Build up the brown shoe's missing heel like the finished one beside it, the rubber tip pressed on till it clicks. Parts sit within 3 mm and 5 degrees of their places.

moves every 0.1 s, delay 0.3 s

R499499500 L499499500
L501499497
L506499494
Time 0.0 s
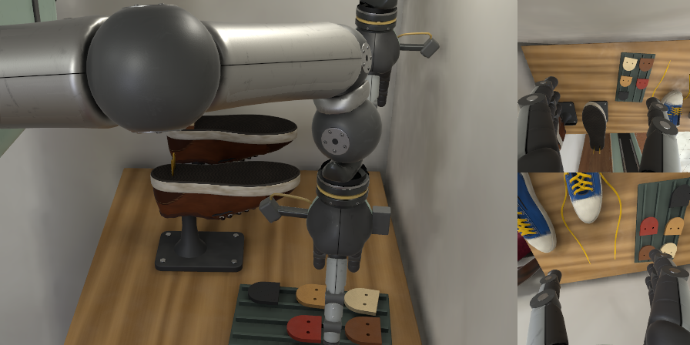C530 R528655438500600500513500599126t500425645i523574647m500574647r477574647e482559386 L546635520499600500487500401126t500576645i523426647m500426647r477426647e492541567

L514499487
L523499481
L499500500
hold
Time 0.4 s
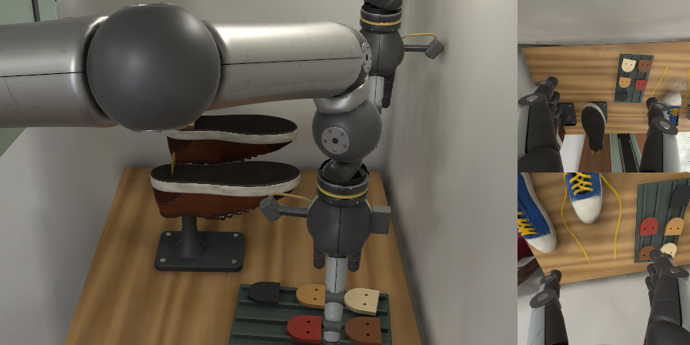C530 R528655438500600500513500599126t500425645i523574647m500574647r477574647e482559386 L548634519500600500488500401126t500576645i523426647m500426647r477426647e492541566

hold
hold
hold
B500500502
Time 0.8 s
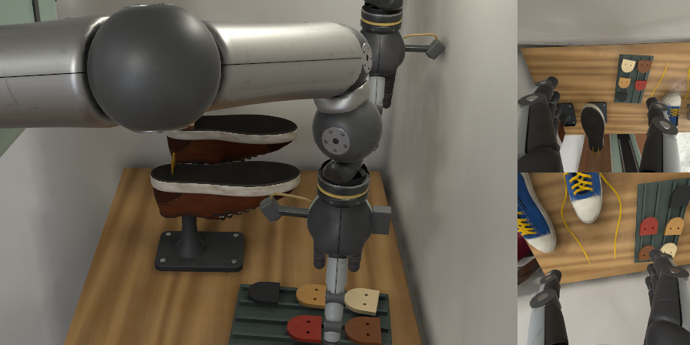C530 R528655438500600500513500599126t500425645i523574647m500574647r477574647e482559386 L548634519499600500488500401126t500576645i523426647m500426647r477426647e493541565

B498497511
B496494525
B494491539
B492488551
B490485560
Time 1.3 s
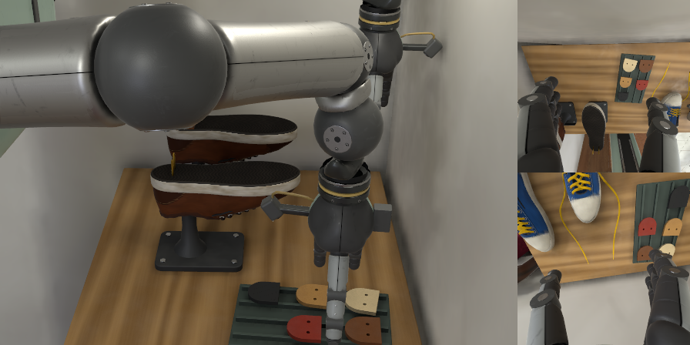C530 R529655442500600500510500600126t500425645i523574647m500574647r477574647e484559388 L546635523499600500491500400126t500576645i523426647m500426647r477426647e488541567

B489483567
B489482572
B490483571
B490484569
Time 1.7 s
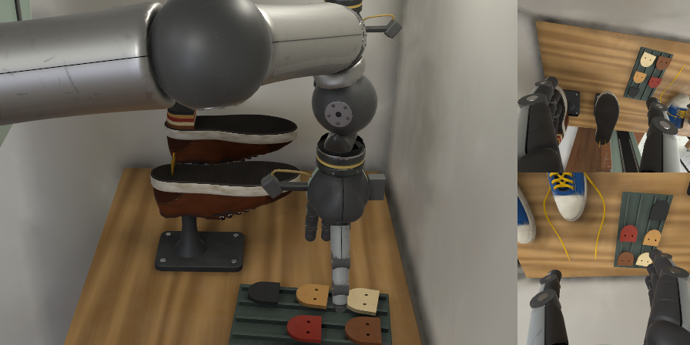C530 R529655461500600500492500600126t500425645i523574647m500574647r477574647e495559399 L531634544499600499509500400126t500576645i523426647m500426647r477426647e467541577

B490485564
B492487554
B493489544
B495492532
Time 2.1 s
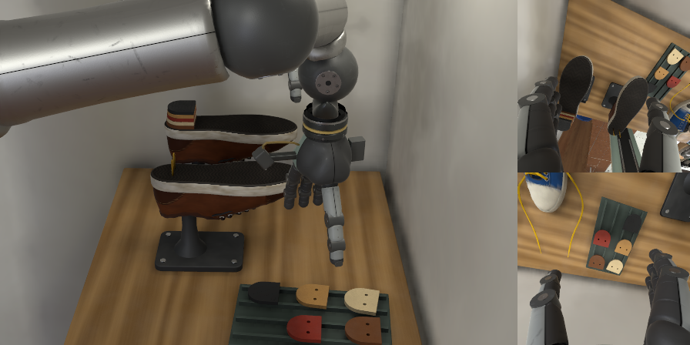C530 R525655480500600500473500596126t500425645i523574647m500574647r477574647e503559412 L512634562499600499528500404126t500576645i523426647m500426647r477426647e446541582

B497496517
hold
hold
hold
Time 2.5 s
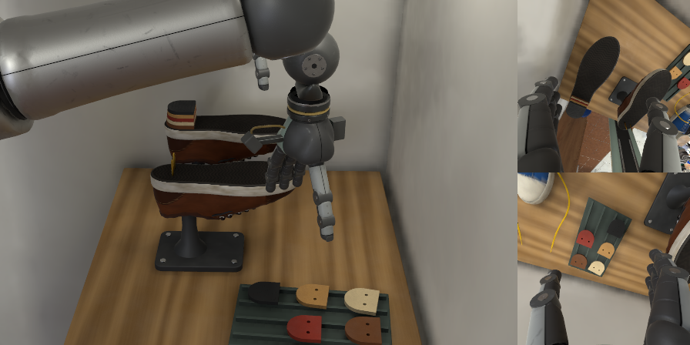C530 R521655492500600500462500592126t500425645i523574647m500574647r477574647e508559424 L497634572500600499539499408126t500576645i523426647m500426647r477426647e427541584

hold
hold
hold
Ri500505498r500505498
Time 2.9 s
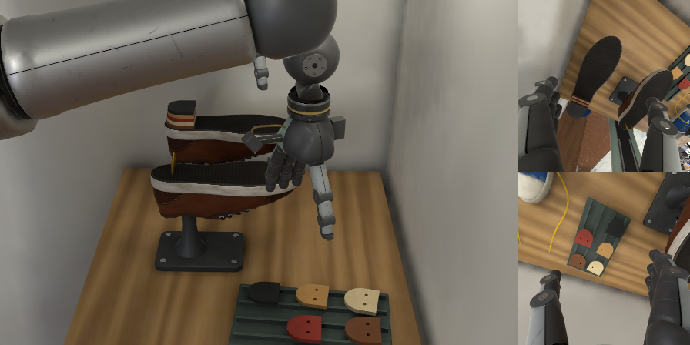C530 R521655492500600500462500592126t500425645i523574647m500574647r477574647e508559424 L498635572499600499539500408126t500576645i523426647m500426647r477426647e427541584

Ri500514493r500514493
Ri500523487r500523487
hold
Ri500513491r500513491
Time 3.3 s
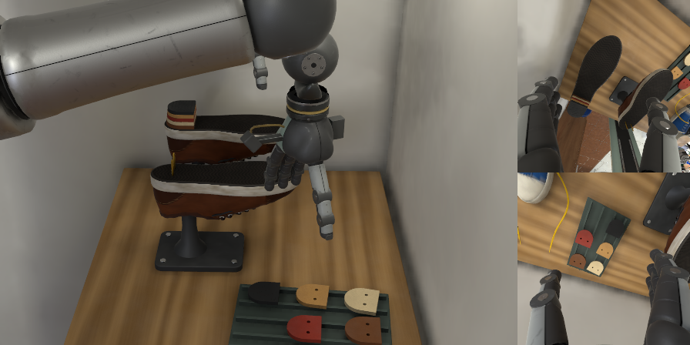C530 R521655492500600500462500592126t500425645i523576646m500574647r477576646e508559424 L498634572499600499539500408126t500576645i523426647m500426647r477426647e426541584

Ri500509493r500509493
hold
hold
R503505496500495500500t500502500i500501499m500499500r500501499
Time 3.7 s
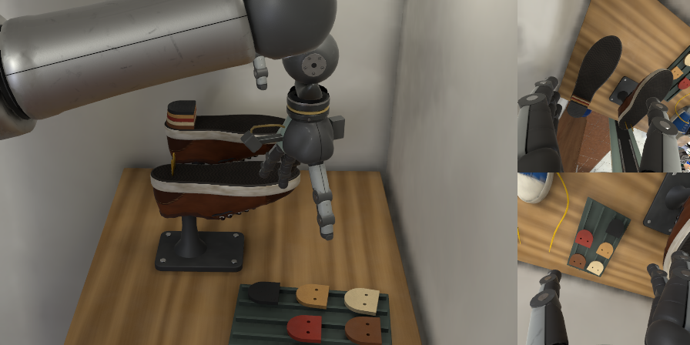C530 R521655492500600500462500592126t500424645i523597634m500574647r477597634e508559424 L498634572499600499539500408126t500576645i523426647m500426647r477426647e427541584

R508513492500488500500t500505500m500495500
R516524486500478500500t500508500m500492500
R523534481500469500500t500510500m500490500
R529542476500460500500t500510500m500490500
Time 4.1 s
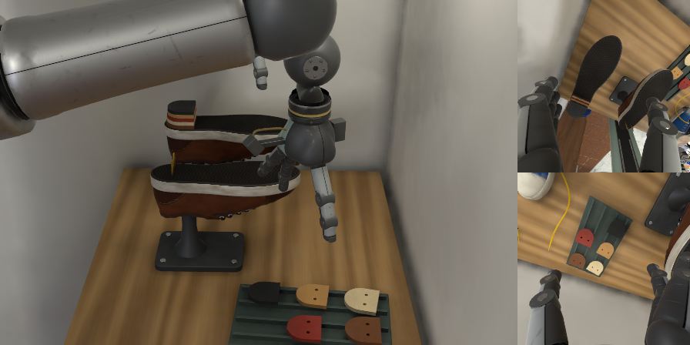C530 R523658491500600500454500589126t500427645i523602630m500572647r477602630e508560423 L497634572499600499539500408126t500576645i523426647m500426647r477426647e427541584

R532546474500456500500t500509500m500489500
R530543476501459500500t500507499m500489499e503525500
R526538479501463500500t500506499m500489499e503531498
R518527485500474499500t500506500m500490500e502524501
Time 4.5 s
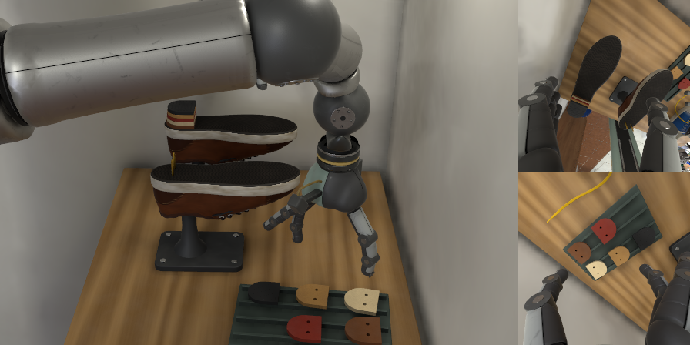C530 R536676482500600500414500551104t500438646i523602629m500559647r477602629e509567422 L498634572499600499539500408126t500576645i523426647m500426647r477426647e427541584

R510516490500484499500t500507500m500489500e501515502
R504506496500492499500t500508500m500494500e500510502
Rt500509500m500495500e500506502
Rt500509500m500495500
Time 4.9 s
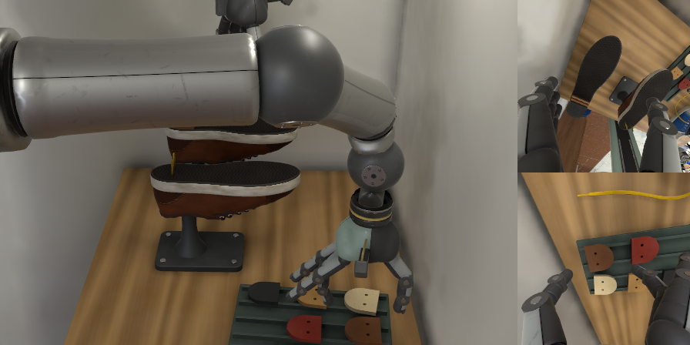C530 R545689475500600500401500512084t500444645i523602629m500546647r477602629e510577421 L498634572499600499539500408126t500576645i523426647m500426647r477426647e426541584

R499498499500500500500t500509500m500496500
Rt500498500m500498500
Rt500507500i500498502m500484498r500498502
Rt500498499i500500499m500499500r500500499
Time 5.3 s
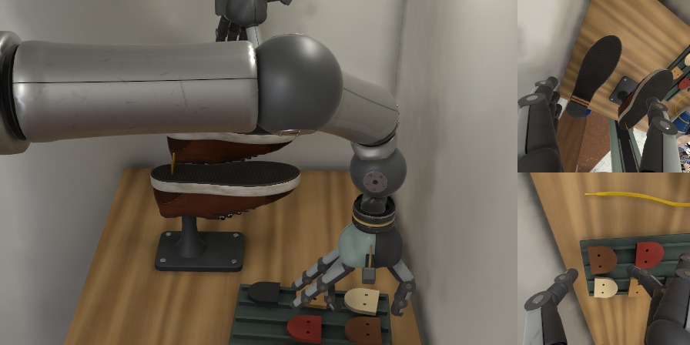C530 R545689475500600500400500509069t500454645i523602629m500540646r477602629e510578421 L498634572499600499539500408126t500576645i523426647m500426647r477426647e426541584

Rt500503499
Rt500504500
Rt500504500i500504496r500504496
Ri500504496r500504496
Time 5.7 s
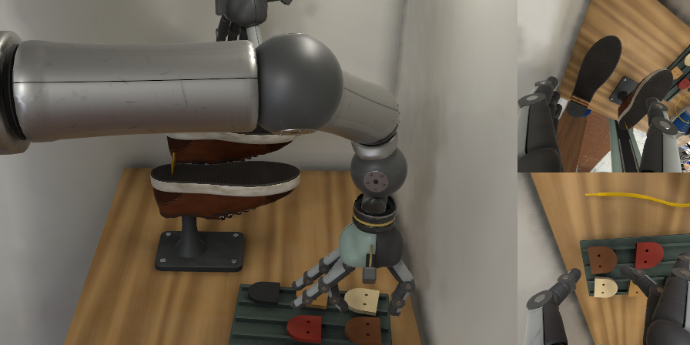C530 R545689475500600500400500509063t500455645i523600631m500535646r477600631e510578421 L498634572499600499539500408126t500576645i523426647m500426647r477426647e426541584

R499501499
R499505499
R499510500
R499515500
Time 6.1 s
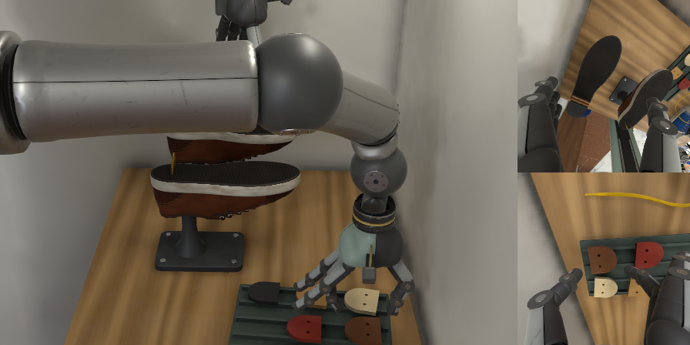C530 R545689475500600500400500510062t500458645i523599632m500538646r477599632e510578421 L498634572499600499539500408126t500576645i523426647m500426647r477426647e426541584

R498518500
R498515501i500504496r500504496
R499511500
R499508499
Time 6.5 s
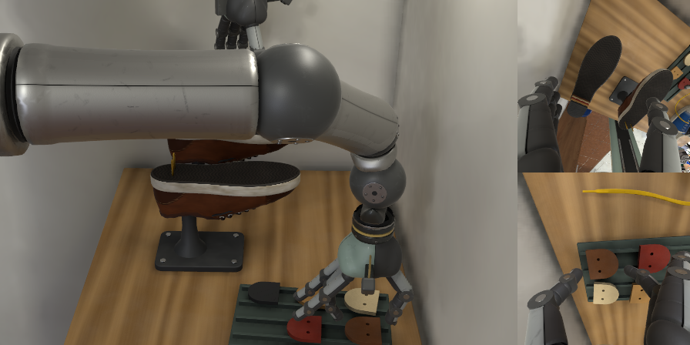C530 R545696475500600500400500510062t500459645i523599632m500538646r477599632e510582423 L498634572499600499539500408126t500576645i523426647m500426647r477426647e426541584

R499505499t500502500i500504496m500498500r500504496
R499503500t500505500m500495500
Rt500509500
R499500499t500510500i500504496m500495500r500504496
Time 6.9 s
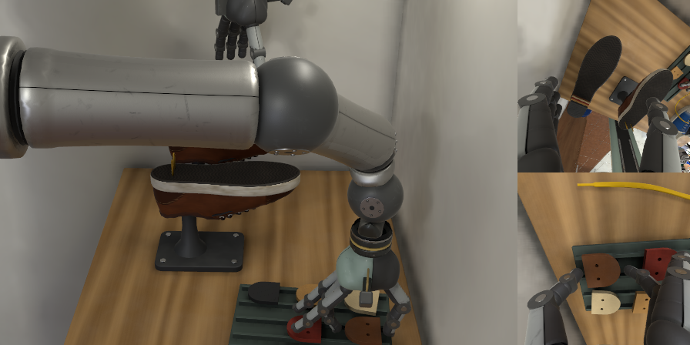C530 R545700475500600500400500510062t500459645i523599633m500538646r477599633e510585424 L498634572499600499539500408126t500576645i523426647m500426647r477426647e426541584

Rt500505500m500495500
Rm500494499
R499498499t500507498i500502499m500484497r500502499
R499493499t500514496i500498501m500475493r500498501
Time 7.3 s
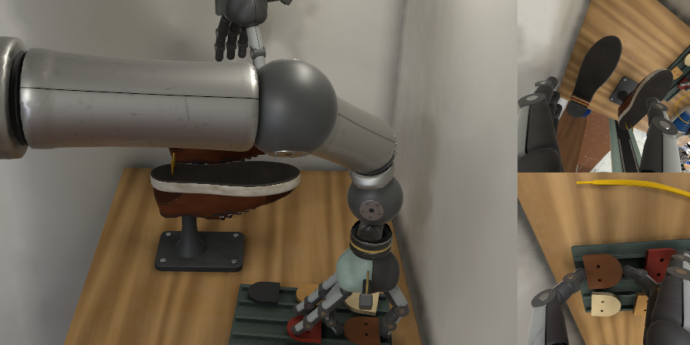C530 R545700475500600500400500510052t500465645i523598633m500535647r477598633e510586424 L498634572499600499539500408126t500576645i523426647m500426647r477426647e426541584

R498488500t500516496i500495504m500474493r500495504
R495487504t500518496i500494505m500474493r500494505
R490486508t500517496i500493505r500493505
R481480515i500494504r500494504
R474473521500499500500e499483508
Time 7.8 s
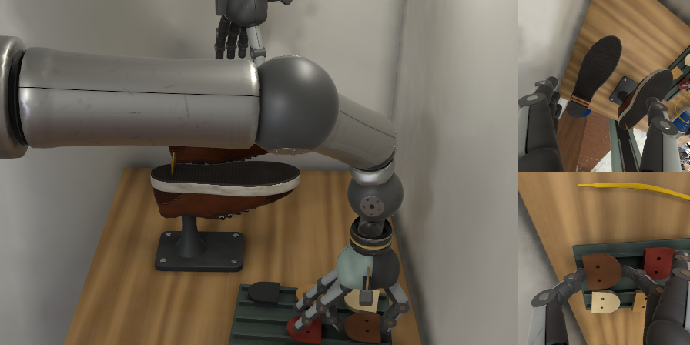C530 R544697475500600500400500509049t500466645i523596635m500533646r477596635e510583423 L498634572499600499539500408126t500576645i523426647m500426647r477426647e426541584

R469466527e498480512
R465463530500499500500e498480513
R463462531500499501500e496481518
R464462530500499501500e495481519
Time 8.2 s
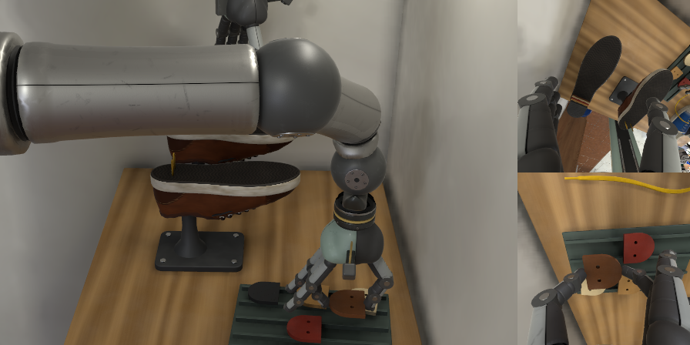C530 R536688483500600500400500509049t500466645i523585642m500533646r477585642e510576425 L498634572499600499539500408126t500576645i523426647m500426647r477426647e427541584

R464462531e494481520
R463462531500498500500e492481524
R462462531e490481526
R463463531e486475529
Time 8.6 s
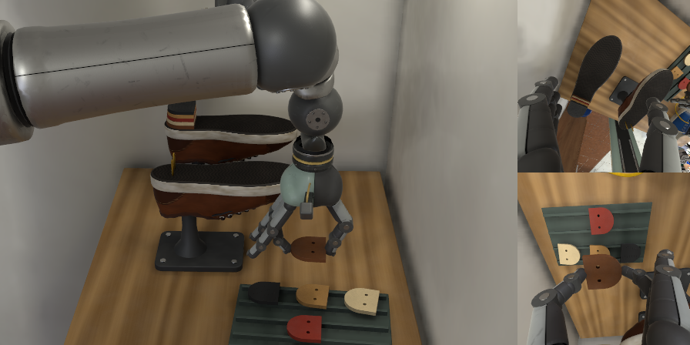C530 R520671497500600500400500507049t500466645i523585643m500533646r477585643e508567432 L498635572499600499539500408126t500576645i523426647m500426647r477426647e427541584

R462466532500499501500e483473531
R460473533e482481533
R459483535500499500500e481491536
R457489537500498500500e475489540
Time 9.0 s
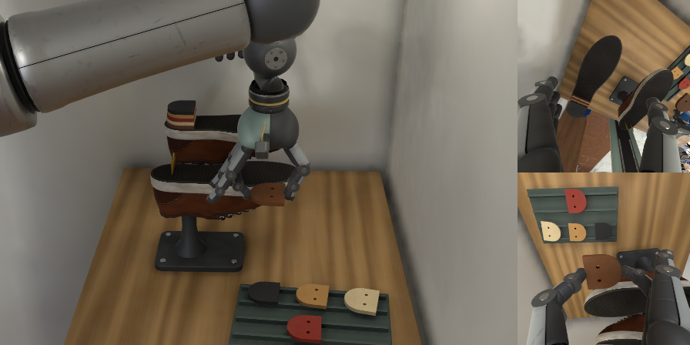C530 R504655511500600500400500505049t500466645i523585643m500532646r477585643e502556444 L498634572499600499539500408126t500576645i523426647m500426647r477426647e427541584

R455495537e473494541
R455497538e472500540
R459499534501499500500
R465499528
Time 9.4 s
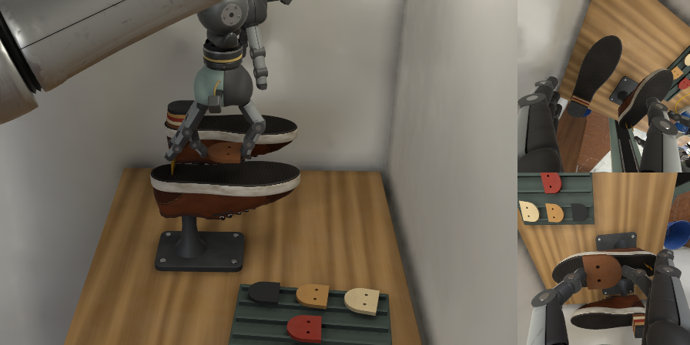C530 R486648527500600500400500503049t500466645i523585643m500532646r477585643e492551461 L498635572499600499539500408126t500576645i523426647m500426647r477426647e427541584

R477499518
R487499510
R494499503
hold
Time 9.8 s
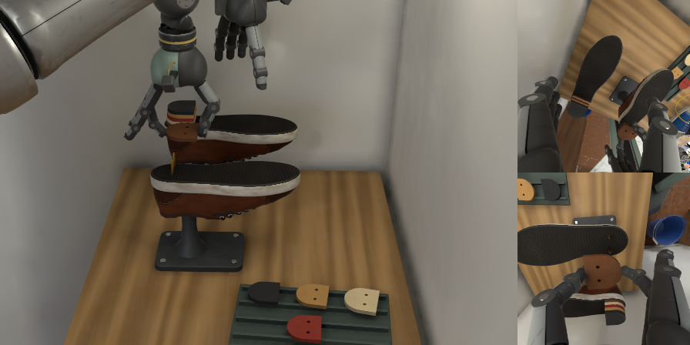C530 R470648541500600500400500502049t500466645i523585643m500532646r477585643e483552472 L497634572499600499539500408126t500576645i523426647m500426647r477426647e427541584

hold
R499499499
R499500498
R499502492
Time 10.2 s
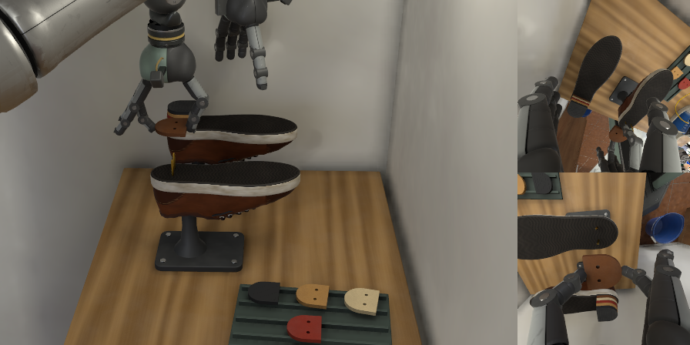C530 R467648544500600500400500502049t500466645i523585643m500532646r477585643e481553474 L498634572499600499539500408126t500576645i523426647m500426647r477426647e427541584

R499504484
R499507476
R499509472
R499508477
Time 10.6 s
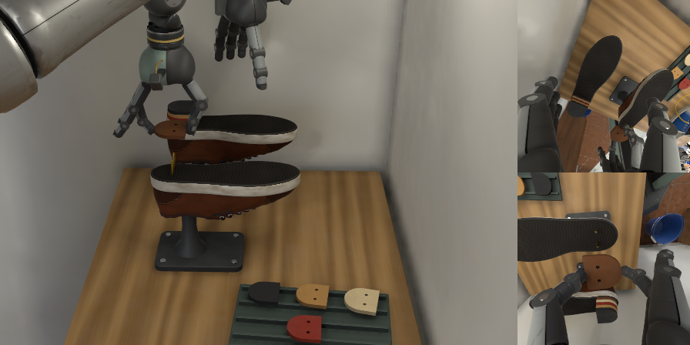C530 R467649541500600500400500502049t500466645i523585643m500532646r477585643e483553472 L497635572499600499539499408126t500576645i523426647m500426647r477426647e427541584

R499506486
R499504494
R499501498
hold
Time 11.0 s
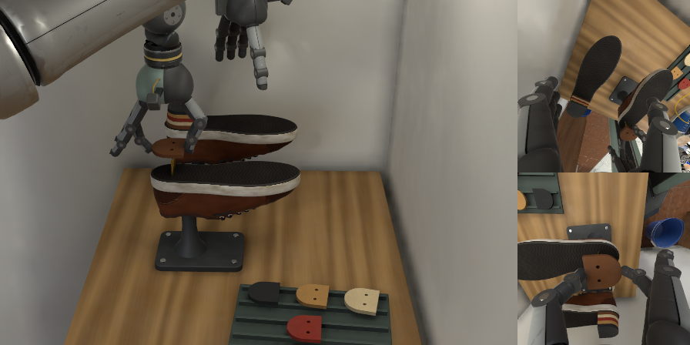C530 R467653532500600500400500502049t500466645i523585643m500532646r477585643e488554467 L498634572499600499539500408126t500576645i523426647m500426647r477426647e427541584

hold
hold
hold
R499498497
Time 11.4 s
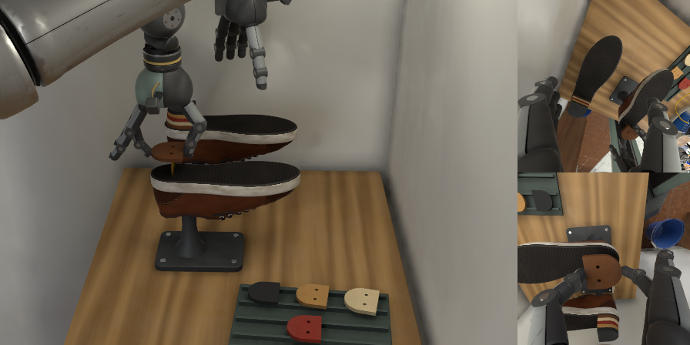C530 R466654532500600500400500502049t500466645i523585643m500532646r477585643e489555466 L497635572499600499539500408126t500576645i523426647m500426647r477426647e427541584

hold
hold
hold
R500500498
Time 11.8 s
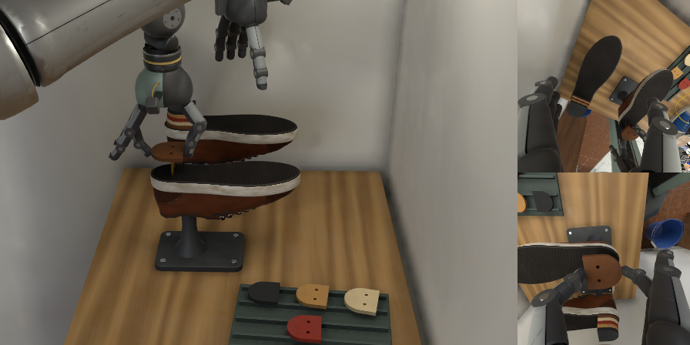C530 R466653531500600500400500502049t500466645i523585643m500532646r477585643e489555466 L497634572499600499539500408126t500576645i523426647m500426647r477426647e427541584

R500501498
R500502499
R499502499
R499502499
R499502499
R499502498
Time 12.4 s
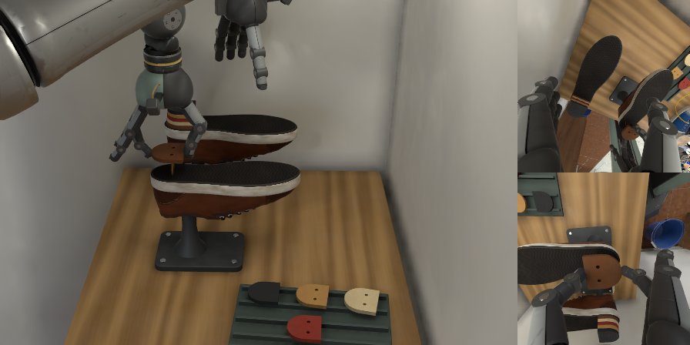C530 R467654531500600500400500502049t500466645i523585643m500532646r477585643e489555466 L498634572499600499539500408126t500576645i523426647m500426647r477426647e427541584

R499503498
R500505498
R499506498
R499506498
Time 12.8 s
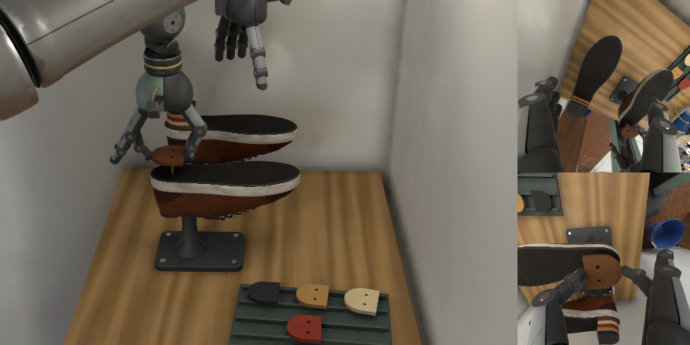C530 R466655531500600500400500502049t500466645i523585643m500532646r477585643e489556467 L497634572499600499539500408126t500576645i523426647m500426647r477426647e427541584

R499505498
R500505498
R500505498
R499504498
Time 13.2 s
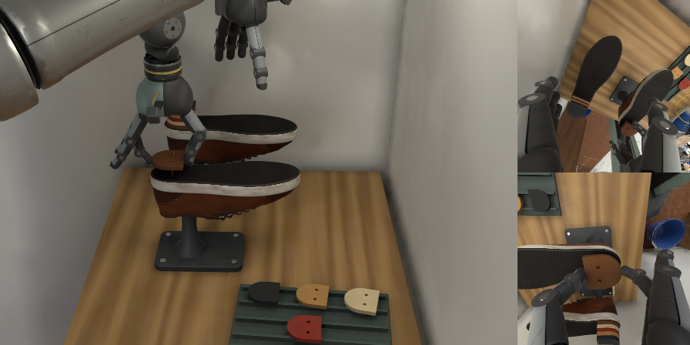C530 R466658531500600500400500502049t500466645i523585643m500532646r477585643e489558467 L497635572499600499539500408126t500576645i523426647m500426647r477426647e427541584

R499503498
hold
hold
Rt500516496m500476493
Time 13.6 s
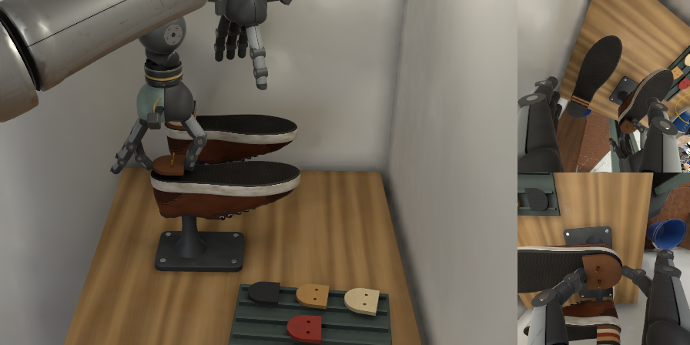C530 R466660531500600500400500502049t500466645i523585643m500532646r477585643e489559467 L497634572499600499539500408126t500576645i523426647m500426647r477426647e427541584

Rt500508499i500502499m500488498r500502499
Rt500499500i500501500m500500501r500501500
Rm500501500
Rt500499500
Rt500499500i500499500m500500499r500499500
Rt500499500i500502499m500501500r500502499
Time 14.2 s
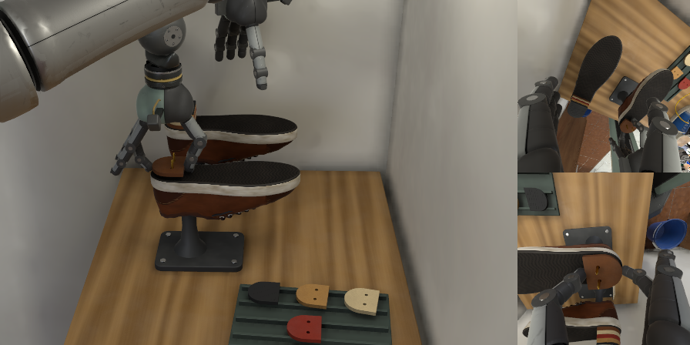C530 R466661531500600500400500502052t500464645i523585643m500534647r477585643e490559467 L498634572499600499539500408126t500576645i523426647m500426647r477426647e427541584

Rt500496500m500504500
Rt500495500i500501500r500501500
Rt500497500i500501499r500501499
R500497499i500508495m500501500r500508495
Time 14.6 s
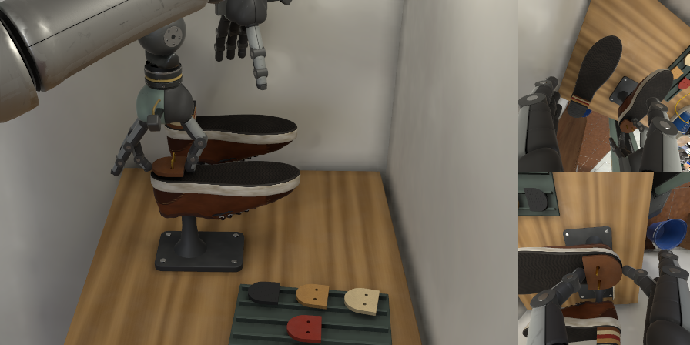C530 R466661531500600500400500502054t500463645i523586642m500535646r477586642e490559467 L498634572499600499539500408126t500576645i523426647m500426647r477426647e427541584

R500492499i500512491r500512491
R499487499i500513490r500513490e497490500
R499485498i500509493r500509493
R502485498i500506495r500506495
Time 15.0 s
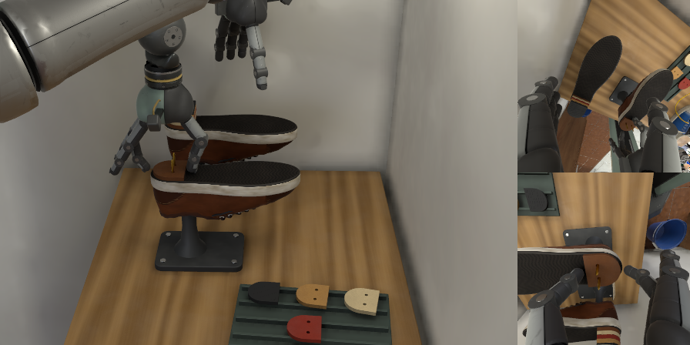C530 R467660531500600500400500502061t500460645i523590639m500538646r477590639e490559467 L498634572499600499539500408126t500576645i523426647m500426647r477426647e427541584

R509482494
R518480490
R530483485i500502498r500502498
R540488479
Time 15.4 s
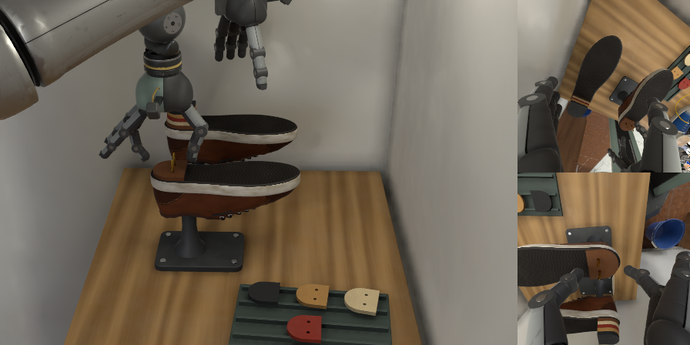C530 R467655531500600500400500502060t500460645i523601630m500538646r477601630e489555466 L497634572499600499539500408126t500576645i523426647m500426647r477426647e427541584

R548494475
R552498474i500503497r500503497
R552501474499501500500
R551503474499502500500e509500480
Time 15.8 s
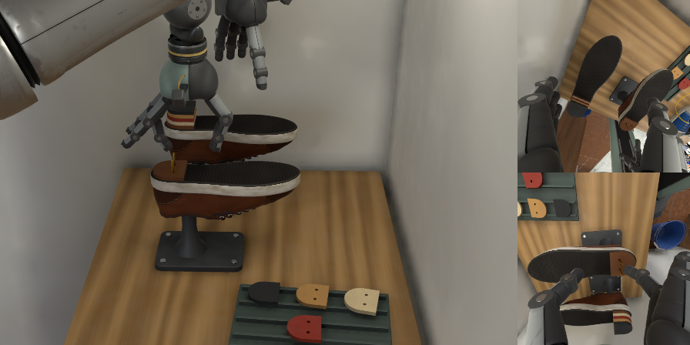C530 R482647524500600500400500502060t500460645i523600631m500538646r477600631e496550453 L498634572499600499539500408126t500576645i523426647m500426647r477426647e427541584

R548510476500503499500
R544518478500504499500
R540529479500505500500
R537536480500506500500
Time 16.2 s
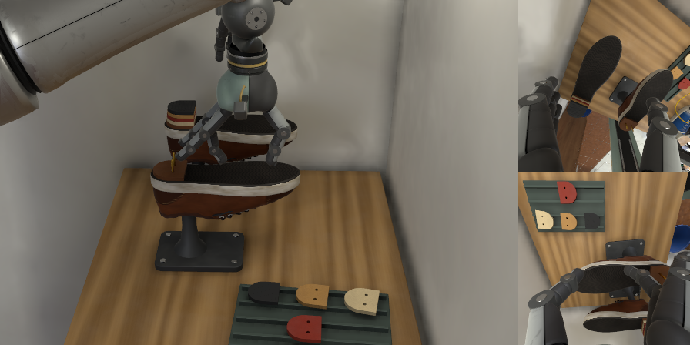C530 R505649513499600500400499504060t500460645i523600631m500538646r477600631e501550443 L498635572499600499539500408126t500576645i523426647m500426647r477426647e427541584

R536540481500506499500
R536542482501506499500
R535543481500506499500
R533541482500505499500
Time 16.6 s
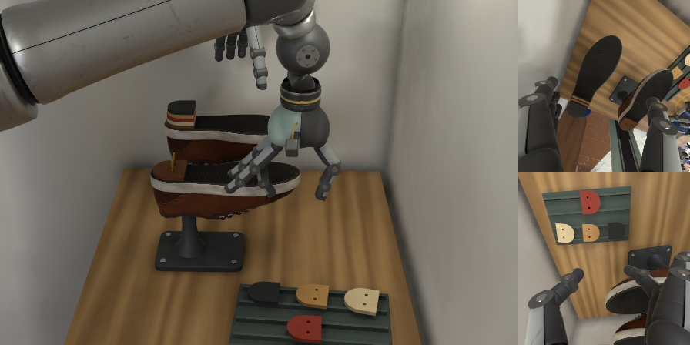C530 R523662504499600499401499512060t500460645i523600631m500538646r477600631e505561439 L498634572499600499539500408126t500576645i523426647m500426647r477426647e426541584

R530537484501504499500
R526531486500504499500e500533506
R518522490500504499500e498526506
R511514493
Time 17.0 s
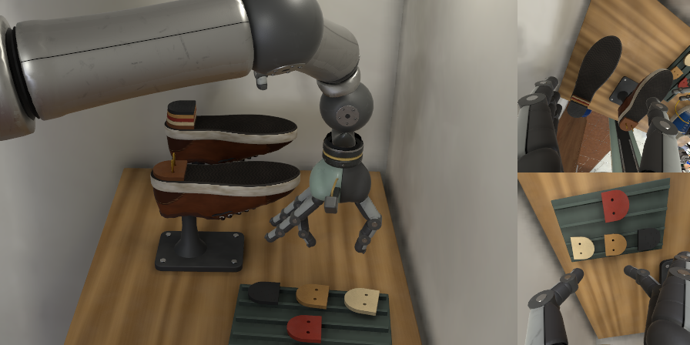C530 R539681497499600500402499520060t500460645i523600631m500538646r477600631e507574439 L498634572499600499539500408126t500576645i523426647m500426647r477426647e426541584

R505505496
hold
hold
hold
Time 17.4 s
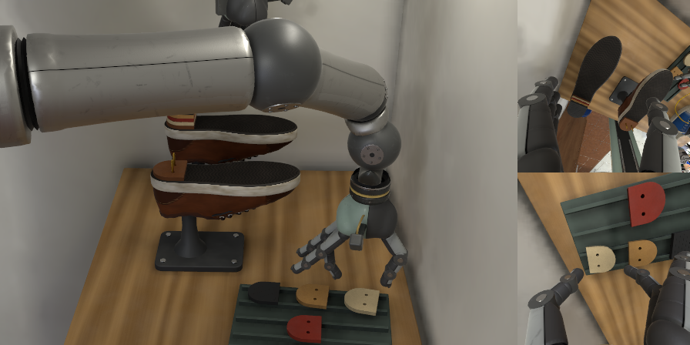C530 R547690493500600500403500524060t500460645i523600631m500538646r477600631e506581440 L498634572499600499539500408126t500576645i523426647m500426647r477426647e426541584

hold
hold
hold
R498499500
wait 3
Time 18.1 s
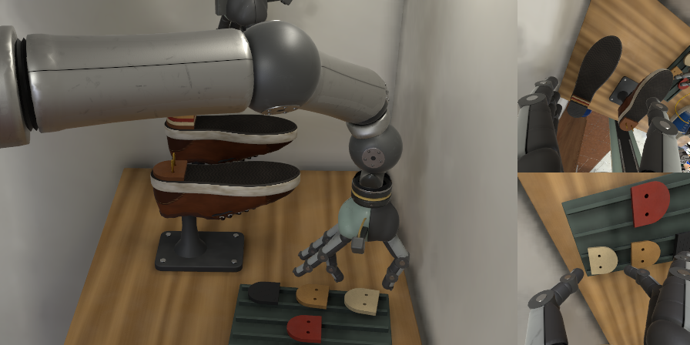C530 R546690493500600500403500524060t500460645i523600631m500538646r477600631e506581440 L498634572499600499539500408126t500576645i523426647m500426647r477426647e426541584

R499507499
R499515499
R498519499e496522507
R499517499
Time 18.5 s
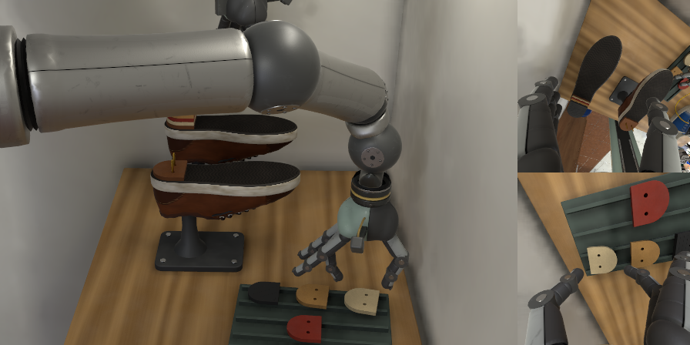C530 R546691493500600500403500524060t500460645i523600631m500538646r477600631e506582441 L498634572499600499539500408126t500576645i523426647m500426647r477426647e426541584

R499513498500501500500
R499507499t500502500i500502498m500498500r500502498
R498503499t500505500m500495500
R498501499t500509500m500491500
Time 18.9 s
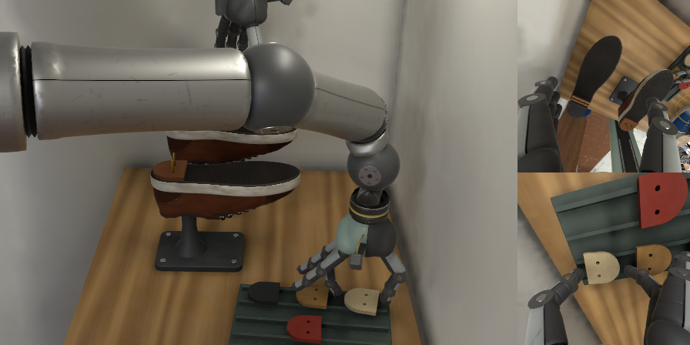C530 R546699493500600500403500525060t500460645i523600631m500538646r477600631e505589443 L498634572499600499539500408126t500576645i523426647m500426647r477426647e426541584

R499500499t500505500m500495500
Rt500501500m500495500
Rt500505499i500502498m500491498r500502498
R499498499t500511498i500499501m500482496r500499501
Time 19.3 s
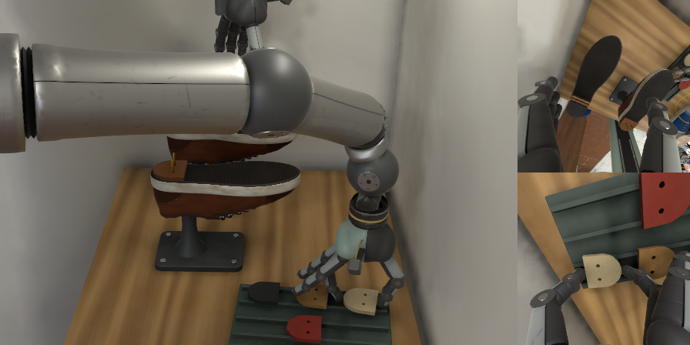C530 R546700493500600500403500525051t500465645i523600632m500534647r477600632e505590443 L498634572499600499539500408126t500576645i523426647m500426647r477426647e426541584

R499493499t500517496i500496503m500475493r500496503
R499488499i500494505r500494505
R497485499t500518496i500493505m500475493r500493505
R495482500i500493505r500493505
R491473503500499500500
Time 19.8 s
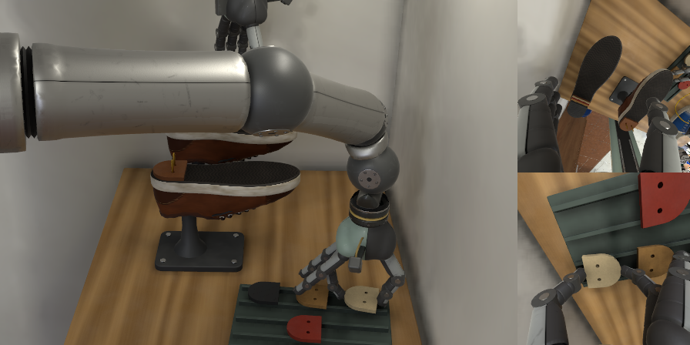C530 R546698493500600500403500525048t500465645i523596635m500531646r477596635e505588442 L498634572499600499539500408126t500576645i523426647m500426647r477426647e426541584

R485463508500498500500i500495503r500495503
R478455511500497501500
R474449514500497501500i500497502r500496502
R472446516500497500500i500496502r500496502
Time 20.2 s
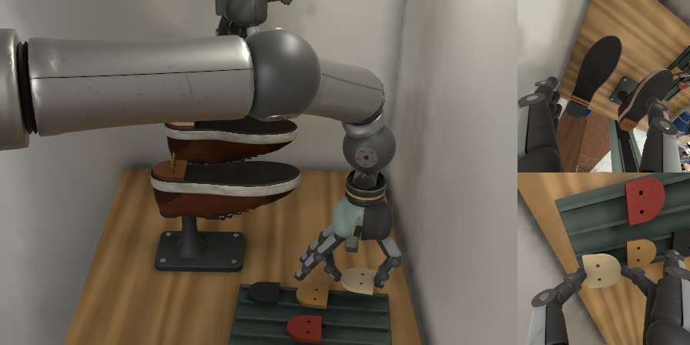C530 R543686495500600500403500524048t500466645i523589640m500532646r477589640e507580439 L498634572499600499539500408126t500576645i523426647m500426647r477426647e426541584

R471448516500496500500
R469450518500496500500i500498501r500496502e493469509
R467457519500497501500i500497501r500496502e489466514
R462467522500497501500e487471519
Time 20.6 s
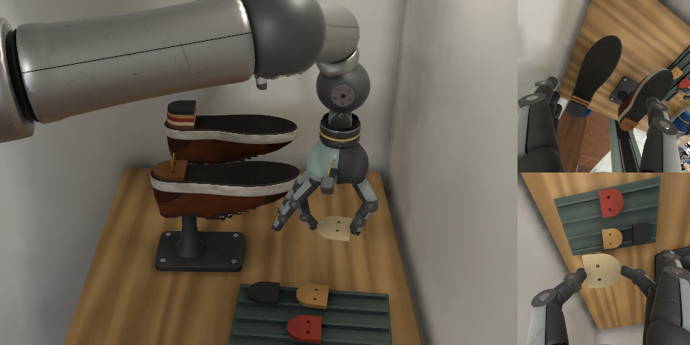C530 R531664503501600500402500518048t500466645i523584643m500532646r477584642e507566437 L498634572499600499539500408126t500576645i523426647m500426647r477426647e426541584

R457478524499496501500
R452489527500496500500i500497501r500498501e488492525
R448496530500496500500e484491530
R448499530500497500500e482495533
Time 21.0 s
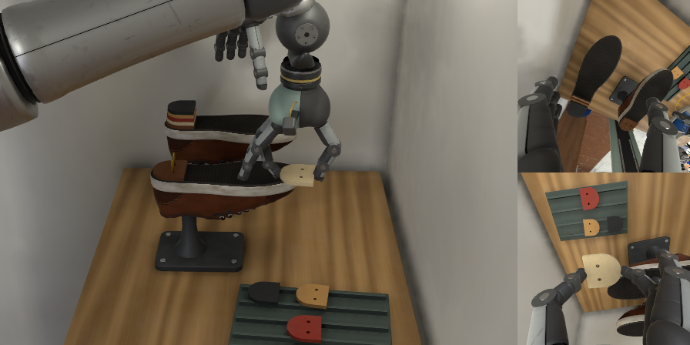C530 R515649512500600500401500513048t500466645i523581644m500532646r477581644e502554443 L497634572499600499539500408126t500576645i523426647m500426647r477426647e427541584

R446499531500497501500e481500534
R445500531501496501500
R448501530501496500500
R453502526
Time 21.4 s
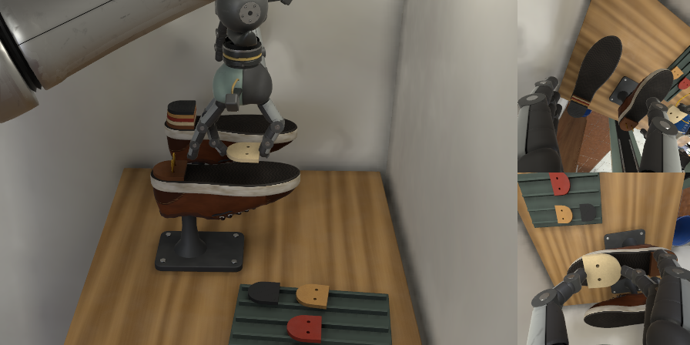C530 R495648525500600500400500509048t500466645i523579645m500532646r477579645e496551453 L498635572499600499539500408126t500576645i523426647m500426647r477426647e427541584

R459503522500498500500
R471502516
R482501510
R492500503
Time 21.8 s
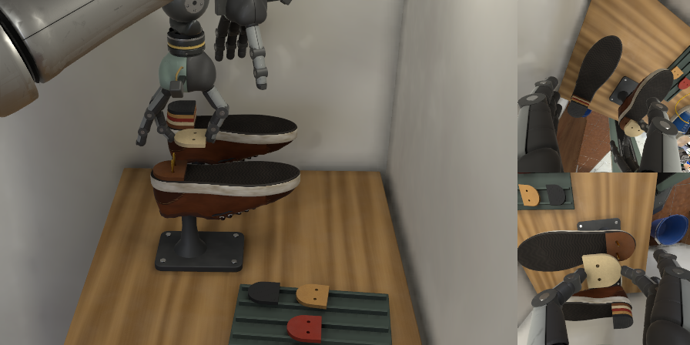C530 R473649538500600500400500504048t500466645i523579645m500532646r477579645e487553467 L497634572499600499539500408126t500576645i523426647m500426647r477426647e427541584

hold
hold
hold
R499501494
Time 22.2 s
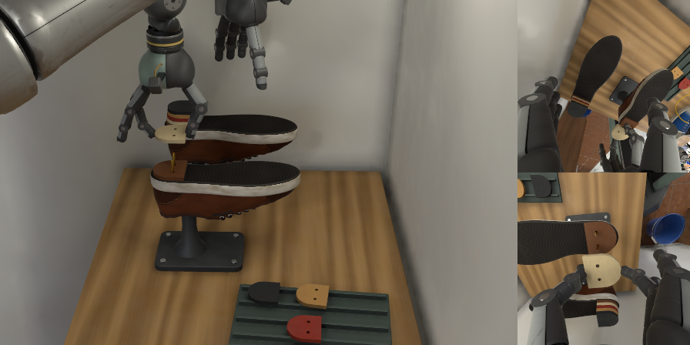C530 R467650542500600500400500503048t500466645i523579645m500532646r477579645e482554474 L498634572499600499539500408126t500576645i523426647m500426647r477426647e427541584

R499502487
R499504480501501500500
R500505477
R500505481
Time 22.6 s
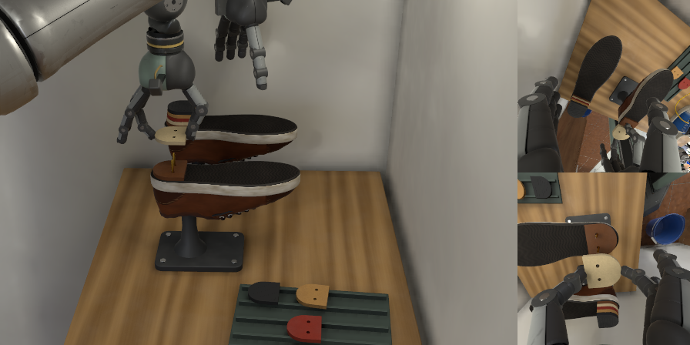C530 R467651539500600500400500503048t500466645i523579645m500532646r477579645e484555472 L497635572499600499539499408126t500576645i523426647m500426647r477426647e427541584

R499504488
R498503494499500500500
hold
hold
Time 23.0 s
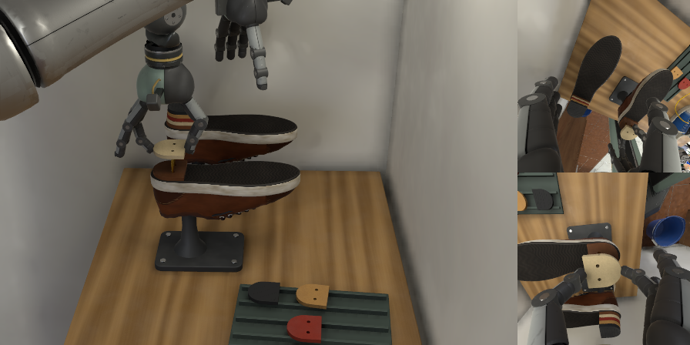C530 R467653532500600501400500504048t500466645i523579645m500532646r477579645e489555467 L498634572499600499539500408126t500576645i523426647m500426647r477426647e427541584

R500499498
hold
hold
R500499498
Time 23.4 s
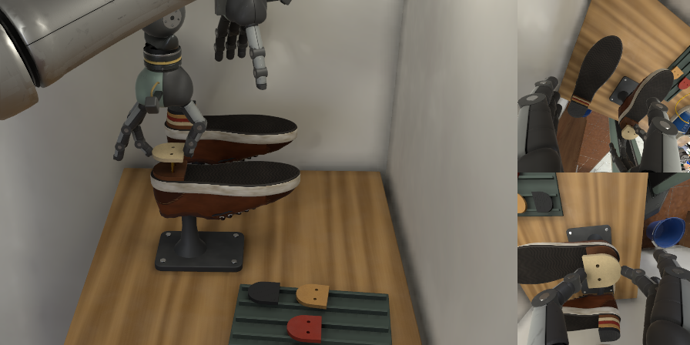C530 R467654532500600500400500504048t500466645i523579645m500532646r477579645e489556467 L497635572499600499539499408126t500576645i523426647m500426647r477426647e427541584

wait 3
R500500498
R500501498
R499502498
R499502499
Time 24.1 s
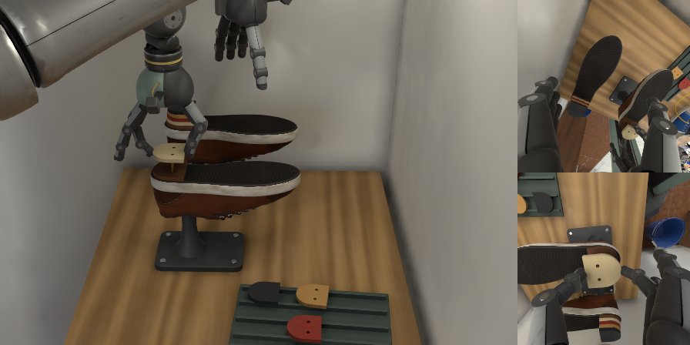C530 R467654532500600500400500504048t500466645i523579645m500532646r477579645e489556466 L497634572499600499539500408126t500576645i523426647m500426647r477426647e427541584

R499503499
R499504499
R499505498
R500505498
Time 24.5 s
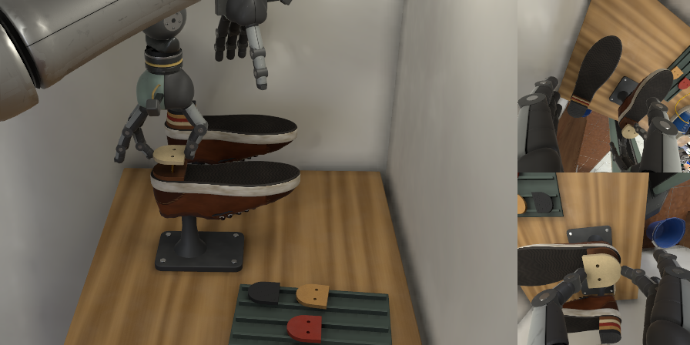C530 R467655532500600500400500504048t500466645i523579645m500532646r477579645e489557467 L498634572499600499539500408126t500576645i523426647m500426647r477426647e427541584

R500504498
R499505498
R499505498
R500504498
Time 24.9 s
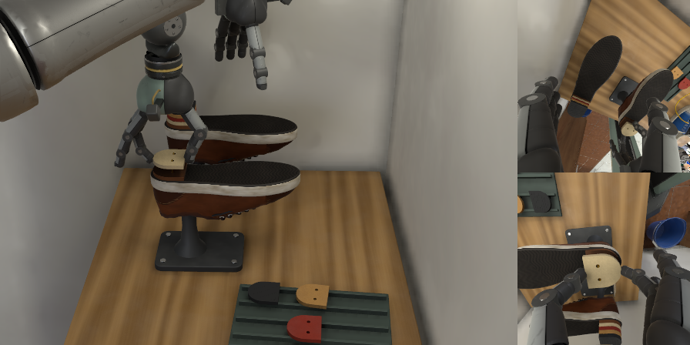C530 R467657532500600500400500504048t500466645i523579645m500532646r477579645e489558467 L497634572499600499539500408126t500576645i523426647m500426647r477426647e427541584

R500503498
R499503498
R499503498
hold
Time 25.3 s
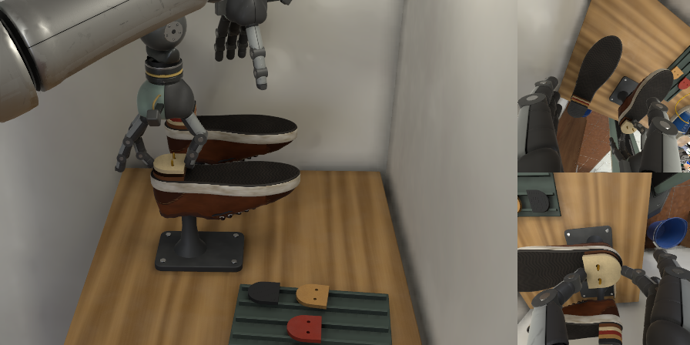C530 R467659532500600500400500504048t500466645i523579645m500532646r477579645e490559467 L497634572499600499539500408126t500576645i523426647m500426647r477426647e427541584

hold
hold
R500499499501501500500t500509498m500487497
Rt500501500m500499500
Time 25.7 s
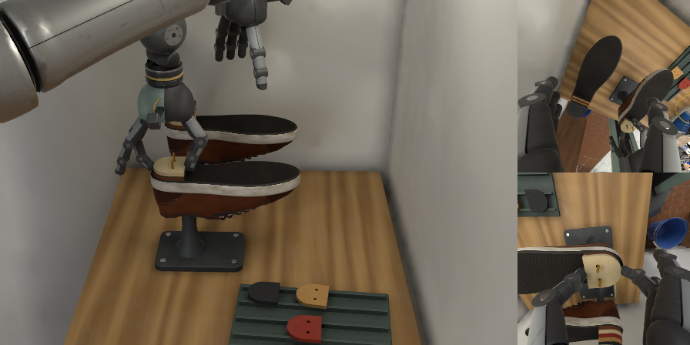C530 R467660532500600500400500504048t500466645i523579645m500532646r477579645e490560468 L498635572499600499539500408126t500576645i523426647m500426647r477426647e427541584

Rt500499500m500501500
R499499498t500499500
Rt500499500
Rt500499500m500501500
Rt500495500i500502499m500504500r500502499
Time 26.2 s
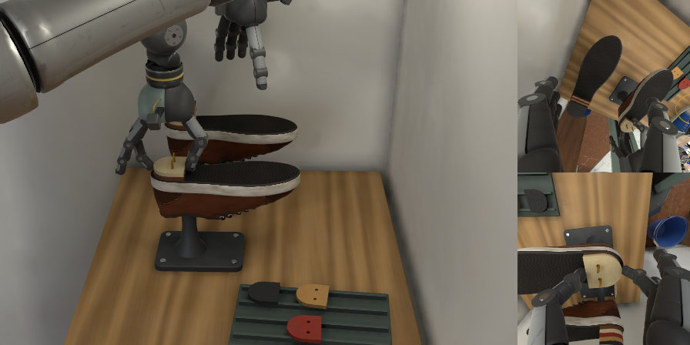C530 R467660532500600501400500505052t500465645i523579645m500534646r477579645e490560467 L498634572499600499539500408126t500576645i523426647m500426647r477426647e427541584

Rt500494500i500512494m500505500r500512493
R500498499t500496500i500514492m500504500r500514492
R500497499i500514492m500502500r500514492e498496501
R499492499i500513491r500512491
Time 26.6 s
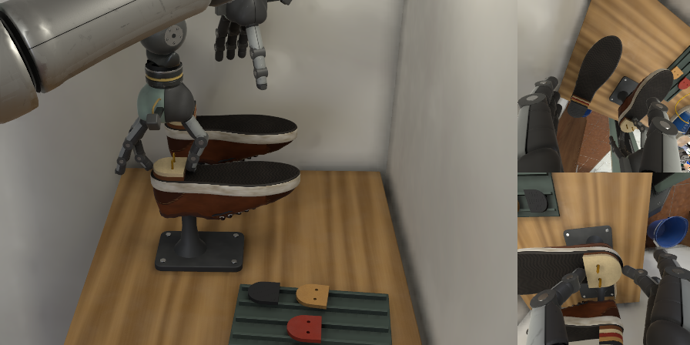C530 R467660531500600500400500505056t500462645i523579644m500536646r477580644e490560467 L497634572499600499539500408126t500576645i523426647m500426647r477426647e427541584

R499488498500499500500i500510492r500508493
R502488496500497500500i500506494r500507494
R505489493500493500500i500503497
R514489485500487500500i500502498
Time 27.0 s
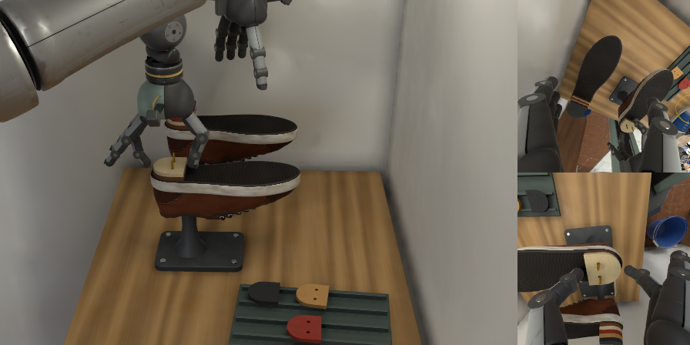C530 R467657531500600500400500504061t500460645i523599632m500539646r477596635e489557467 L497635572499600499539500408126t500576645i523426647m500426647r477426647e427541584

R523489476500481500500
R533493467500477501500
R540499460500474500500i500505496
R541507458500472500500e516492462
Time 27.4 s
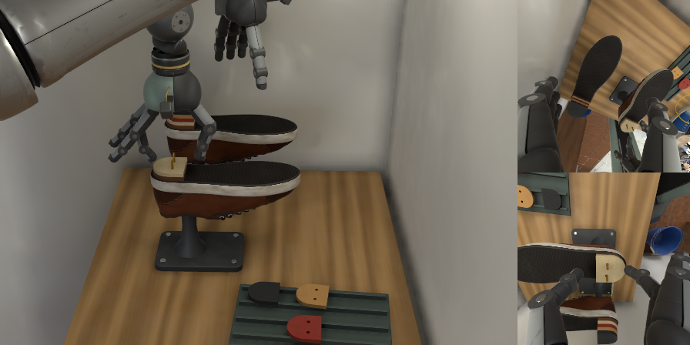C530 R473653526500600500401500485061t500460645i523598634m500539646r477602630e493553460 L497634572499600499539499408126t500576645i523426647m500426647r477426647e427541584

R541515458500471500500e514496464
R539524460500471500500
R536531462500471500500i500502498
R535535464500472500500
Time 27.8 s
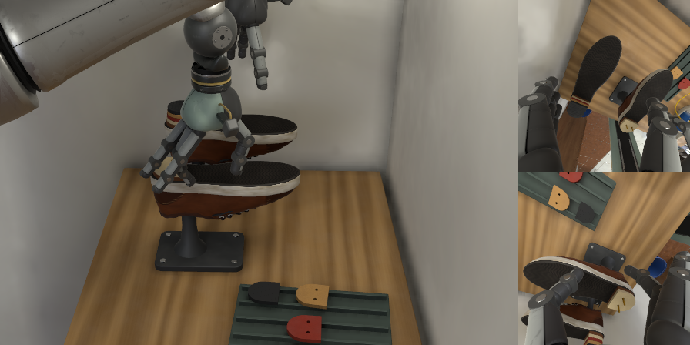C530 R491656508500600500416500446061t500460645i523601631m500539646r477603629e500549443 L498634572499600499539500408126t500576645i523426647m500426647r477426647e427541584

R536539464501472500500e513524477
R535539465501472499500i500502498e513530476
R534539464500471499500i500503497e513538472
R530534468500474500500e510537474
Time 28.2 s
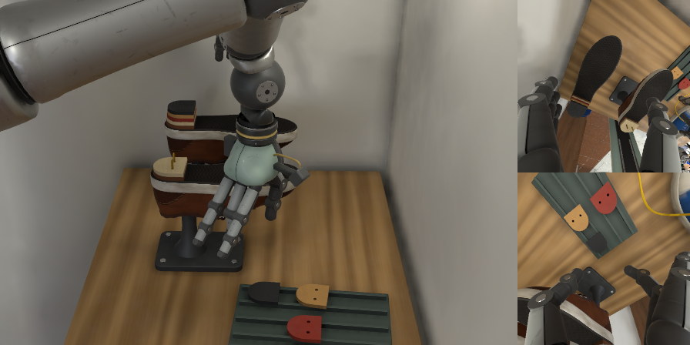C530 R505669494499600500441500419061t500460645i523601631m500539646r477603629e504553434 L497634572499600499539500408126t500576645i523426647m500426647r477426647e426541584

R525529473500478500500e506531479
R517520481500485499500e503521488
R510512488500491499500
R505504495501495499500
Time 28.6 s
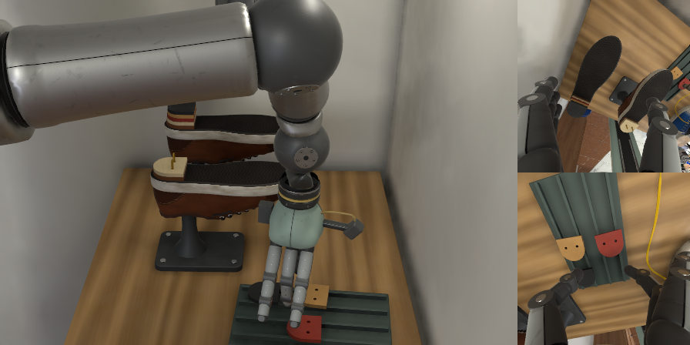C530 R521687479499600500481500402061t500460645i523601631m500539646r477603629e510570420 L498635572499600499539500408126t500576645i523426647m500426647r477426647e426541584

hold
R499499500500500500500
hold
R499500500
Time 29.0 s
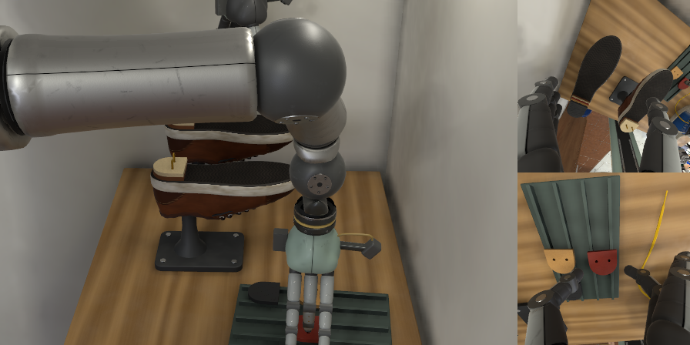C530 R524690475500600501490501400061t500460645i523601631m500539646r477603629e510573417 L498634572499600499539500408126t500576645i523426647m500426647r477426647e427541584

R499507500
R499514501e500516505
R499518501e501521504
R499518500500500499500e500521503
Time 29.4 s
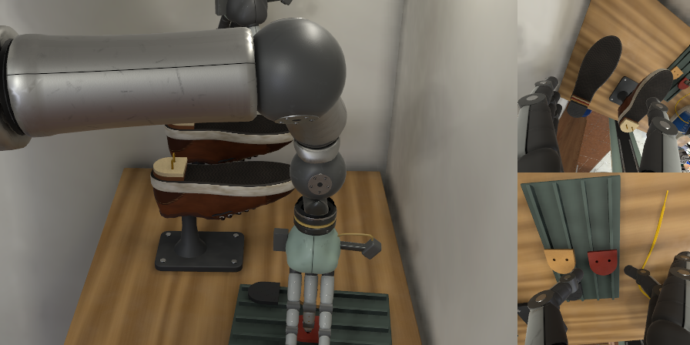C530 R524692476500600500490500400061t500460645i523601631m500539646r477603629e510574418 L498634572499600499539500408126t500576645i523426647m500426647r477426647e427541584

R499513500e500514505
R499506499t500502500i500502498m500498500
R499503499t500505500m500495500
Rt500509500m500491500
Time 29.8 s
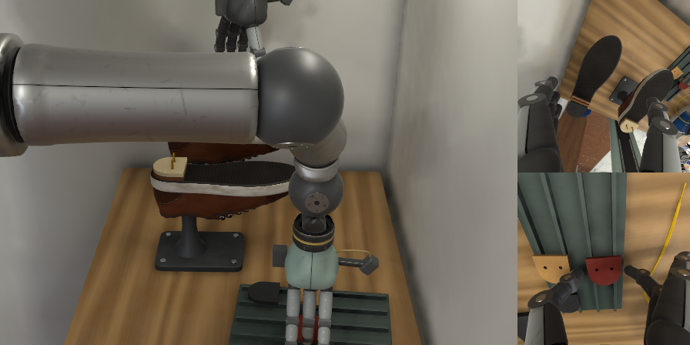C530 R524699476500600500490500400061t500460645i523601631m500539646r477603629e510580419 L498635572499600499539500408126t500576645i523426647m500426647r477426647e427541584

R499500500t500505500m500495500
Rt500505500m500495500
Ri500502498m500494499
R499498499t500509498i500499500m500484496r500497503
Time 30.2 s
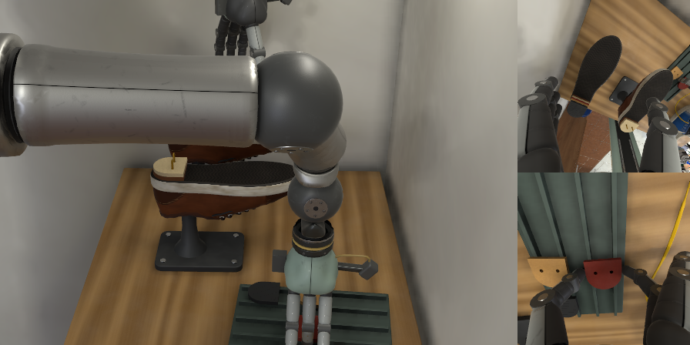C530 R524700476500600500490500400052t500464645i523600632m500534647r477603629e510582419 L498634572499600499539500408126t500576645i523426647m500426647r477426647e427541584

R499494499t500515496i500497503m500475493r500494505
R499489500t500516496i500495504m500475493r500492506
R496486503t500517496i500495504m500474493r500494505
R492485506i500495504r500494505
R485480513499499500500i500495503r500493505
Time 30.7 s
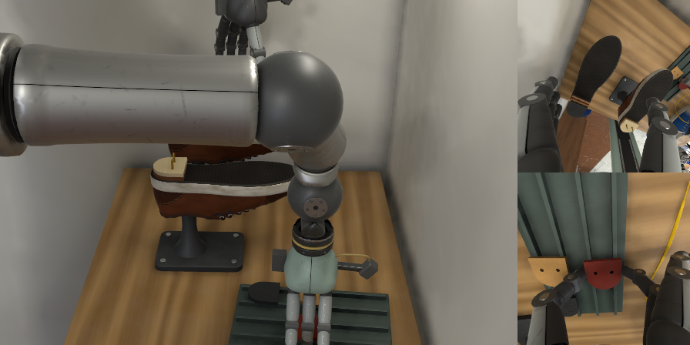C530 R524699476500600500490500400049t500466645i523596635m500532646r477599633e510580419 L498634572499600499539500408126t500576645i523426647m500426647r477426647e427541584

R478472519r500494504
R473464524500499500500i500497502
R471460526i500495503r500496502
R469458528500499500500i500494503r500496503
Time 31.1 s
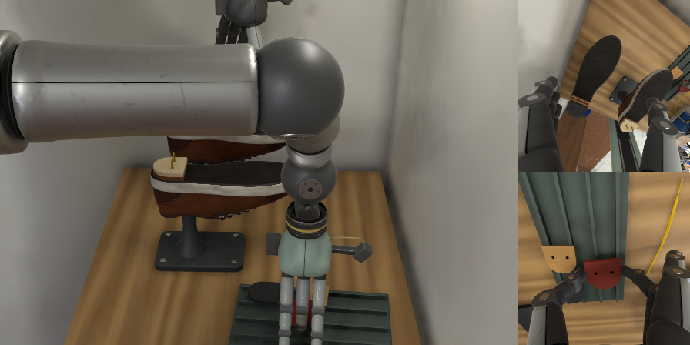C530 R521693479500600500491500400048t500466645i523591639m500532646r477592638e510577420 L498634572499600499539500408126t500576645i523426647m500426647r477426647e427541584

R469458528i500497502r500495503
R468458528500499501500i500497502
R468458528500498501500i500497502r500501499e490476525
R468460528i500499500r500500499
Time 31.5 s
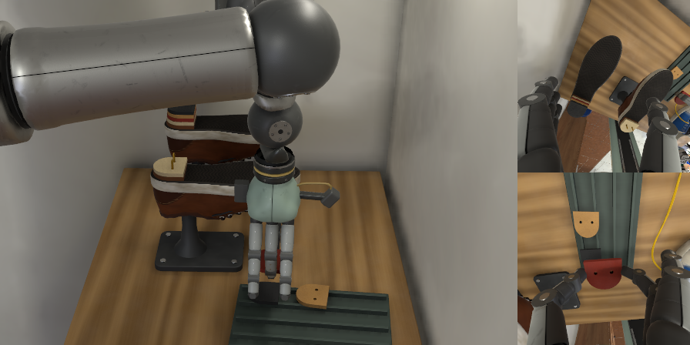C530 R507674493501600500492500400048t500466645i523584642m500532646r477587641e508566429 L498634572499600499539500408126t500576645i523426647m500426647r477426647e427541584

R467464529e484474531
R464471531500499500500i500500499r500497501e480473535
R462480533i500498501r500495502
R459489536500499501500i500496502r500494503
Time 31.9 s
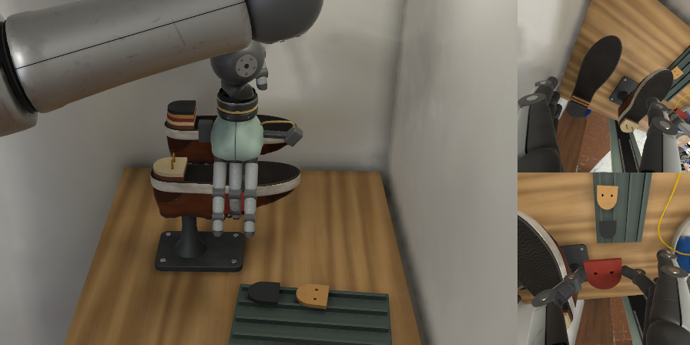C530 R493656505500600500494500400048t500466645i523582644m500532646r477584642e503555440 L498634572499600499539500408126t500576645i523426647m500426647r477426647e427541584

R459496537500499501500
R463501532500499500500
R469503525
R479503516501499500500
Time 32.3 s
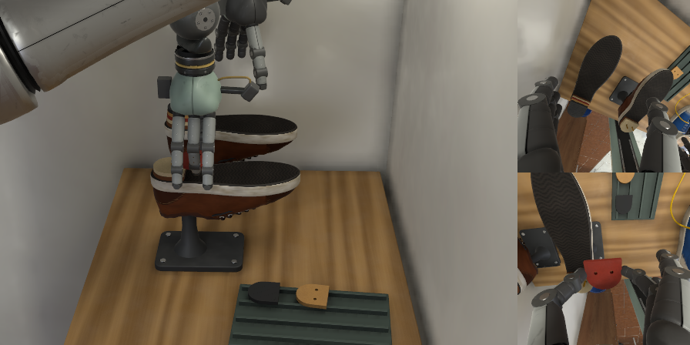C530 R478649519500600500495500400048t500466645i523581644m500532646r477580644e496551453 L497634572499600499539500408126t500576645i523426647m500426647r477426647e427541584

R489503508
R496502503
hold
hold
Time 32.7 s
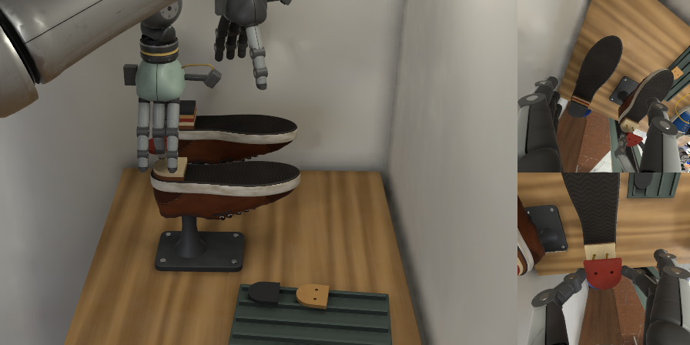C530 R464650531500600499497499400048t500466645i523579645m500532646r477577645e488553467 L497634572499600499539499408126t500576645i523426647m500426647r477426647e427541584

hold
hold
hold
R504501497
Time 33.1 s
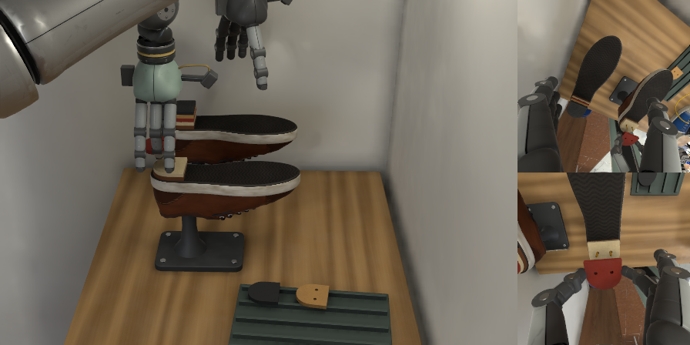C530 R464651532500600500497500400048t500466645i523579645m500532646r477577645e488554467 L498635572499600499539500408126t500576645i523426647m500426647r477426647e427541584

R509504497
R510506497
R508506497
R504503498
hold
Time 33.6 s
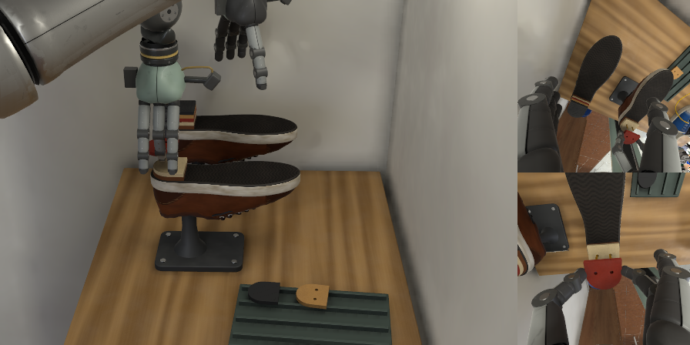C530 R466652532500600500497500400048t500466645i523579645m500532646r477577645e488554467 L497634572499600499539500408126t500576645i523426647m500426647r477426647e427541584

hold
R500499498
hold
R500501498
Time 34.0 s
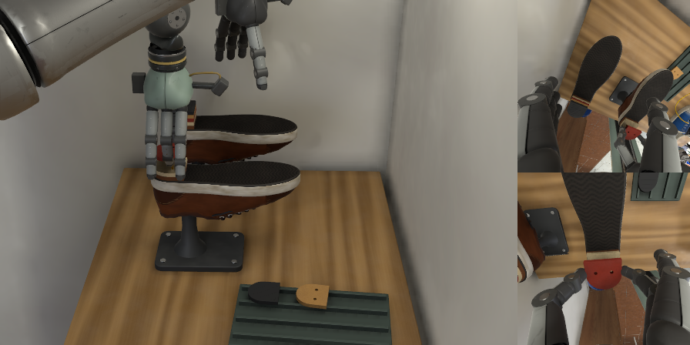C530 R468654532500600500497500400048t500466645i523579645m500532646r477577645e489555466 L497635572499600499539500408126t500576645i523426647m500426647r477426647e427541584

R499502499501499500500
R499502499
R499501499500500500500
R499503498
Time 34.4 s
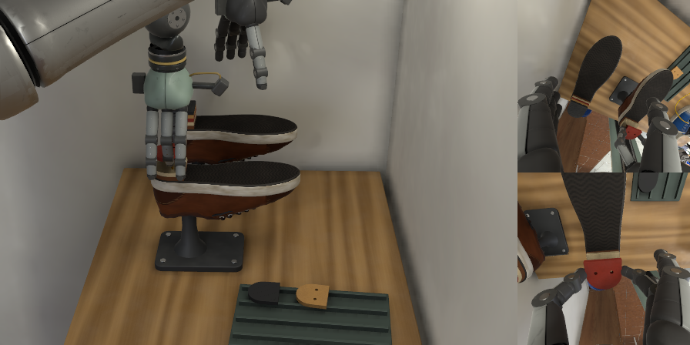C530 R468654531500600500497500400048t500466645i523579645m500532646r477577645e489556466 L498634572499600499539500408126t500576645i523426647m500426647r477426647e427541584

R499504498
R500505499
R500505499
R499504498
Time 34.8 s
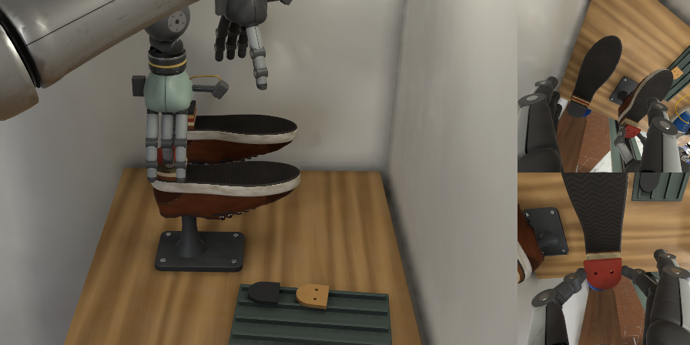C530 R468656531500600500498500400048t500466645i523579645m500532646r477577645e490556466 L497634572499600499539500408126t500576645i523426647m500426647r477426647e427541584

R499503498
R499502499
R499501499
hold
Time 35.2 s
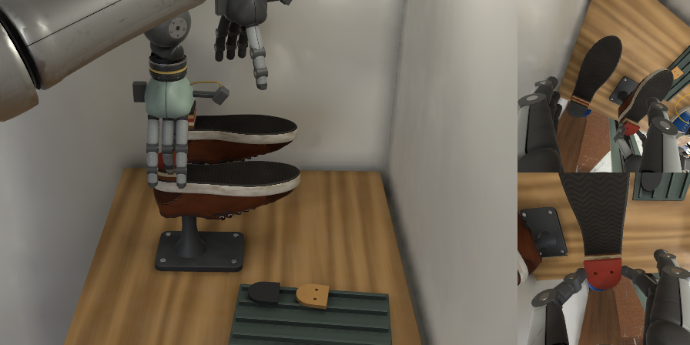C530 R468658531500600500497500400048t500466645i523579645m500532646r477577645e490558467 L498635572499600499539500408126t500576645i523426647m500426647r477426647e427541584

hold
hold
Rt500509498i500499500m500487497
Rt500501500i500499500m500499500
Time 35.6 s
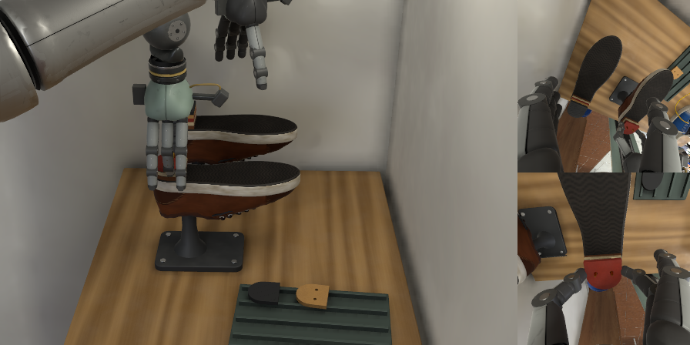C530 R468659531500600500497500400049t500466645i523579645m500532646r477577645e490558467 L497634572499600499539500408126t500576645i523426647m500426647r477426647e427541584

Rt500499500i500501500m500501500
Rt500499500i500501500
Rt500499500
Rt500499500m500501500
Rt500496500m500503500
hold
R500498498i500503499r500503499
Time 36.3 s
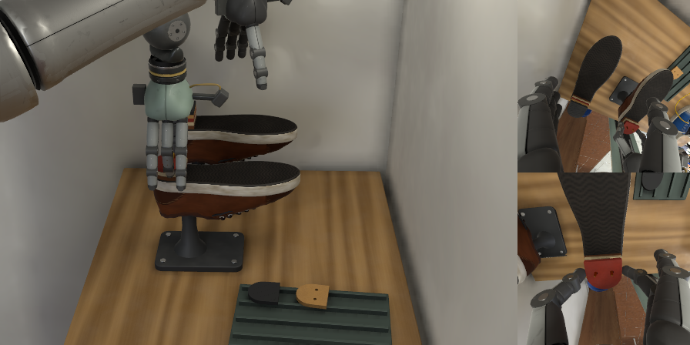C530 R468659531500600500497500400053t500464645i523579645m500535646r477577645e490558467 L497634572499600499539500408126t500576645i523426647m500426647r477426647e427541584

R500497498t500499500i500512493r500513493
R499492499i500513492r500516491
R500488498i500512492r500515491
R505489495500501500500i500512491r500513491
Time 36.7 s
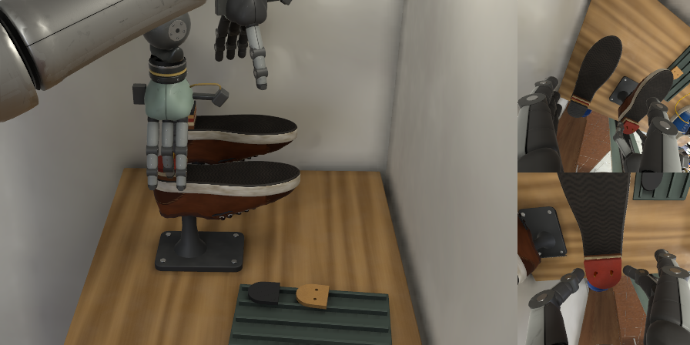C530 R468658531500600500497500400058t500461645i523583643m500537646r477581644e490558467 L497634572499600499539500408126t500576645i523426647m500426647r477426647e427541584

R512490491i500510492r500510492
R524486485500502500500i500508494
R534482479500503500500
R544482472500503500500r500504497
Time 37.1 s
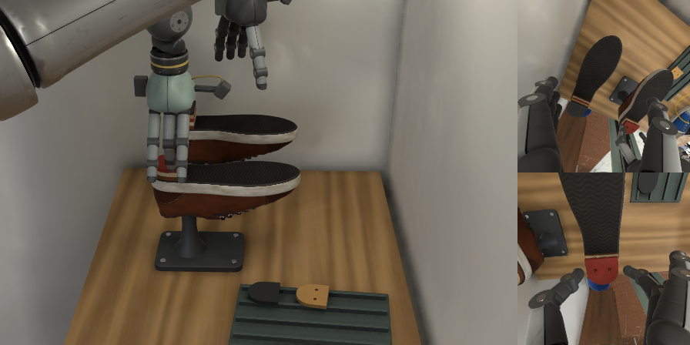C530 R471654530500600500497500400059t500461645i523598633m500537646r477599632e491555464 L497634572499600499539499408126t500576645i523426647m500426647r477426647e427541584

R549485469500503500500e515488465
R553491467500504500500r500503497e513491466
R553499467500504500500r500501499
R547511471500503500500
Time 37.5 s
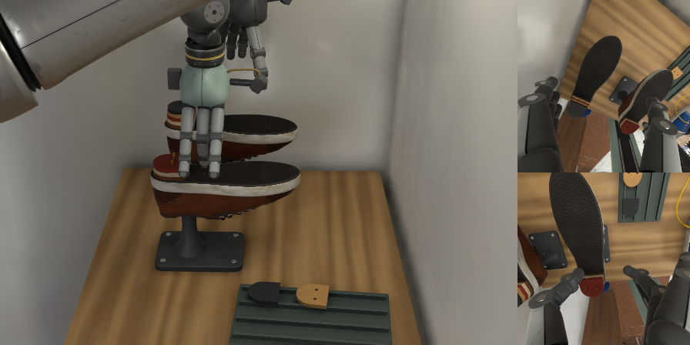C530 R489646519500600500492500400059t500461645i523603629m500537646r477602630e498550450 L498634572499600499539500408126t500576645i523426647m500426647r477426647e427541584

R541524475500503499500
R533538479500504499500
R528549482500504500500
R525556483
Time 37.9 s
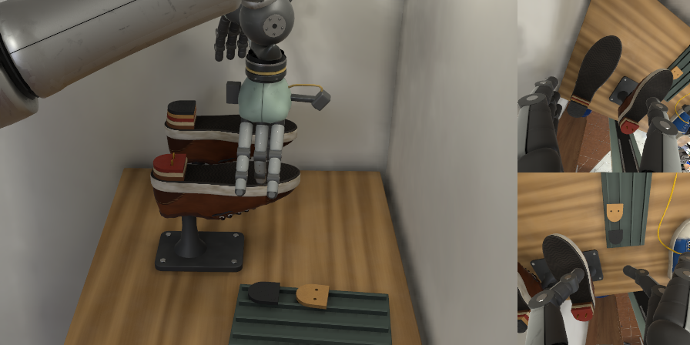C530 R511651506500600500487500401059t500461645i523602629m500537646r477603629e503552437 L498634572499600499539500408126t500576645i523426647m500426647r477426647e427541584

R522555485500501499500
R519550487500501499500
R516544489
R511530492
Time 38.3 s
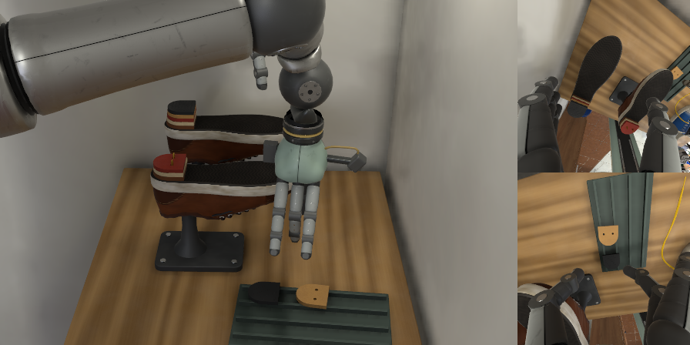C530 R523674499499600500483500401059t500461645i523602629m500537646r477603629e507566436 L498635572499600499539500408126t500576645i523426647m500426647r477426647e426541584

R506518494
R502508497
hold
hold
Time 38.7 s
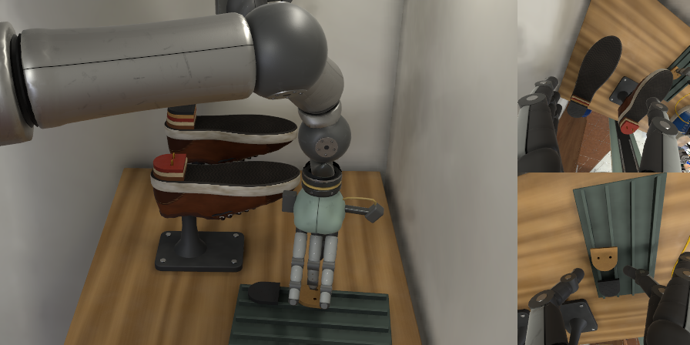C530 R528689496499600500482500402059t500461645i523602629m500537646r477603629e507576437 L498634572499600499539500408126t500576645i523426647m500426647r477426647e426541584

hold
hold
hold
R499499500
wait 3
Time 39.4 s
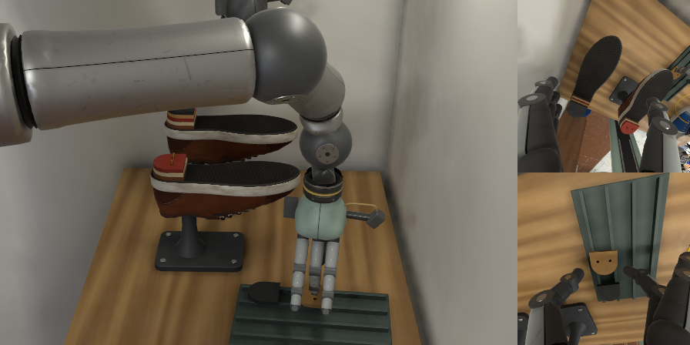C530 R529690496500600500482500402059t500461645i523602629m500537646r477603629e507577437 L498634572499600499539500408126t500576645i523426647m500426647r477426647e426541584

R499503499
R499508499
R499514498
R499517498
R499514499
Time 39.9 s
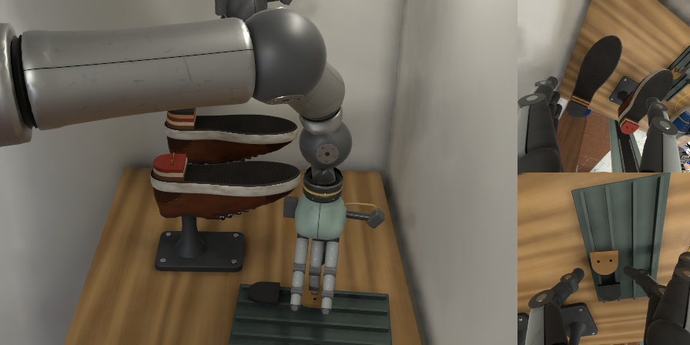C530 R528691496500600500482500402059t500461645i523602629m500537646r477603629e507577437 L498634572499600499539500408126t500576645i523426647m500426647r477426647e426541584

R498510499
R499507500
R499506499t500502500m500498500
R499504499t500505500m500495500
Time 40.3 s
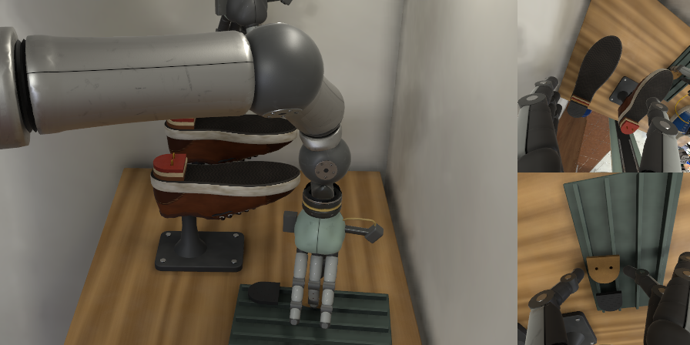C530 R528698496500600500482500402059t500461645i523602629m500537646r477603629e507582439 L498634572499600499539500408126t500576645i523426647m500426647r477426647e426541584

Rt500508500m500492500
Rt500505500m500495500
Rt500505500m500495500
Rt500505499i500499501m500491498r500498501
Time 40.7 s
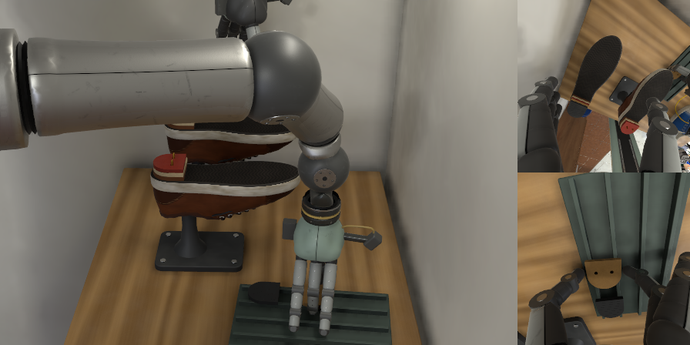C530 R528700496500600500482500402054t500463645i523602629m500534646r477603629e506584439 L498634572499600499539500408126t500576645i523426647m500426647r477426647e426541584

Rt500511498i500496503m500482496r500494505
R499494499t500516496i500494505m500474492r500494505
R499488499i500494505m500476493r500494505
R499484499t500518496i500494505m500475493r500494505
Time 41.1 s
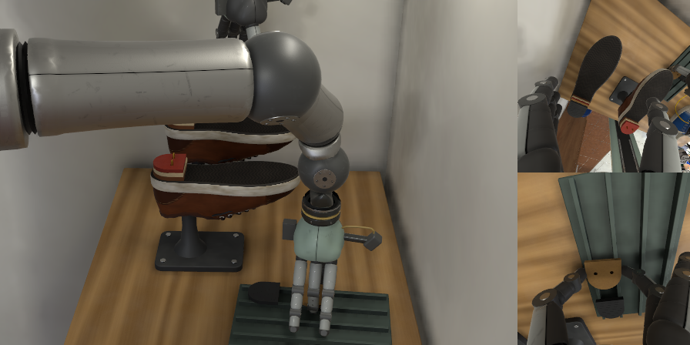C530 R528700496500600500482500402048t500466645i523601630m500531646r477600631e506584439 L498634572499600499539500408126t500576645i523426647m500426647r477426647e426541584

R498482500i500494505r500493505
R495472502500499500500i500493505r500493504e500480500
R490461504r500493504
R485453507500499500500m500474492r500493504
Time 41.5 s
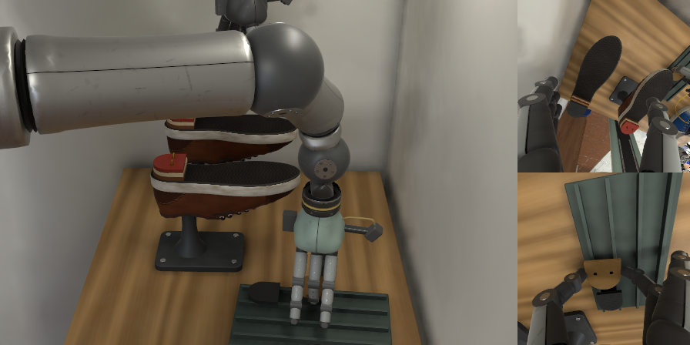C530 R528694496500600500482500402046t500467645i523594636m500531646r477593637e507580438 L498634572499600499539500408126t500576645i523426647m500426647r477426647e426541584

R479449510500498500500i500497502r500493504
R475447512500497500500i500496502r500493504
R473447513499497500500i500497502r500493503
R471451515499497501500
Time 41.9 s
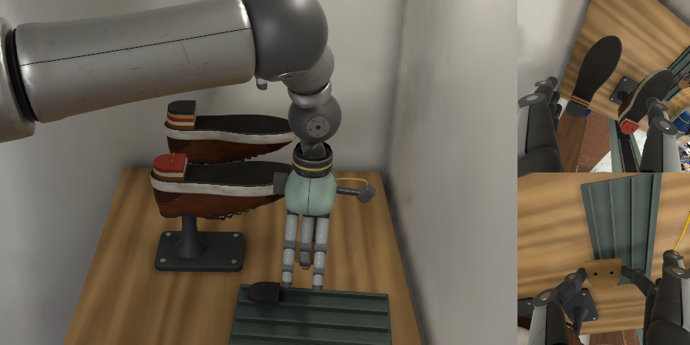C530 R522675499500600501485501401046t500467645i523589640m500531646r477585642e507566436 L498634572499600499539500408126t500576645i523426647m500426647r477426647e426541584

R468458517500498501500i500497501
R462468520500498500500i500499500
R457480522500497500500
R451490526500497501500i500497502e487493529
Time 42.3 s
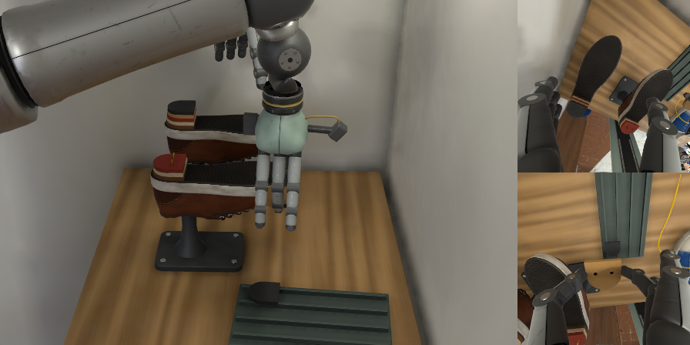C530 R509654506500600500489500401046t500467645i523585642m500531646r477578645e504554438 L498634572499600499539500408126t500576645i523426647m500426647r477426647e427541584

R448497527500497501500
R446501528500497500500
R447502527500498500500i500499500
R452502524500498500500
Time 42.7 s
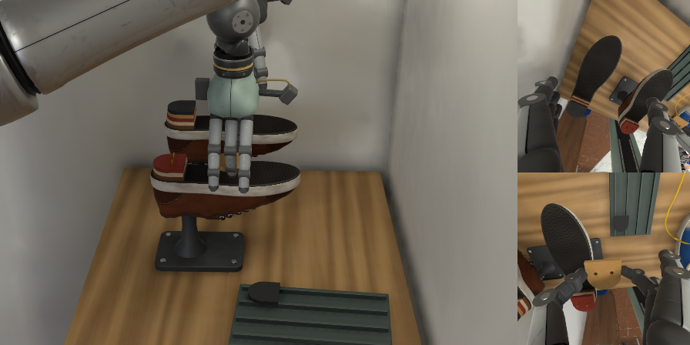C530 R489649518500600500493500400046t500467645i523583643m500531646r477578645e498550449 L498634572499600499539500408126t500576645i523426647m500426647r477426647e427541584

R461503520501498500500
R471502514501498501500i500498500
R483501508
R492500503i500497501
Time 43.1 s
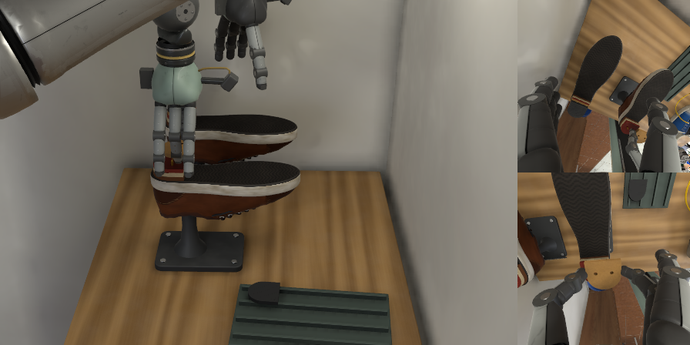C530 R468650529501600500496500400046t500467645i523581644m500531646r477578645e490552464 L497634572499600499539500408126t500576645i523426647m500426647r477426647e427541584

hold
hold
hold
hold
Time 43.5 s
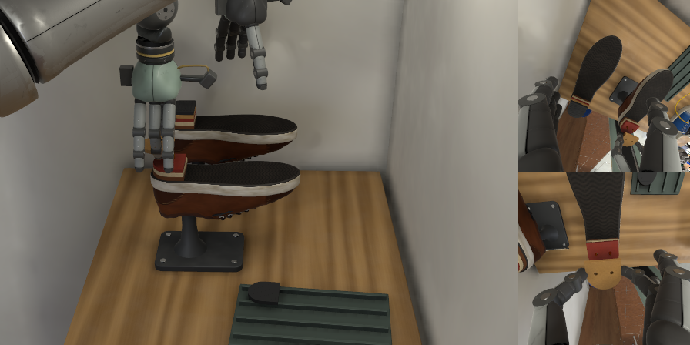C530 R464651532500600500497500400046t500467645i523578645m500531646r477578645e488553467 L498634572499600499539500408126t500576645i523426647m500426647r477426647e427541584

R504502498
R510505498500500499500
R511506498
R509506498
R505504498
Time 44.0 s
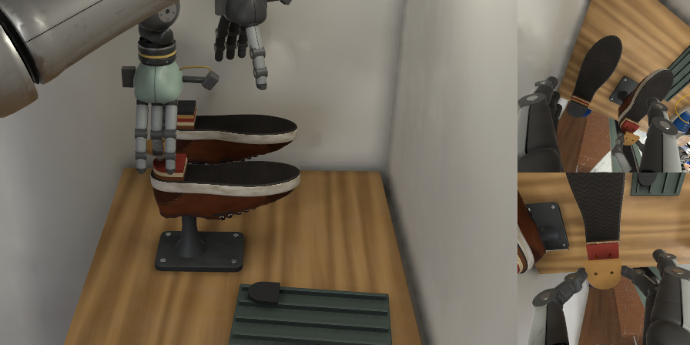C530 R466652532500600500497500400046t500467645i523578645m500531646r477578645e489554466 L497634572499600499539500408126t500576645i523426647m500426647r477426647e427541584

hold
hold
hold
R499500498
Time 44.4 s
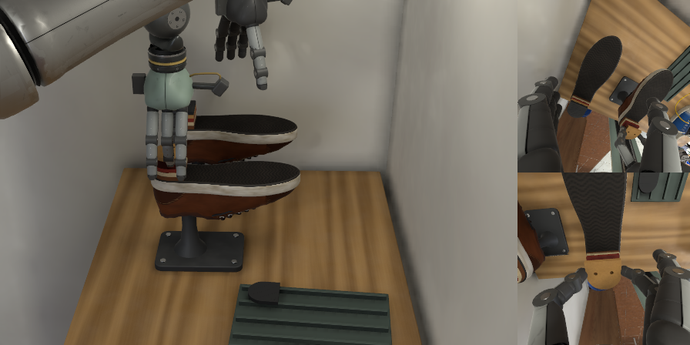C530 R468654531500600500497500400046t500467645i523578645m500531646r477578645e489555466 L497634572499600499539500408126t500576645i523426647m500426647r477426647e427541584

R499501498
R500502499
R500502499
R499502499
R499503498
R499504498
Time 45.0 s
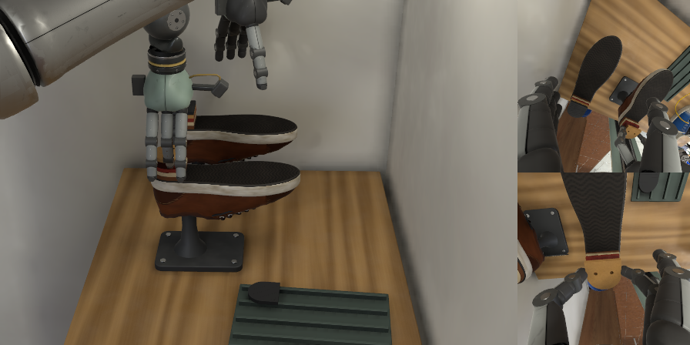C530 R468655531500600500497500400046t500467645i523578645m500531646r477578645e489555466 L498634572499600499539500408126t500576645i523426647m500426647r477426647e427541584

R499503499
R499502499
hold
R499500498500499500500
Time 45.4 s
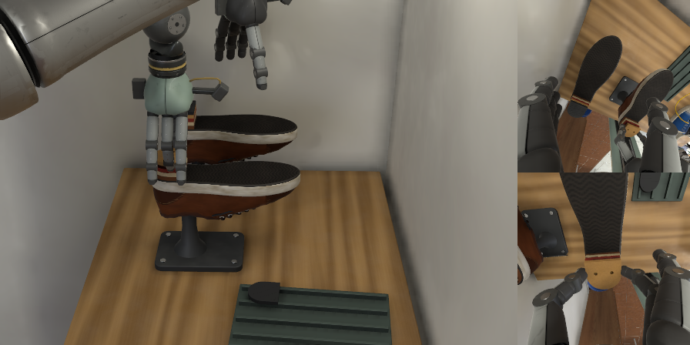C530 R468656531500600500497500400046t500467645i523578645m500531646r477578645e489557467 L497634572499600499539500408126t500576645i523426647m500426647r477426647e427541584

hold
hold
hold
R500499499t500513497m500480495
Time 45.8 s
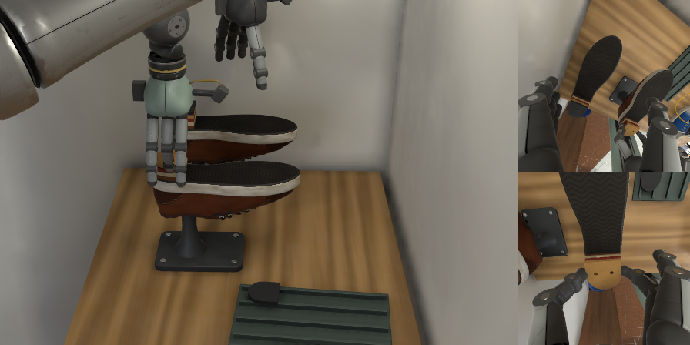C530 R468657531500600500498500400046t500467645i523578645m500531646r477578645e489557467 L497634572499600499539500408126t500576645i523426647m500426647r477426647e427541584

Rt500504499m500493499
Rt500499500m500501500
R499499498
Rt500499500
Rt500499500m500501500
Rt500497500i500502499m500503500r500502499
Rt500496500m500504500
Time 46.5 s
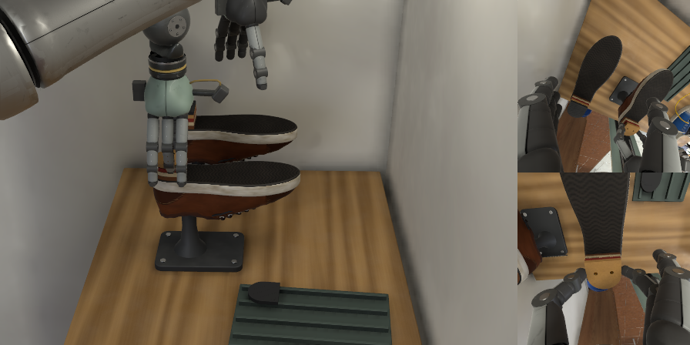C530 R468657531500600500498500400051t500465645i523578645m500533647r477578645e489557467 L497634572499600499539500408126t500576645i523426647m500426647r477426647e427541584

R500498499m500503500
R500497499t500498500i500511494r500511495
R499492498i500517491r500513493
R500488497500501500500r500516490
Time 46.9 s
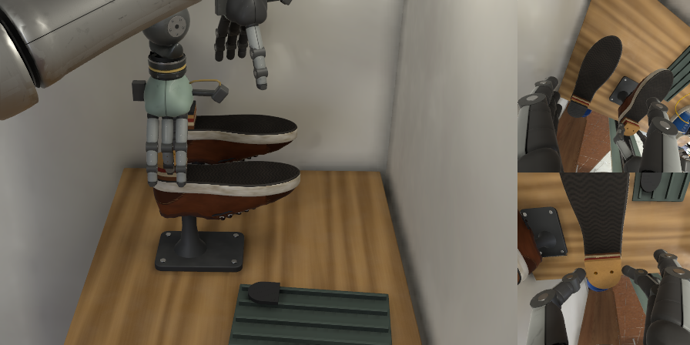C530 R468657531500600500498500400057t500462645i523579644m500536647r477579644e489557467 L497634572499600499539500408126t500576645i523426647m500426647r477426647e427541584

R503489495i500512491r500513491
R508491490r500510492
R517491481i500507494r500507495
R526490473500501500500i500508493
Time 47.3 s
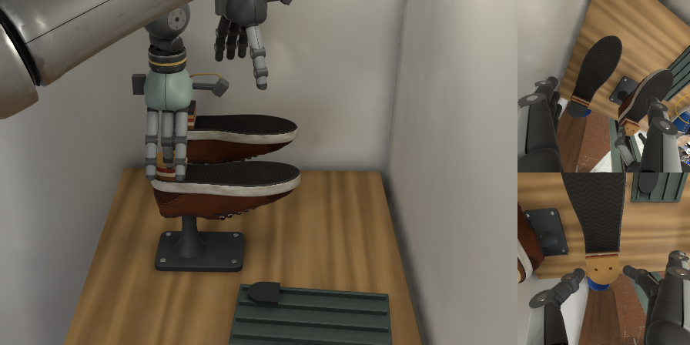C530 R469653531500600500497500400057t500462645i523596635m500537647r477595635e490554465 L497634572499600499539500408126t500576645i523426647m500426647r477426647e427541584

R533491466500502500500i500507494
R538494460500502500500i500502498r500501499
R538500460500502500500e517497460
R536508462e515502463
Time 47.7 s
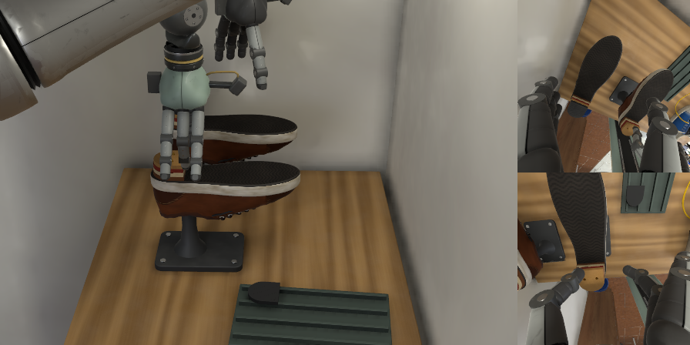C530 R480649520500600500495500400058t500462645i523602630m500537647r477602630e496551453 L498634572499600499539499408126t500576645i523426647m500426647r477426647e427541584

R530519468500501500500e513510471
R526530472500502500500i500501499e512517478
R521541477500502500500e510524487
R518548481500502500500
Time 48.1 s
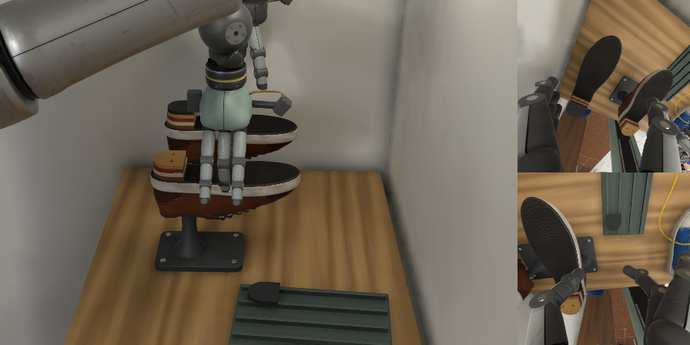C530 R495653504500600501493501400058t500462645i523602630m500537647r477603629e503552437 L498634572499600499539500408126t500576645i523426647m500426647r477426647e427541584

R516551484
R514548489500501499500
R511542495500502499500
R507533502
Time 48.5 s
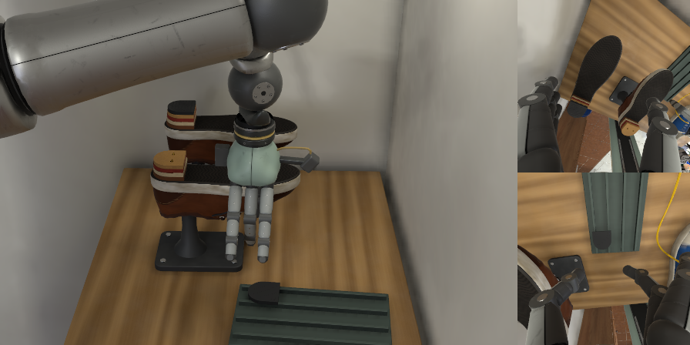C530 R504673496499600500491500400058t500461645i523603629m500537647r477603629e507564432 L498634572499600499539500408126t500576645i523426647m500426647r477426647e426541584

R504522507
R501512508
R500504505
hold
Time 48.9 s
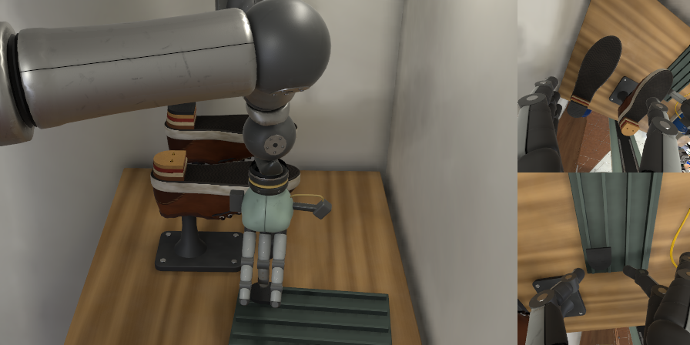C530 R508688496500600500489500401058t500461645i523603629m500537647r477603629e508573434 L498634572499600499539500408126t500576645i523426647m500426647r477426647e426541584

hold
hold
R499503499
R499508499
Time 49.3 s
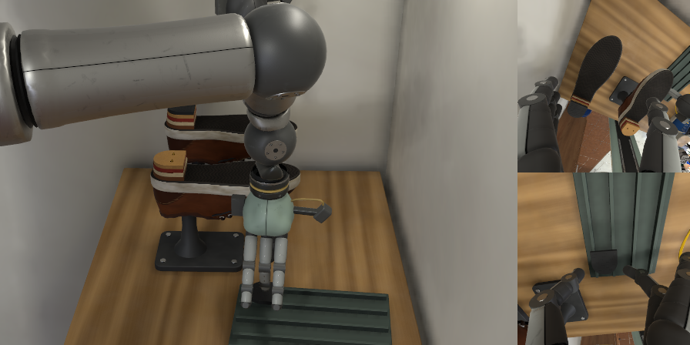C530 R509690498500600500489500401058t500461645i523603629m500537647r477603629e507576437 L497634572499600499539500408126t500576645i523426647m500426647r477426647e426541584

R499514498
R499518498
R498516498
R499510498
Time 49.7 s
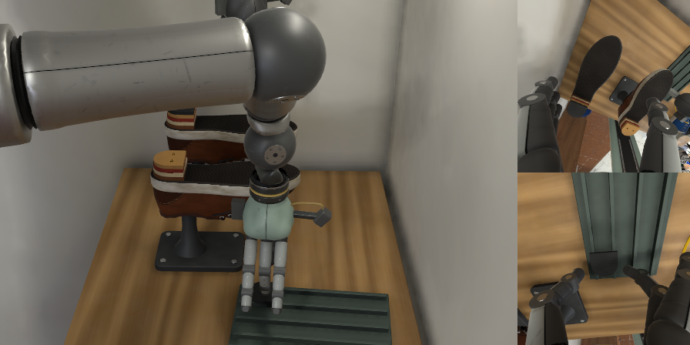C530 R509693498500600500489500401058t500461645i523603629m500537647r477603629e507578437 L498634572499600499539500408126t500576645i523426647m500426647r477426647e426541584

R499508499
R499506499t500502500m500498500
R499503499t500505500m500495500
R499501499t500509500m500491500
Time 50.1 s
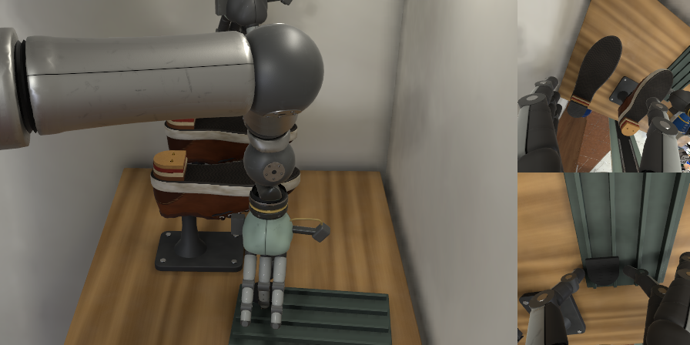C530 R508699497500600500489500401058t500461645i523603629m500537647r477603629e507582438 L498634572499600499539500408126t500576645i523426647m500426647r477426647e426541584

Rt500505500m500495500
Rt500505500m500495500
Rt500505499i500498502m500491498r500498502
Rt500511497i500494505m500482495r500494505
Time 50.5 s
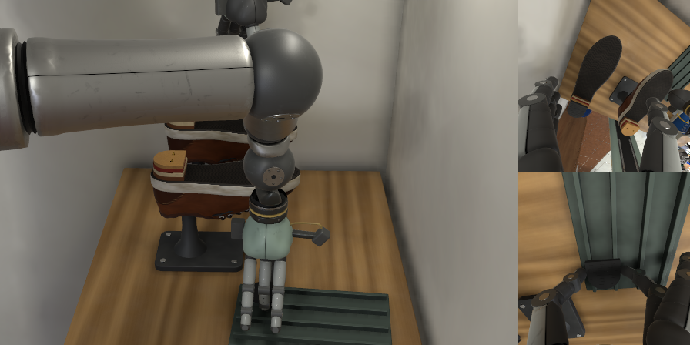C530 R508701497500600500489500401047t500467645i523603629m500532647r477603629e507583439 L498634572499600499539500408126t500576645i523426647m500426647r477426647e426541584

R500494499t500516496m500474492
R500488499t500516496i500494505m500476493r500494505
R499484499t500517496i500494505m500475493r500494505
R499481499i500494505r500494505
R500471499i500493505r500493505e501480496
R500460499e500472496
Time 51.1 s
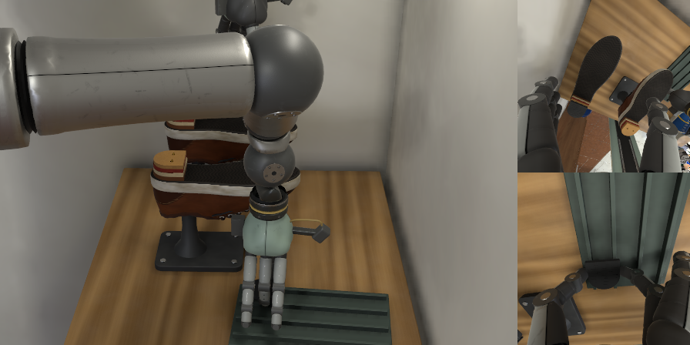C530 R508698497500600500489500401044t500468645i523597634m500529646r477597634e507581438 L498634572499600499539500408126t500576645i523426647m500426647r477426647e426541584

R500448500500499501500
R500442500i500496502m500475492r500496502
R499441499500499500500
R497443500500498500500i500496503r500496502
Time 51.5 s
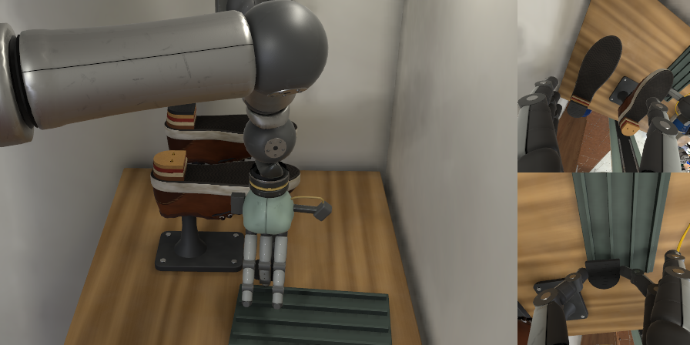C530 R508683497500600500489500401044t500468645i523589640m500529646r477589640e507568434 L498634572499600499539500408126t500576645i523426647m500426647r477426647e427541584

R491450506i500495503r500495502
R482462512499499500500i500497502r500495502
R471475521499498500500i500501499r500495502
R462486529i500501499r500496502e489492530
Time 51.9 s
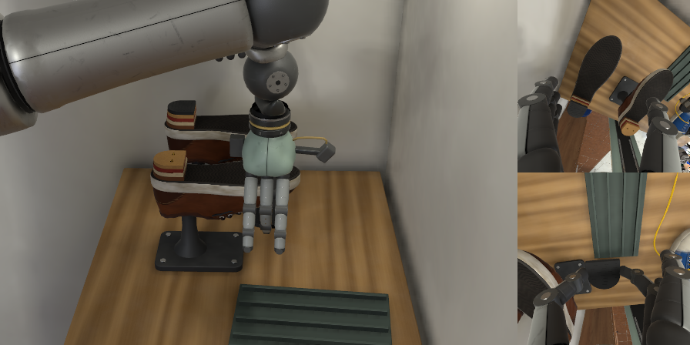C530 R508658498500600501491501400043t500468645i523586642m500529646r477585642e506554430 L498634572499600499539500408126t500576645i523426647m500426647r477426647e427541584

R456494533500499501500e487497537
R453498535500498500500i500498501
R451500536
R453501534501499500500i500497501
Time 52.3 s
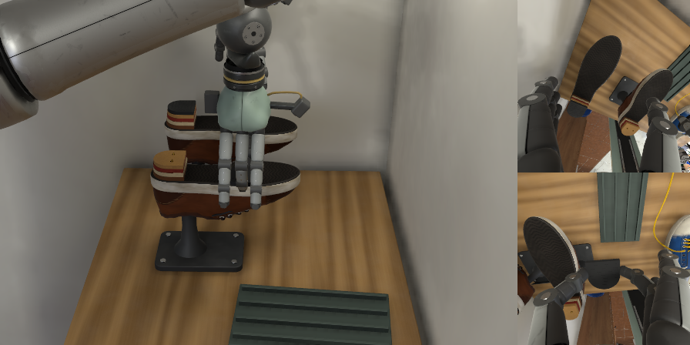C530 R494648508500600500493500400043t500468645i523584643m500529646r477579644e501549442 L498635572499600499539500408126t500576645i523426647m500426647r477426647e427541584

R458502530501499500500
R463503525
R475503517500499500500i500497501
R485502510
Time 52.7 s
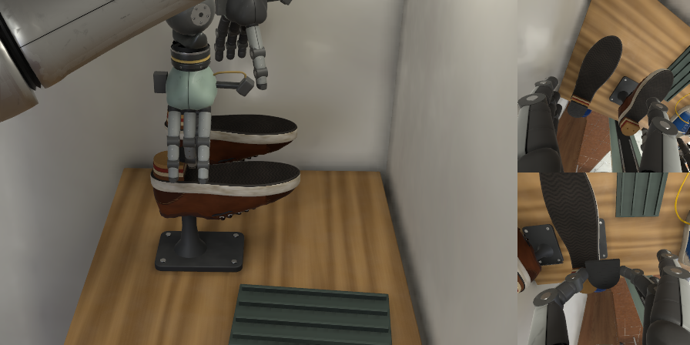C530 R474649524500600500496500400043t500468645i523581644m500529646r477578645e492551460 L497634572499600499539500408126t500576645i523426647m500426647r477426647e427541584

R492501504501499501500
hold
hold
hold
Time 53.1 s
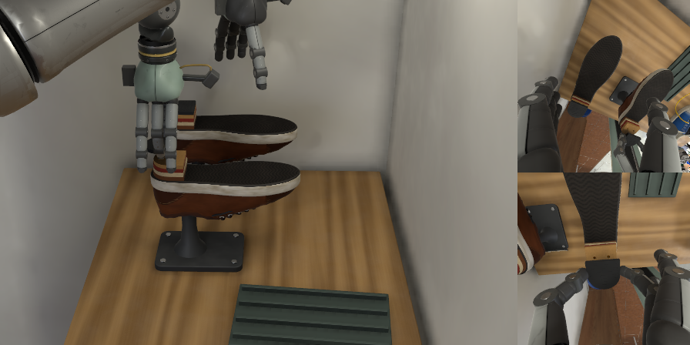C530 R464650531500600499497499400043t500468645i523579645m500529646r477578645e488553467 L497634572499600499539500408126t500576645i523426647m500426647r477426647e427541584

R505501498
R510504498500500499500
R512506498
R510507497
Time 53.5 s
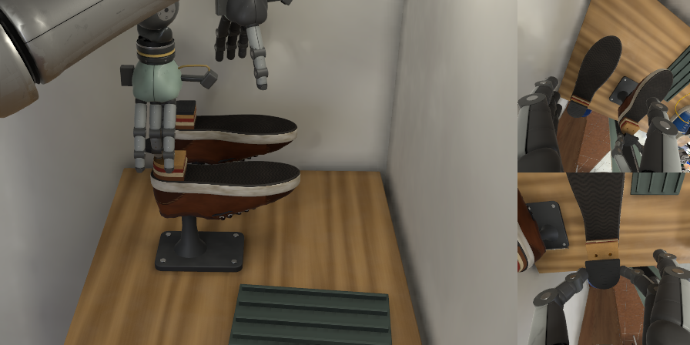C530 R464651532499600500498500400043t500468645i523578645m500529646r477578645e488553466 L498634572499600499539500408126t500576645i523426647m500426647r477426647e427541584

R505504497
hold
R499499499
hold
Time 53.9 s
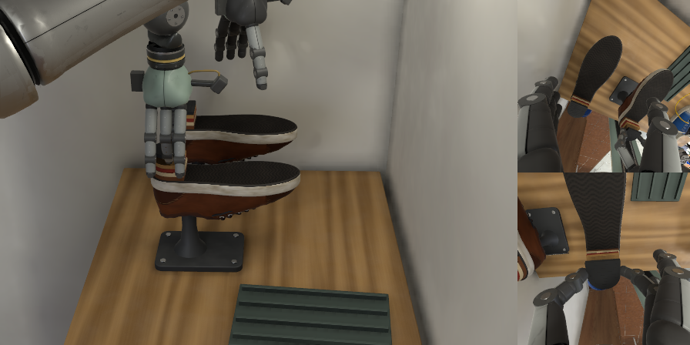C530 R468653531500600500497500400044t500468645i523578645m500530646r477578645e489554466 L498635572499600499539500408126t500576645i523426647m500426647r477426647e427541584

hold
R499500499
R499501499
R499501499
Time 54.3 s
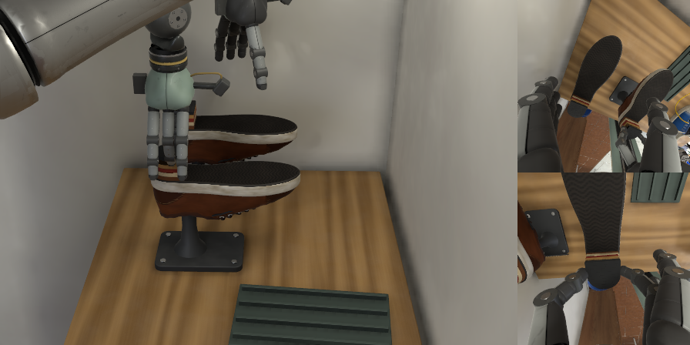C530 R469654531500600500497500400044t500468645i523578645m500530646r477578645e490555466 L497634572499600499539500408126t500576645i523426647m500426647r477426647e427541584

R499501499
R499501498
hold
R500500498
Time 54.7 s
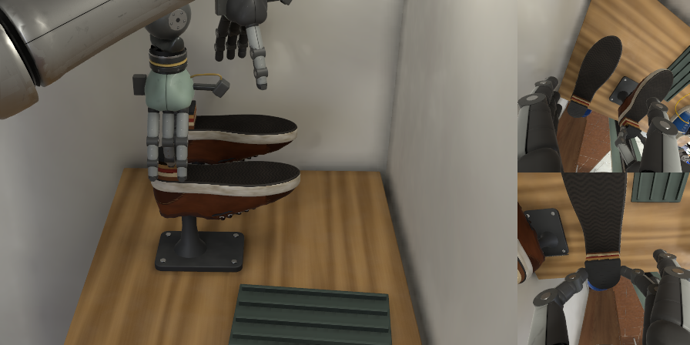C530 R469654531500600500497500400045t500468645i523578645m500530646r477578645e489555466 L498634572499600499539500408126t500576645i523426647m500426647r477426647e427541584

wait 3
Rt500509498m500487497
Rt500501500m500499500
Rt500499500m500501500
hold
Rt500499500m500501500
hold
Rt500497500m500504500
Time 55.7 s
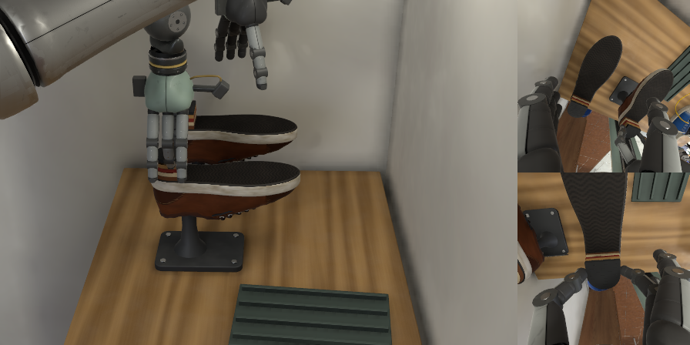C530 R469655531500600500497500400048t500466645i523578645m500532647r477578645e490556466 L497634572499600499539500408126t500576645i523426647m500426647r477426647e427541584

R499498499t500496500m500503500
hold
R499497499t500499500i500511494r500511494
R500493499i500514492m500501500r500514492
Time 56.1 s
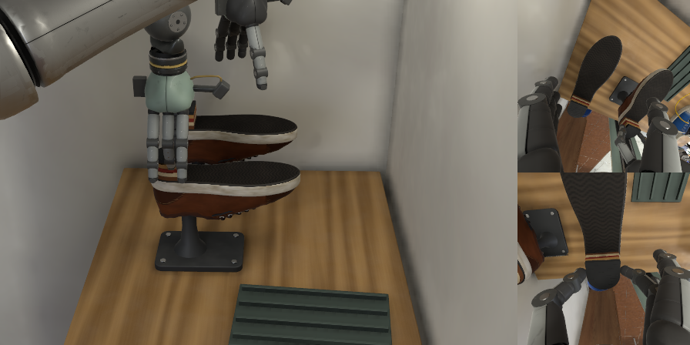C530 R469655531500600500497500400052t500464645i523578645m500534647r477578645e490555466 L498634572499600499539500408126t500576645i523426647m500426647r477426647e427541584

R500489498i500514492r500514492
R499490495i500512492r500513491
R499494490i500509493r500510492
R499498483i500508494r500509493
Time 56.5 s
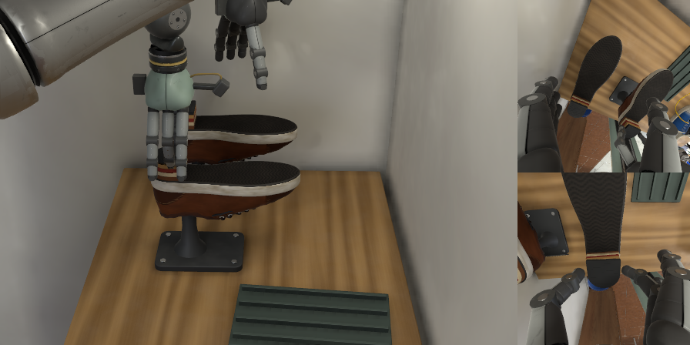C530 R469653531500600500497500400055t500462645i523588639m500535647r477588640e489554465 L498635572499600499539500408126t500576645i523426647m500426647r477426647e427541584

R499499478i500506496
R498500479
R499500484i500502499r500501499
R499500491
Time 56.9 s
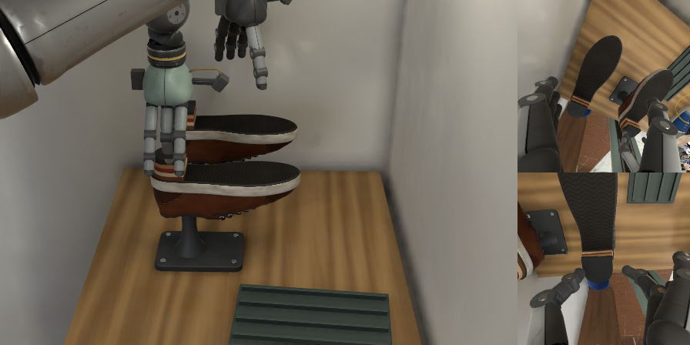C530 R469651528500600500497500400056t500462645i523598632m500535647r477599632e491553462 L497634572499600499539499408126t500576645i523426647m500426647r477426647e427541584

hold
Ri500501499
R499499499
hold
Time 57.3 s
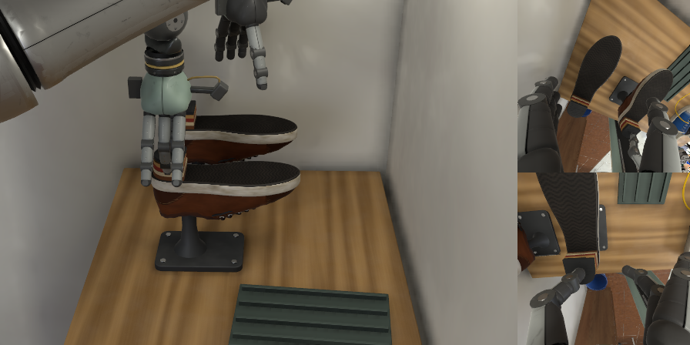C530 R469651521500600500497500400056t500462645i523602630m500535647r477602629e494553458 L498634572499600499539500408126t500576645i523426647m500426647r477426647e427541584

R499502498
R499505498
R499506499
R499507498499501501500
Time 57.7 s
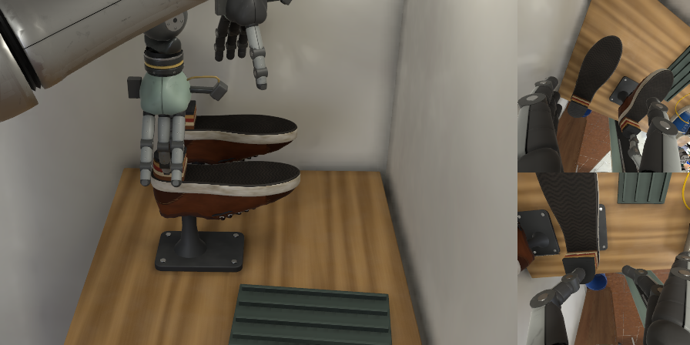C530 R468651521500600500497500400056t500462645i523601631m500535647r477602629e494553458 L497635572499600499539500408126t500576645i523426647m500426647r477426647e427541584

R499510498
R500512497
R500513497498499500500
R500514497
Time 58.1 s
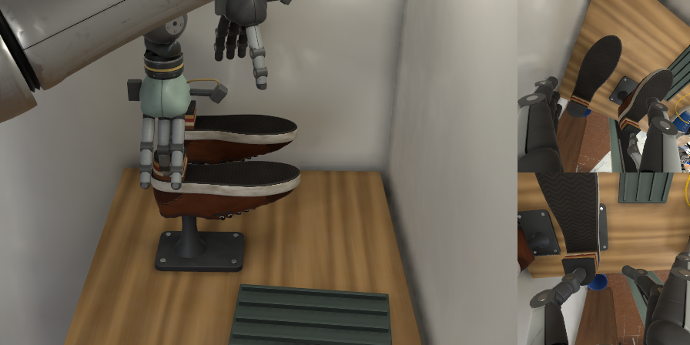C530 R468652521500600501496501400054t500463644i523601631m500535647r477602629e495554458 L497634572499600499539500408126t500576645i523426647m500426647r477426647e427541584

R499514496496500500500t500497502
R499514496
Rt500496503
hold
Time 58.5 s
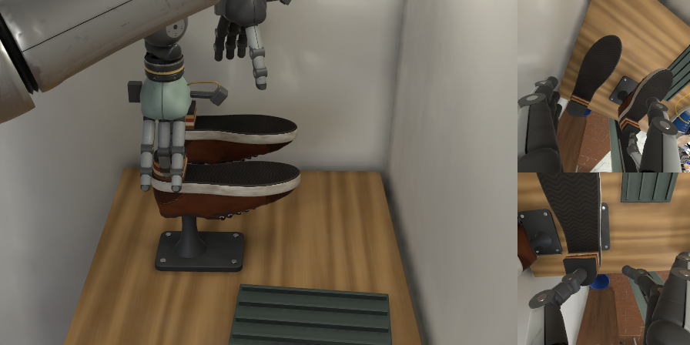C530 R468653522500600504497504400053t500465643i523601631m500535647r477602629e496554457 L497634572499600499539500408126t500576645i523426647m500426647r477426647e427541584

hold
R499504497492500500500t500495503
R500495498490500500500e484489518
R500486500492500500500e483480514
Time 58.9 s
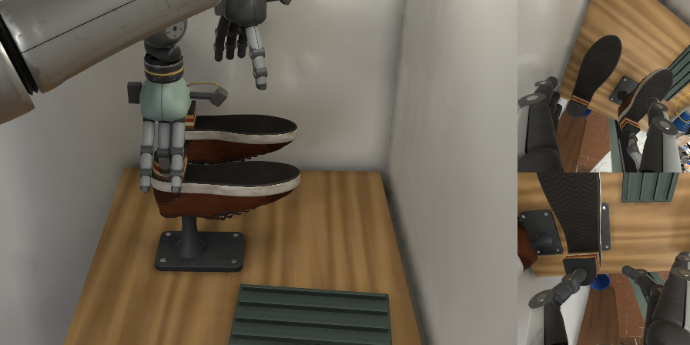C530 R468653522500600505497505400053t500464644i523601631m500535647r477602629e496555456 L497634572499600499539500408126t500576645i523426647m500426647r477426647e427541584

R499479500t500496501m500502500e487479506
R497478498t500496499m500506500
R495479496t500495499m500508500
R489478491
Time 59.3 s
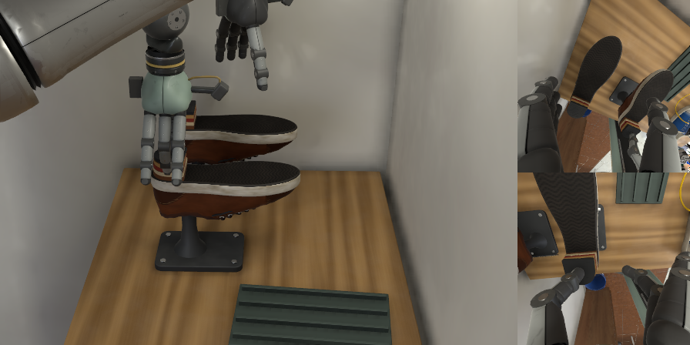C530 R469649522500600496497496400058t500460646i523601630m500535647r477602629e491548460 L498635572499600499539499408126t500576645i523426647m500426647r477426647e427541584

R482476486t500497499e495479492
R477476483e492474490
R475477482e493479490
R478481484
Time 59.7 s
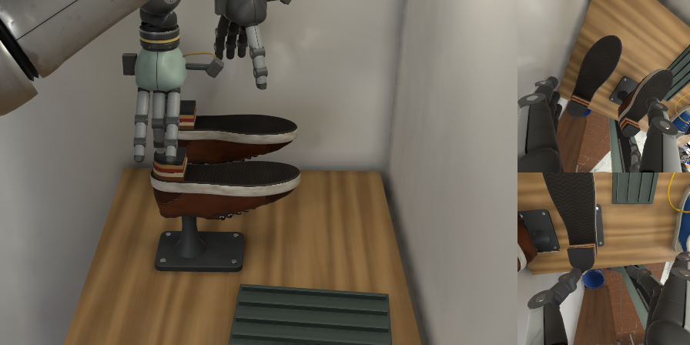C530 R465639519500600496497496400070t500455646i523601630m500543647r477602629e489540457 L498634572499600499539500408126t500576645i523426647m500426647r477426647e427541584

R485487488
R492493493
hold
hold
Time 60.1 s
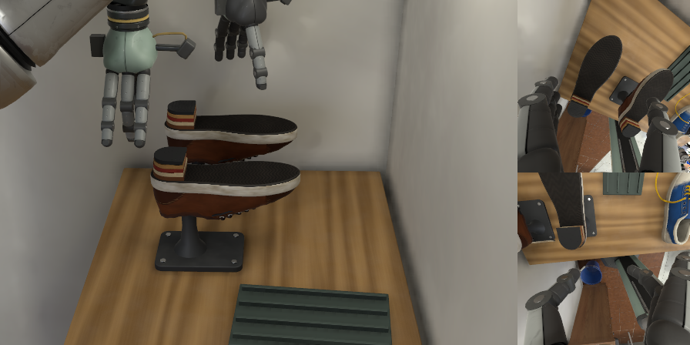C530 R455631513500600496497496400071t500454645i523601630m500543647r477602629e487533453 L497634572499600499539500408126t500576645i523426647m500426647r477426647e427541584

hold
hold
L499499498
hold
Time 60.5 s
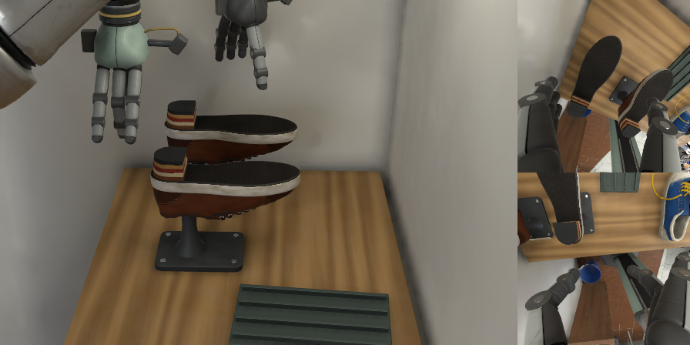C530 R454630512500600495497495400072t500454645i523601630m500543647r477602629e487533453 L498635572499600499539500408126t500576645i523426647m500426647r477426647e427541584

R499500498
hold
hold
hold
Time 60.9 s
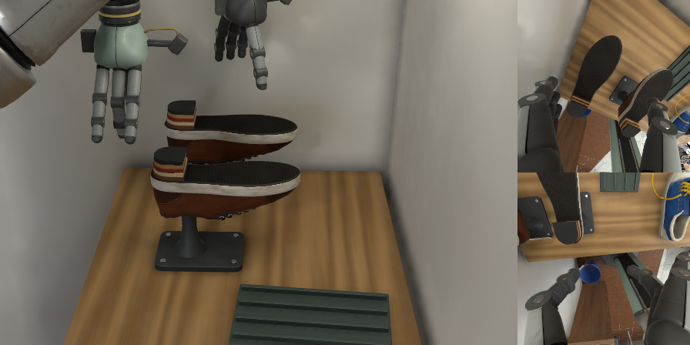C530 R454630512500600495497495400072t500454645i523601630m500543647r477602629e487533453 L497634572499600499539500408126t500576645i523426647m500426647r477426647e427541584

hold
hold
hold
hold
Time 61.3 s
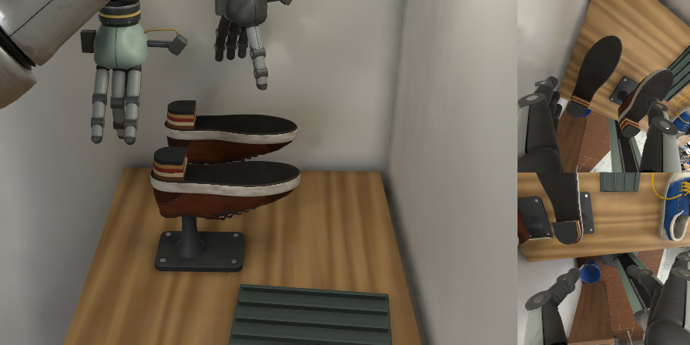C530 R454630512500600495497495400072t500454645i523601630m500543647r477602629e487533453 L498635572499600499539500408126t500576645i523426647m500426647r477426647e427541584

done
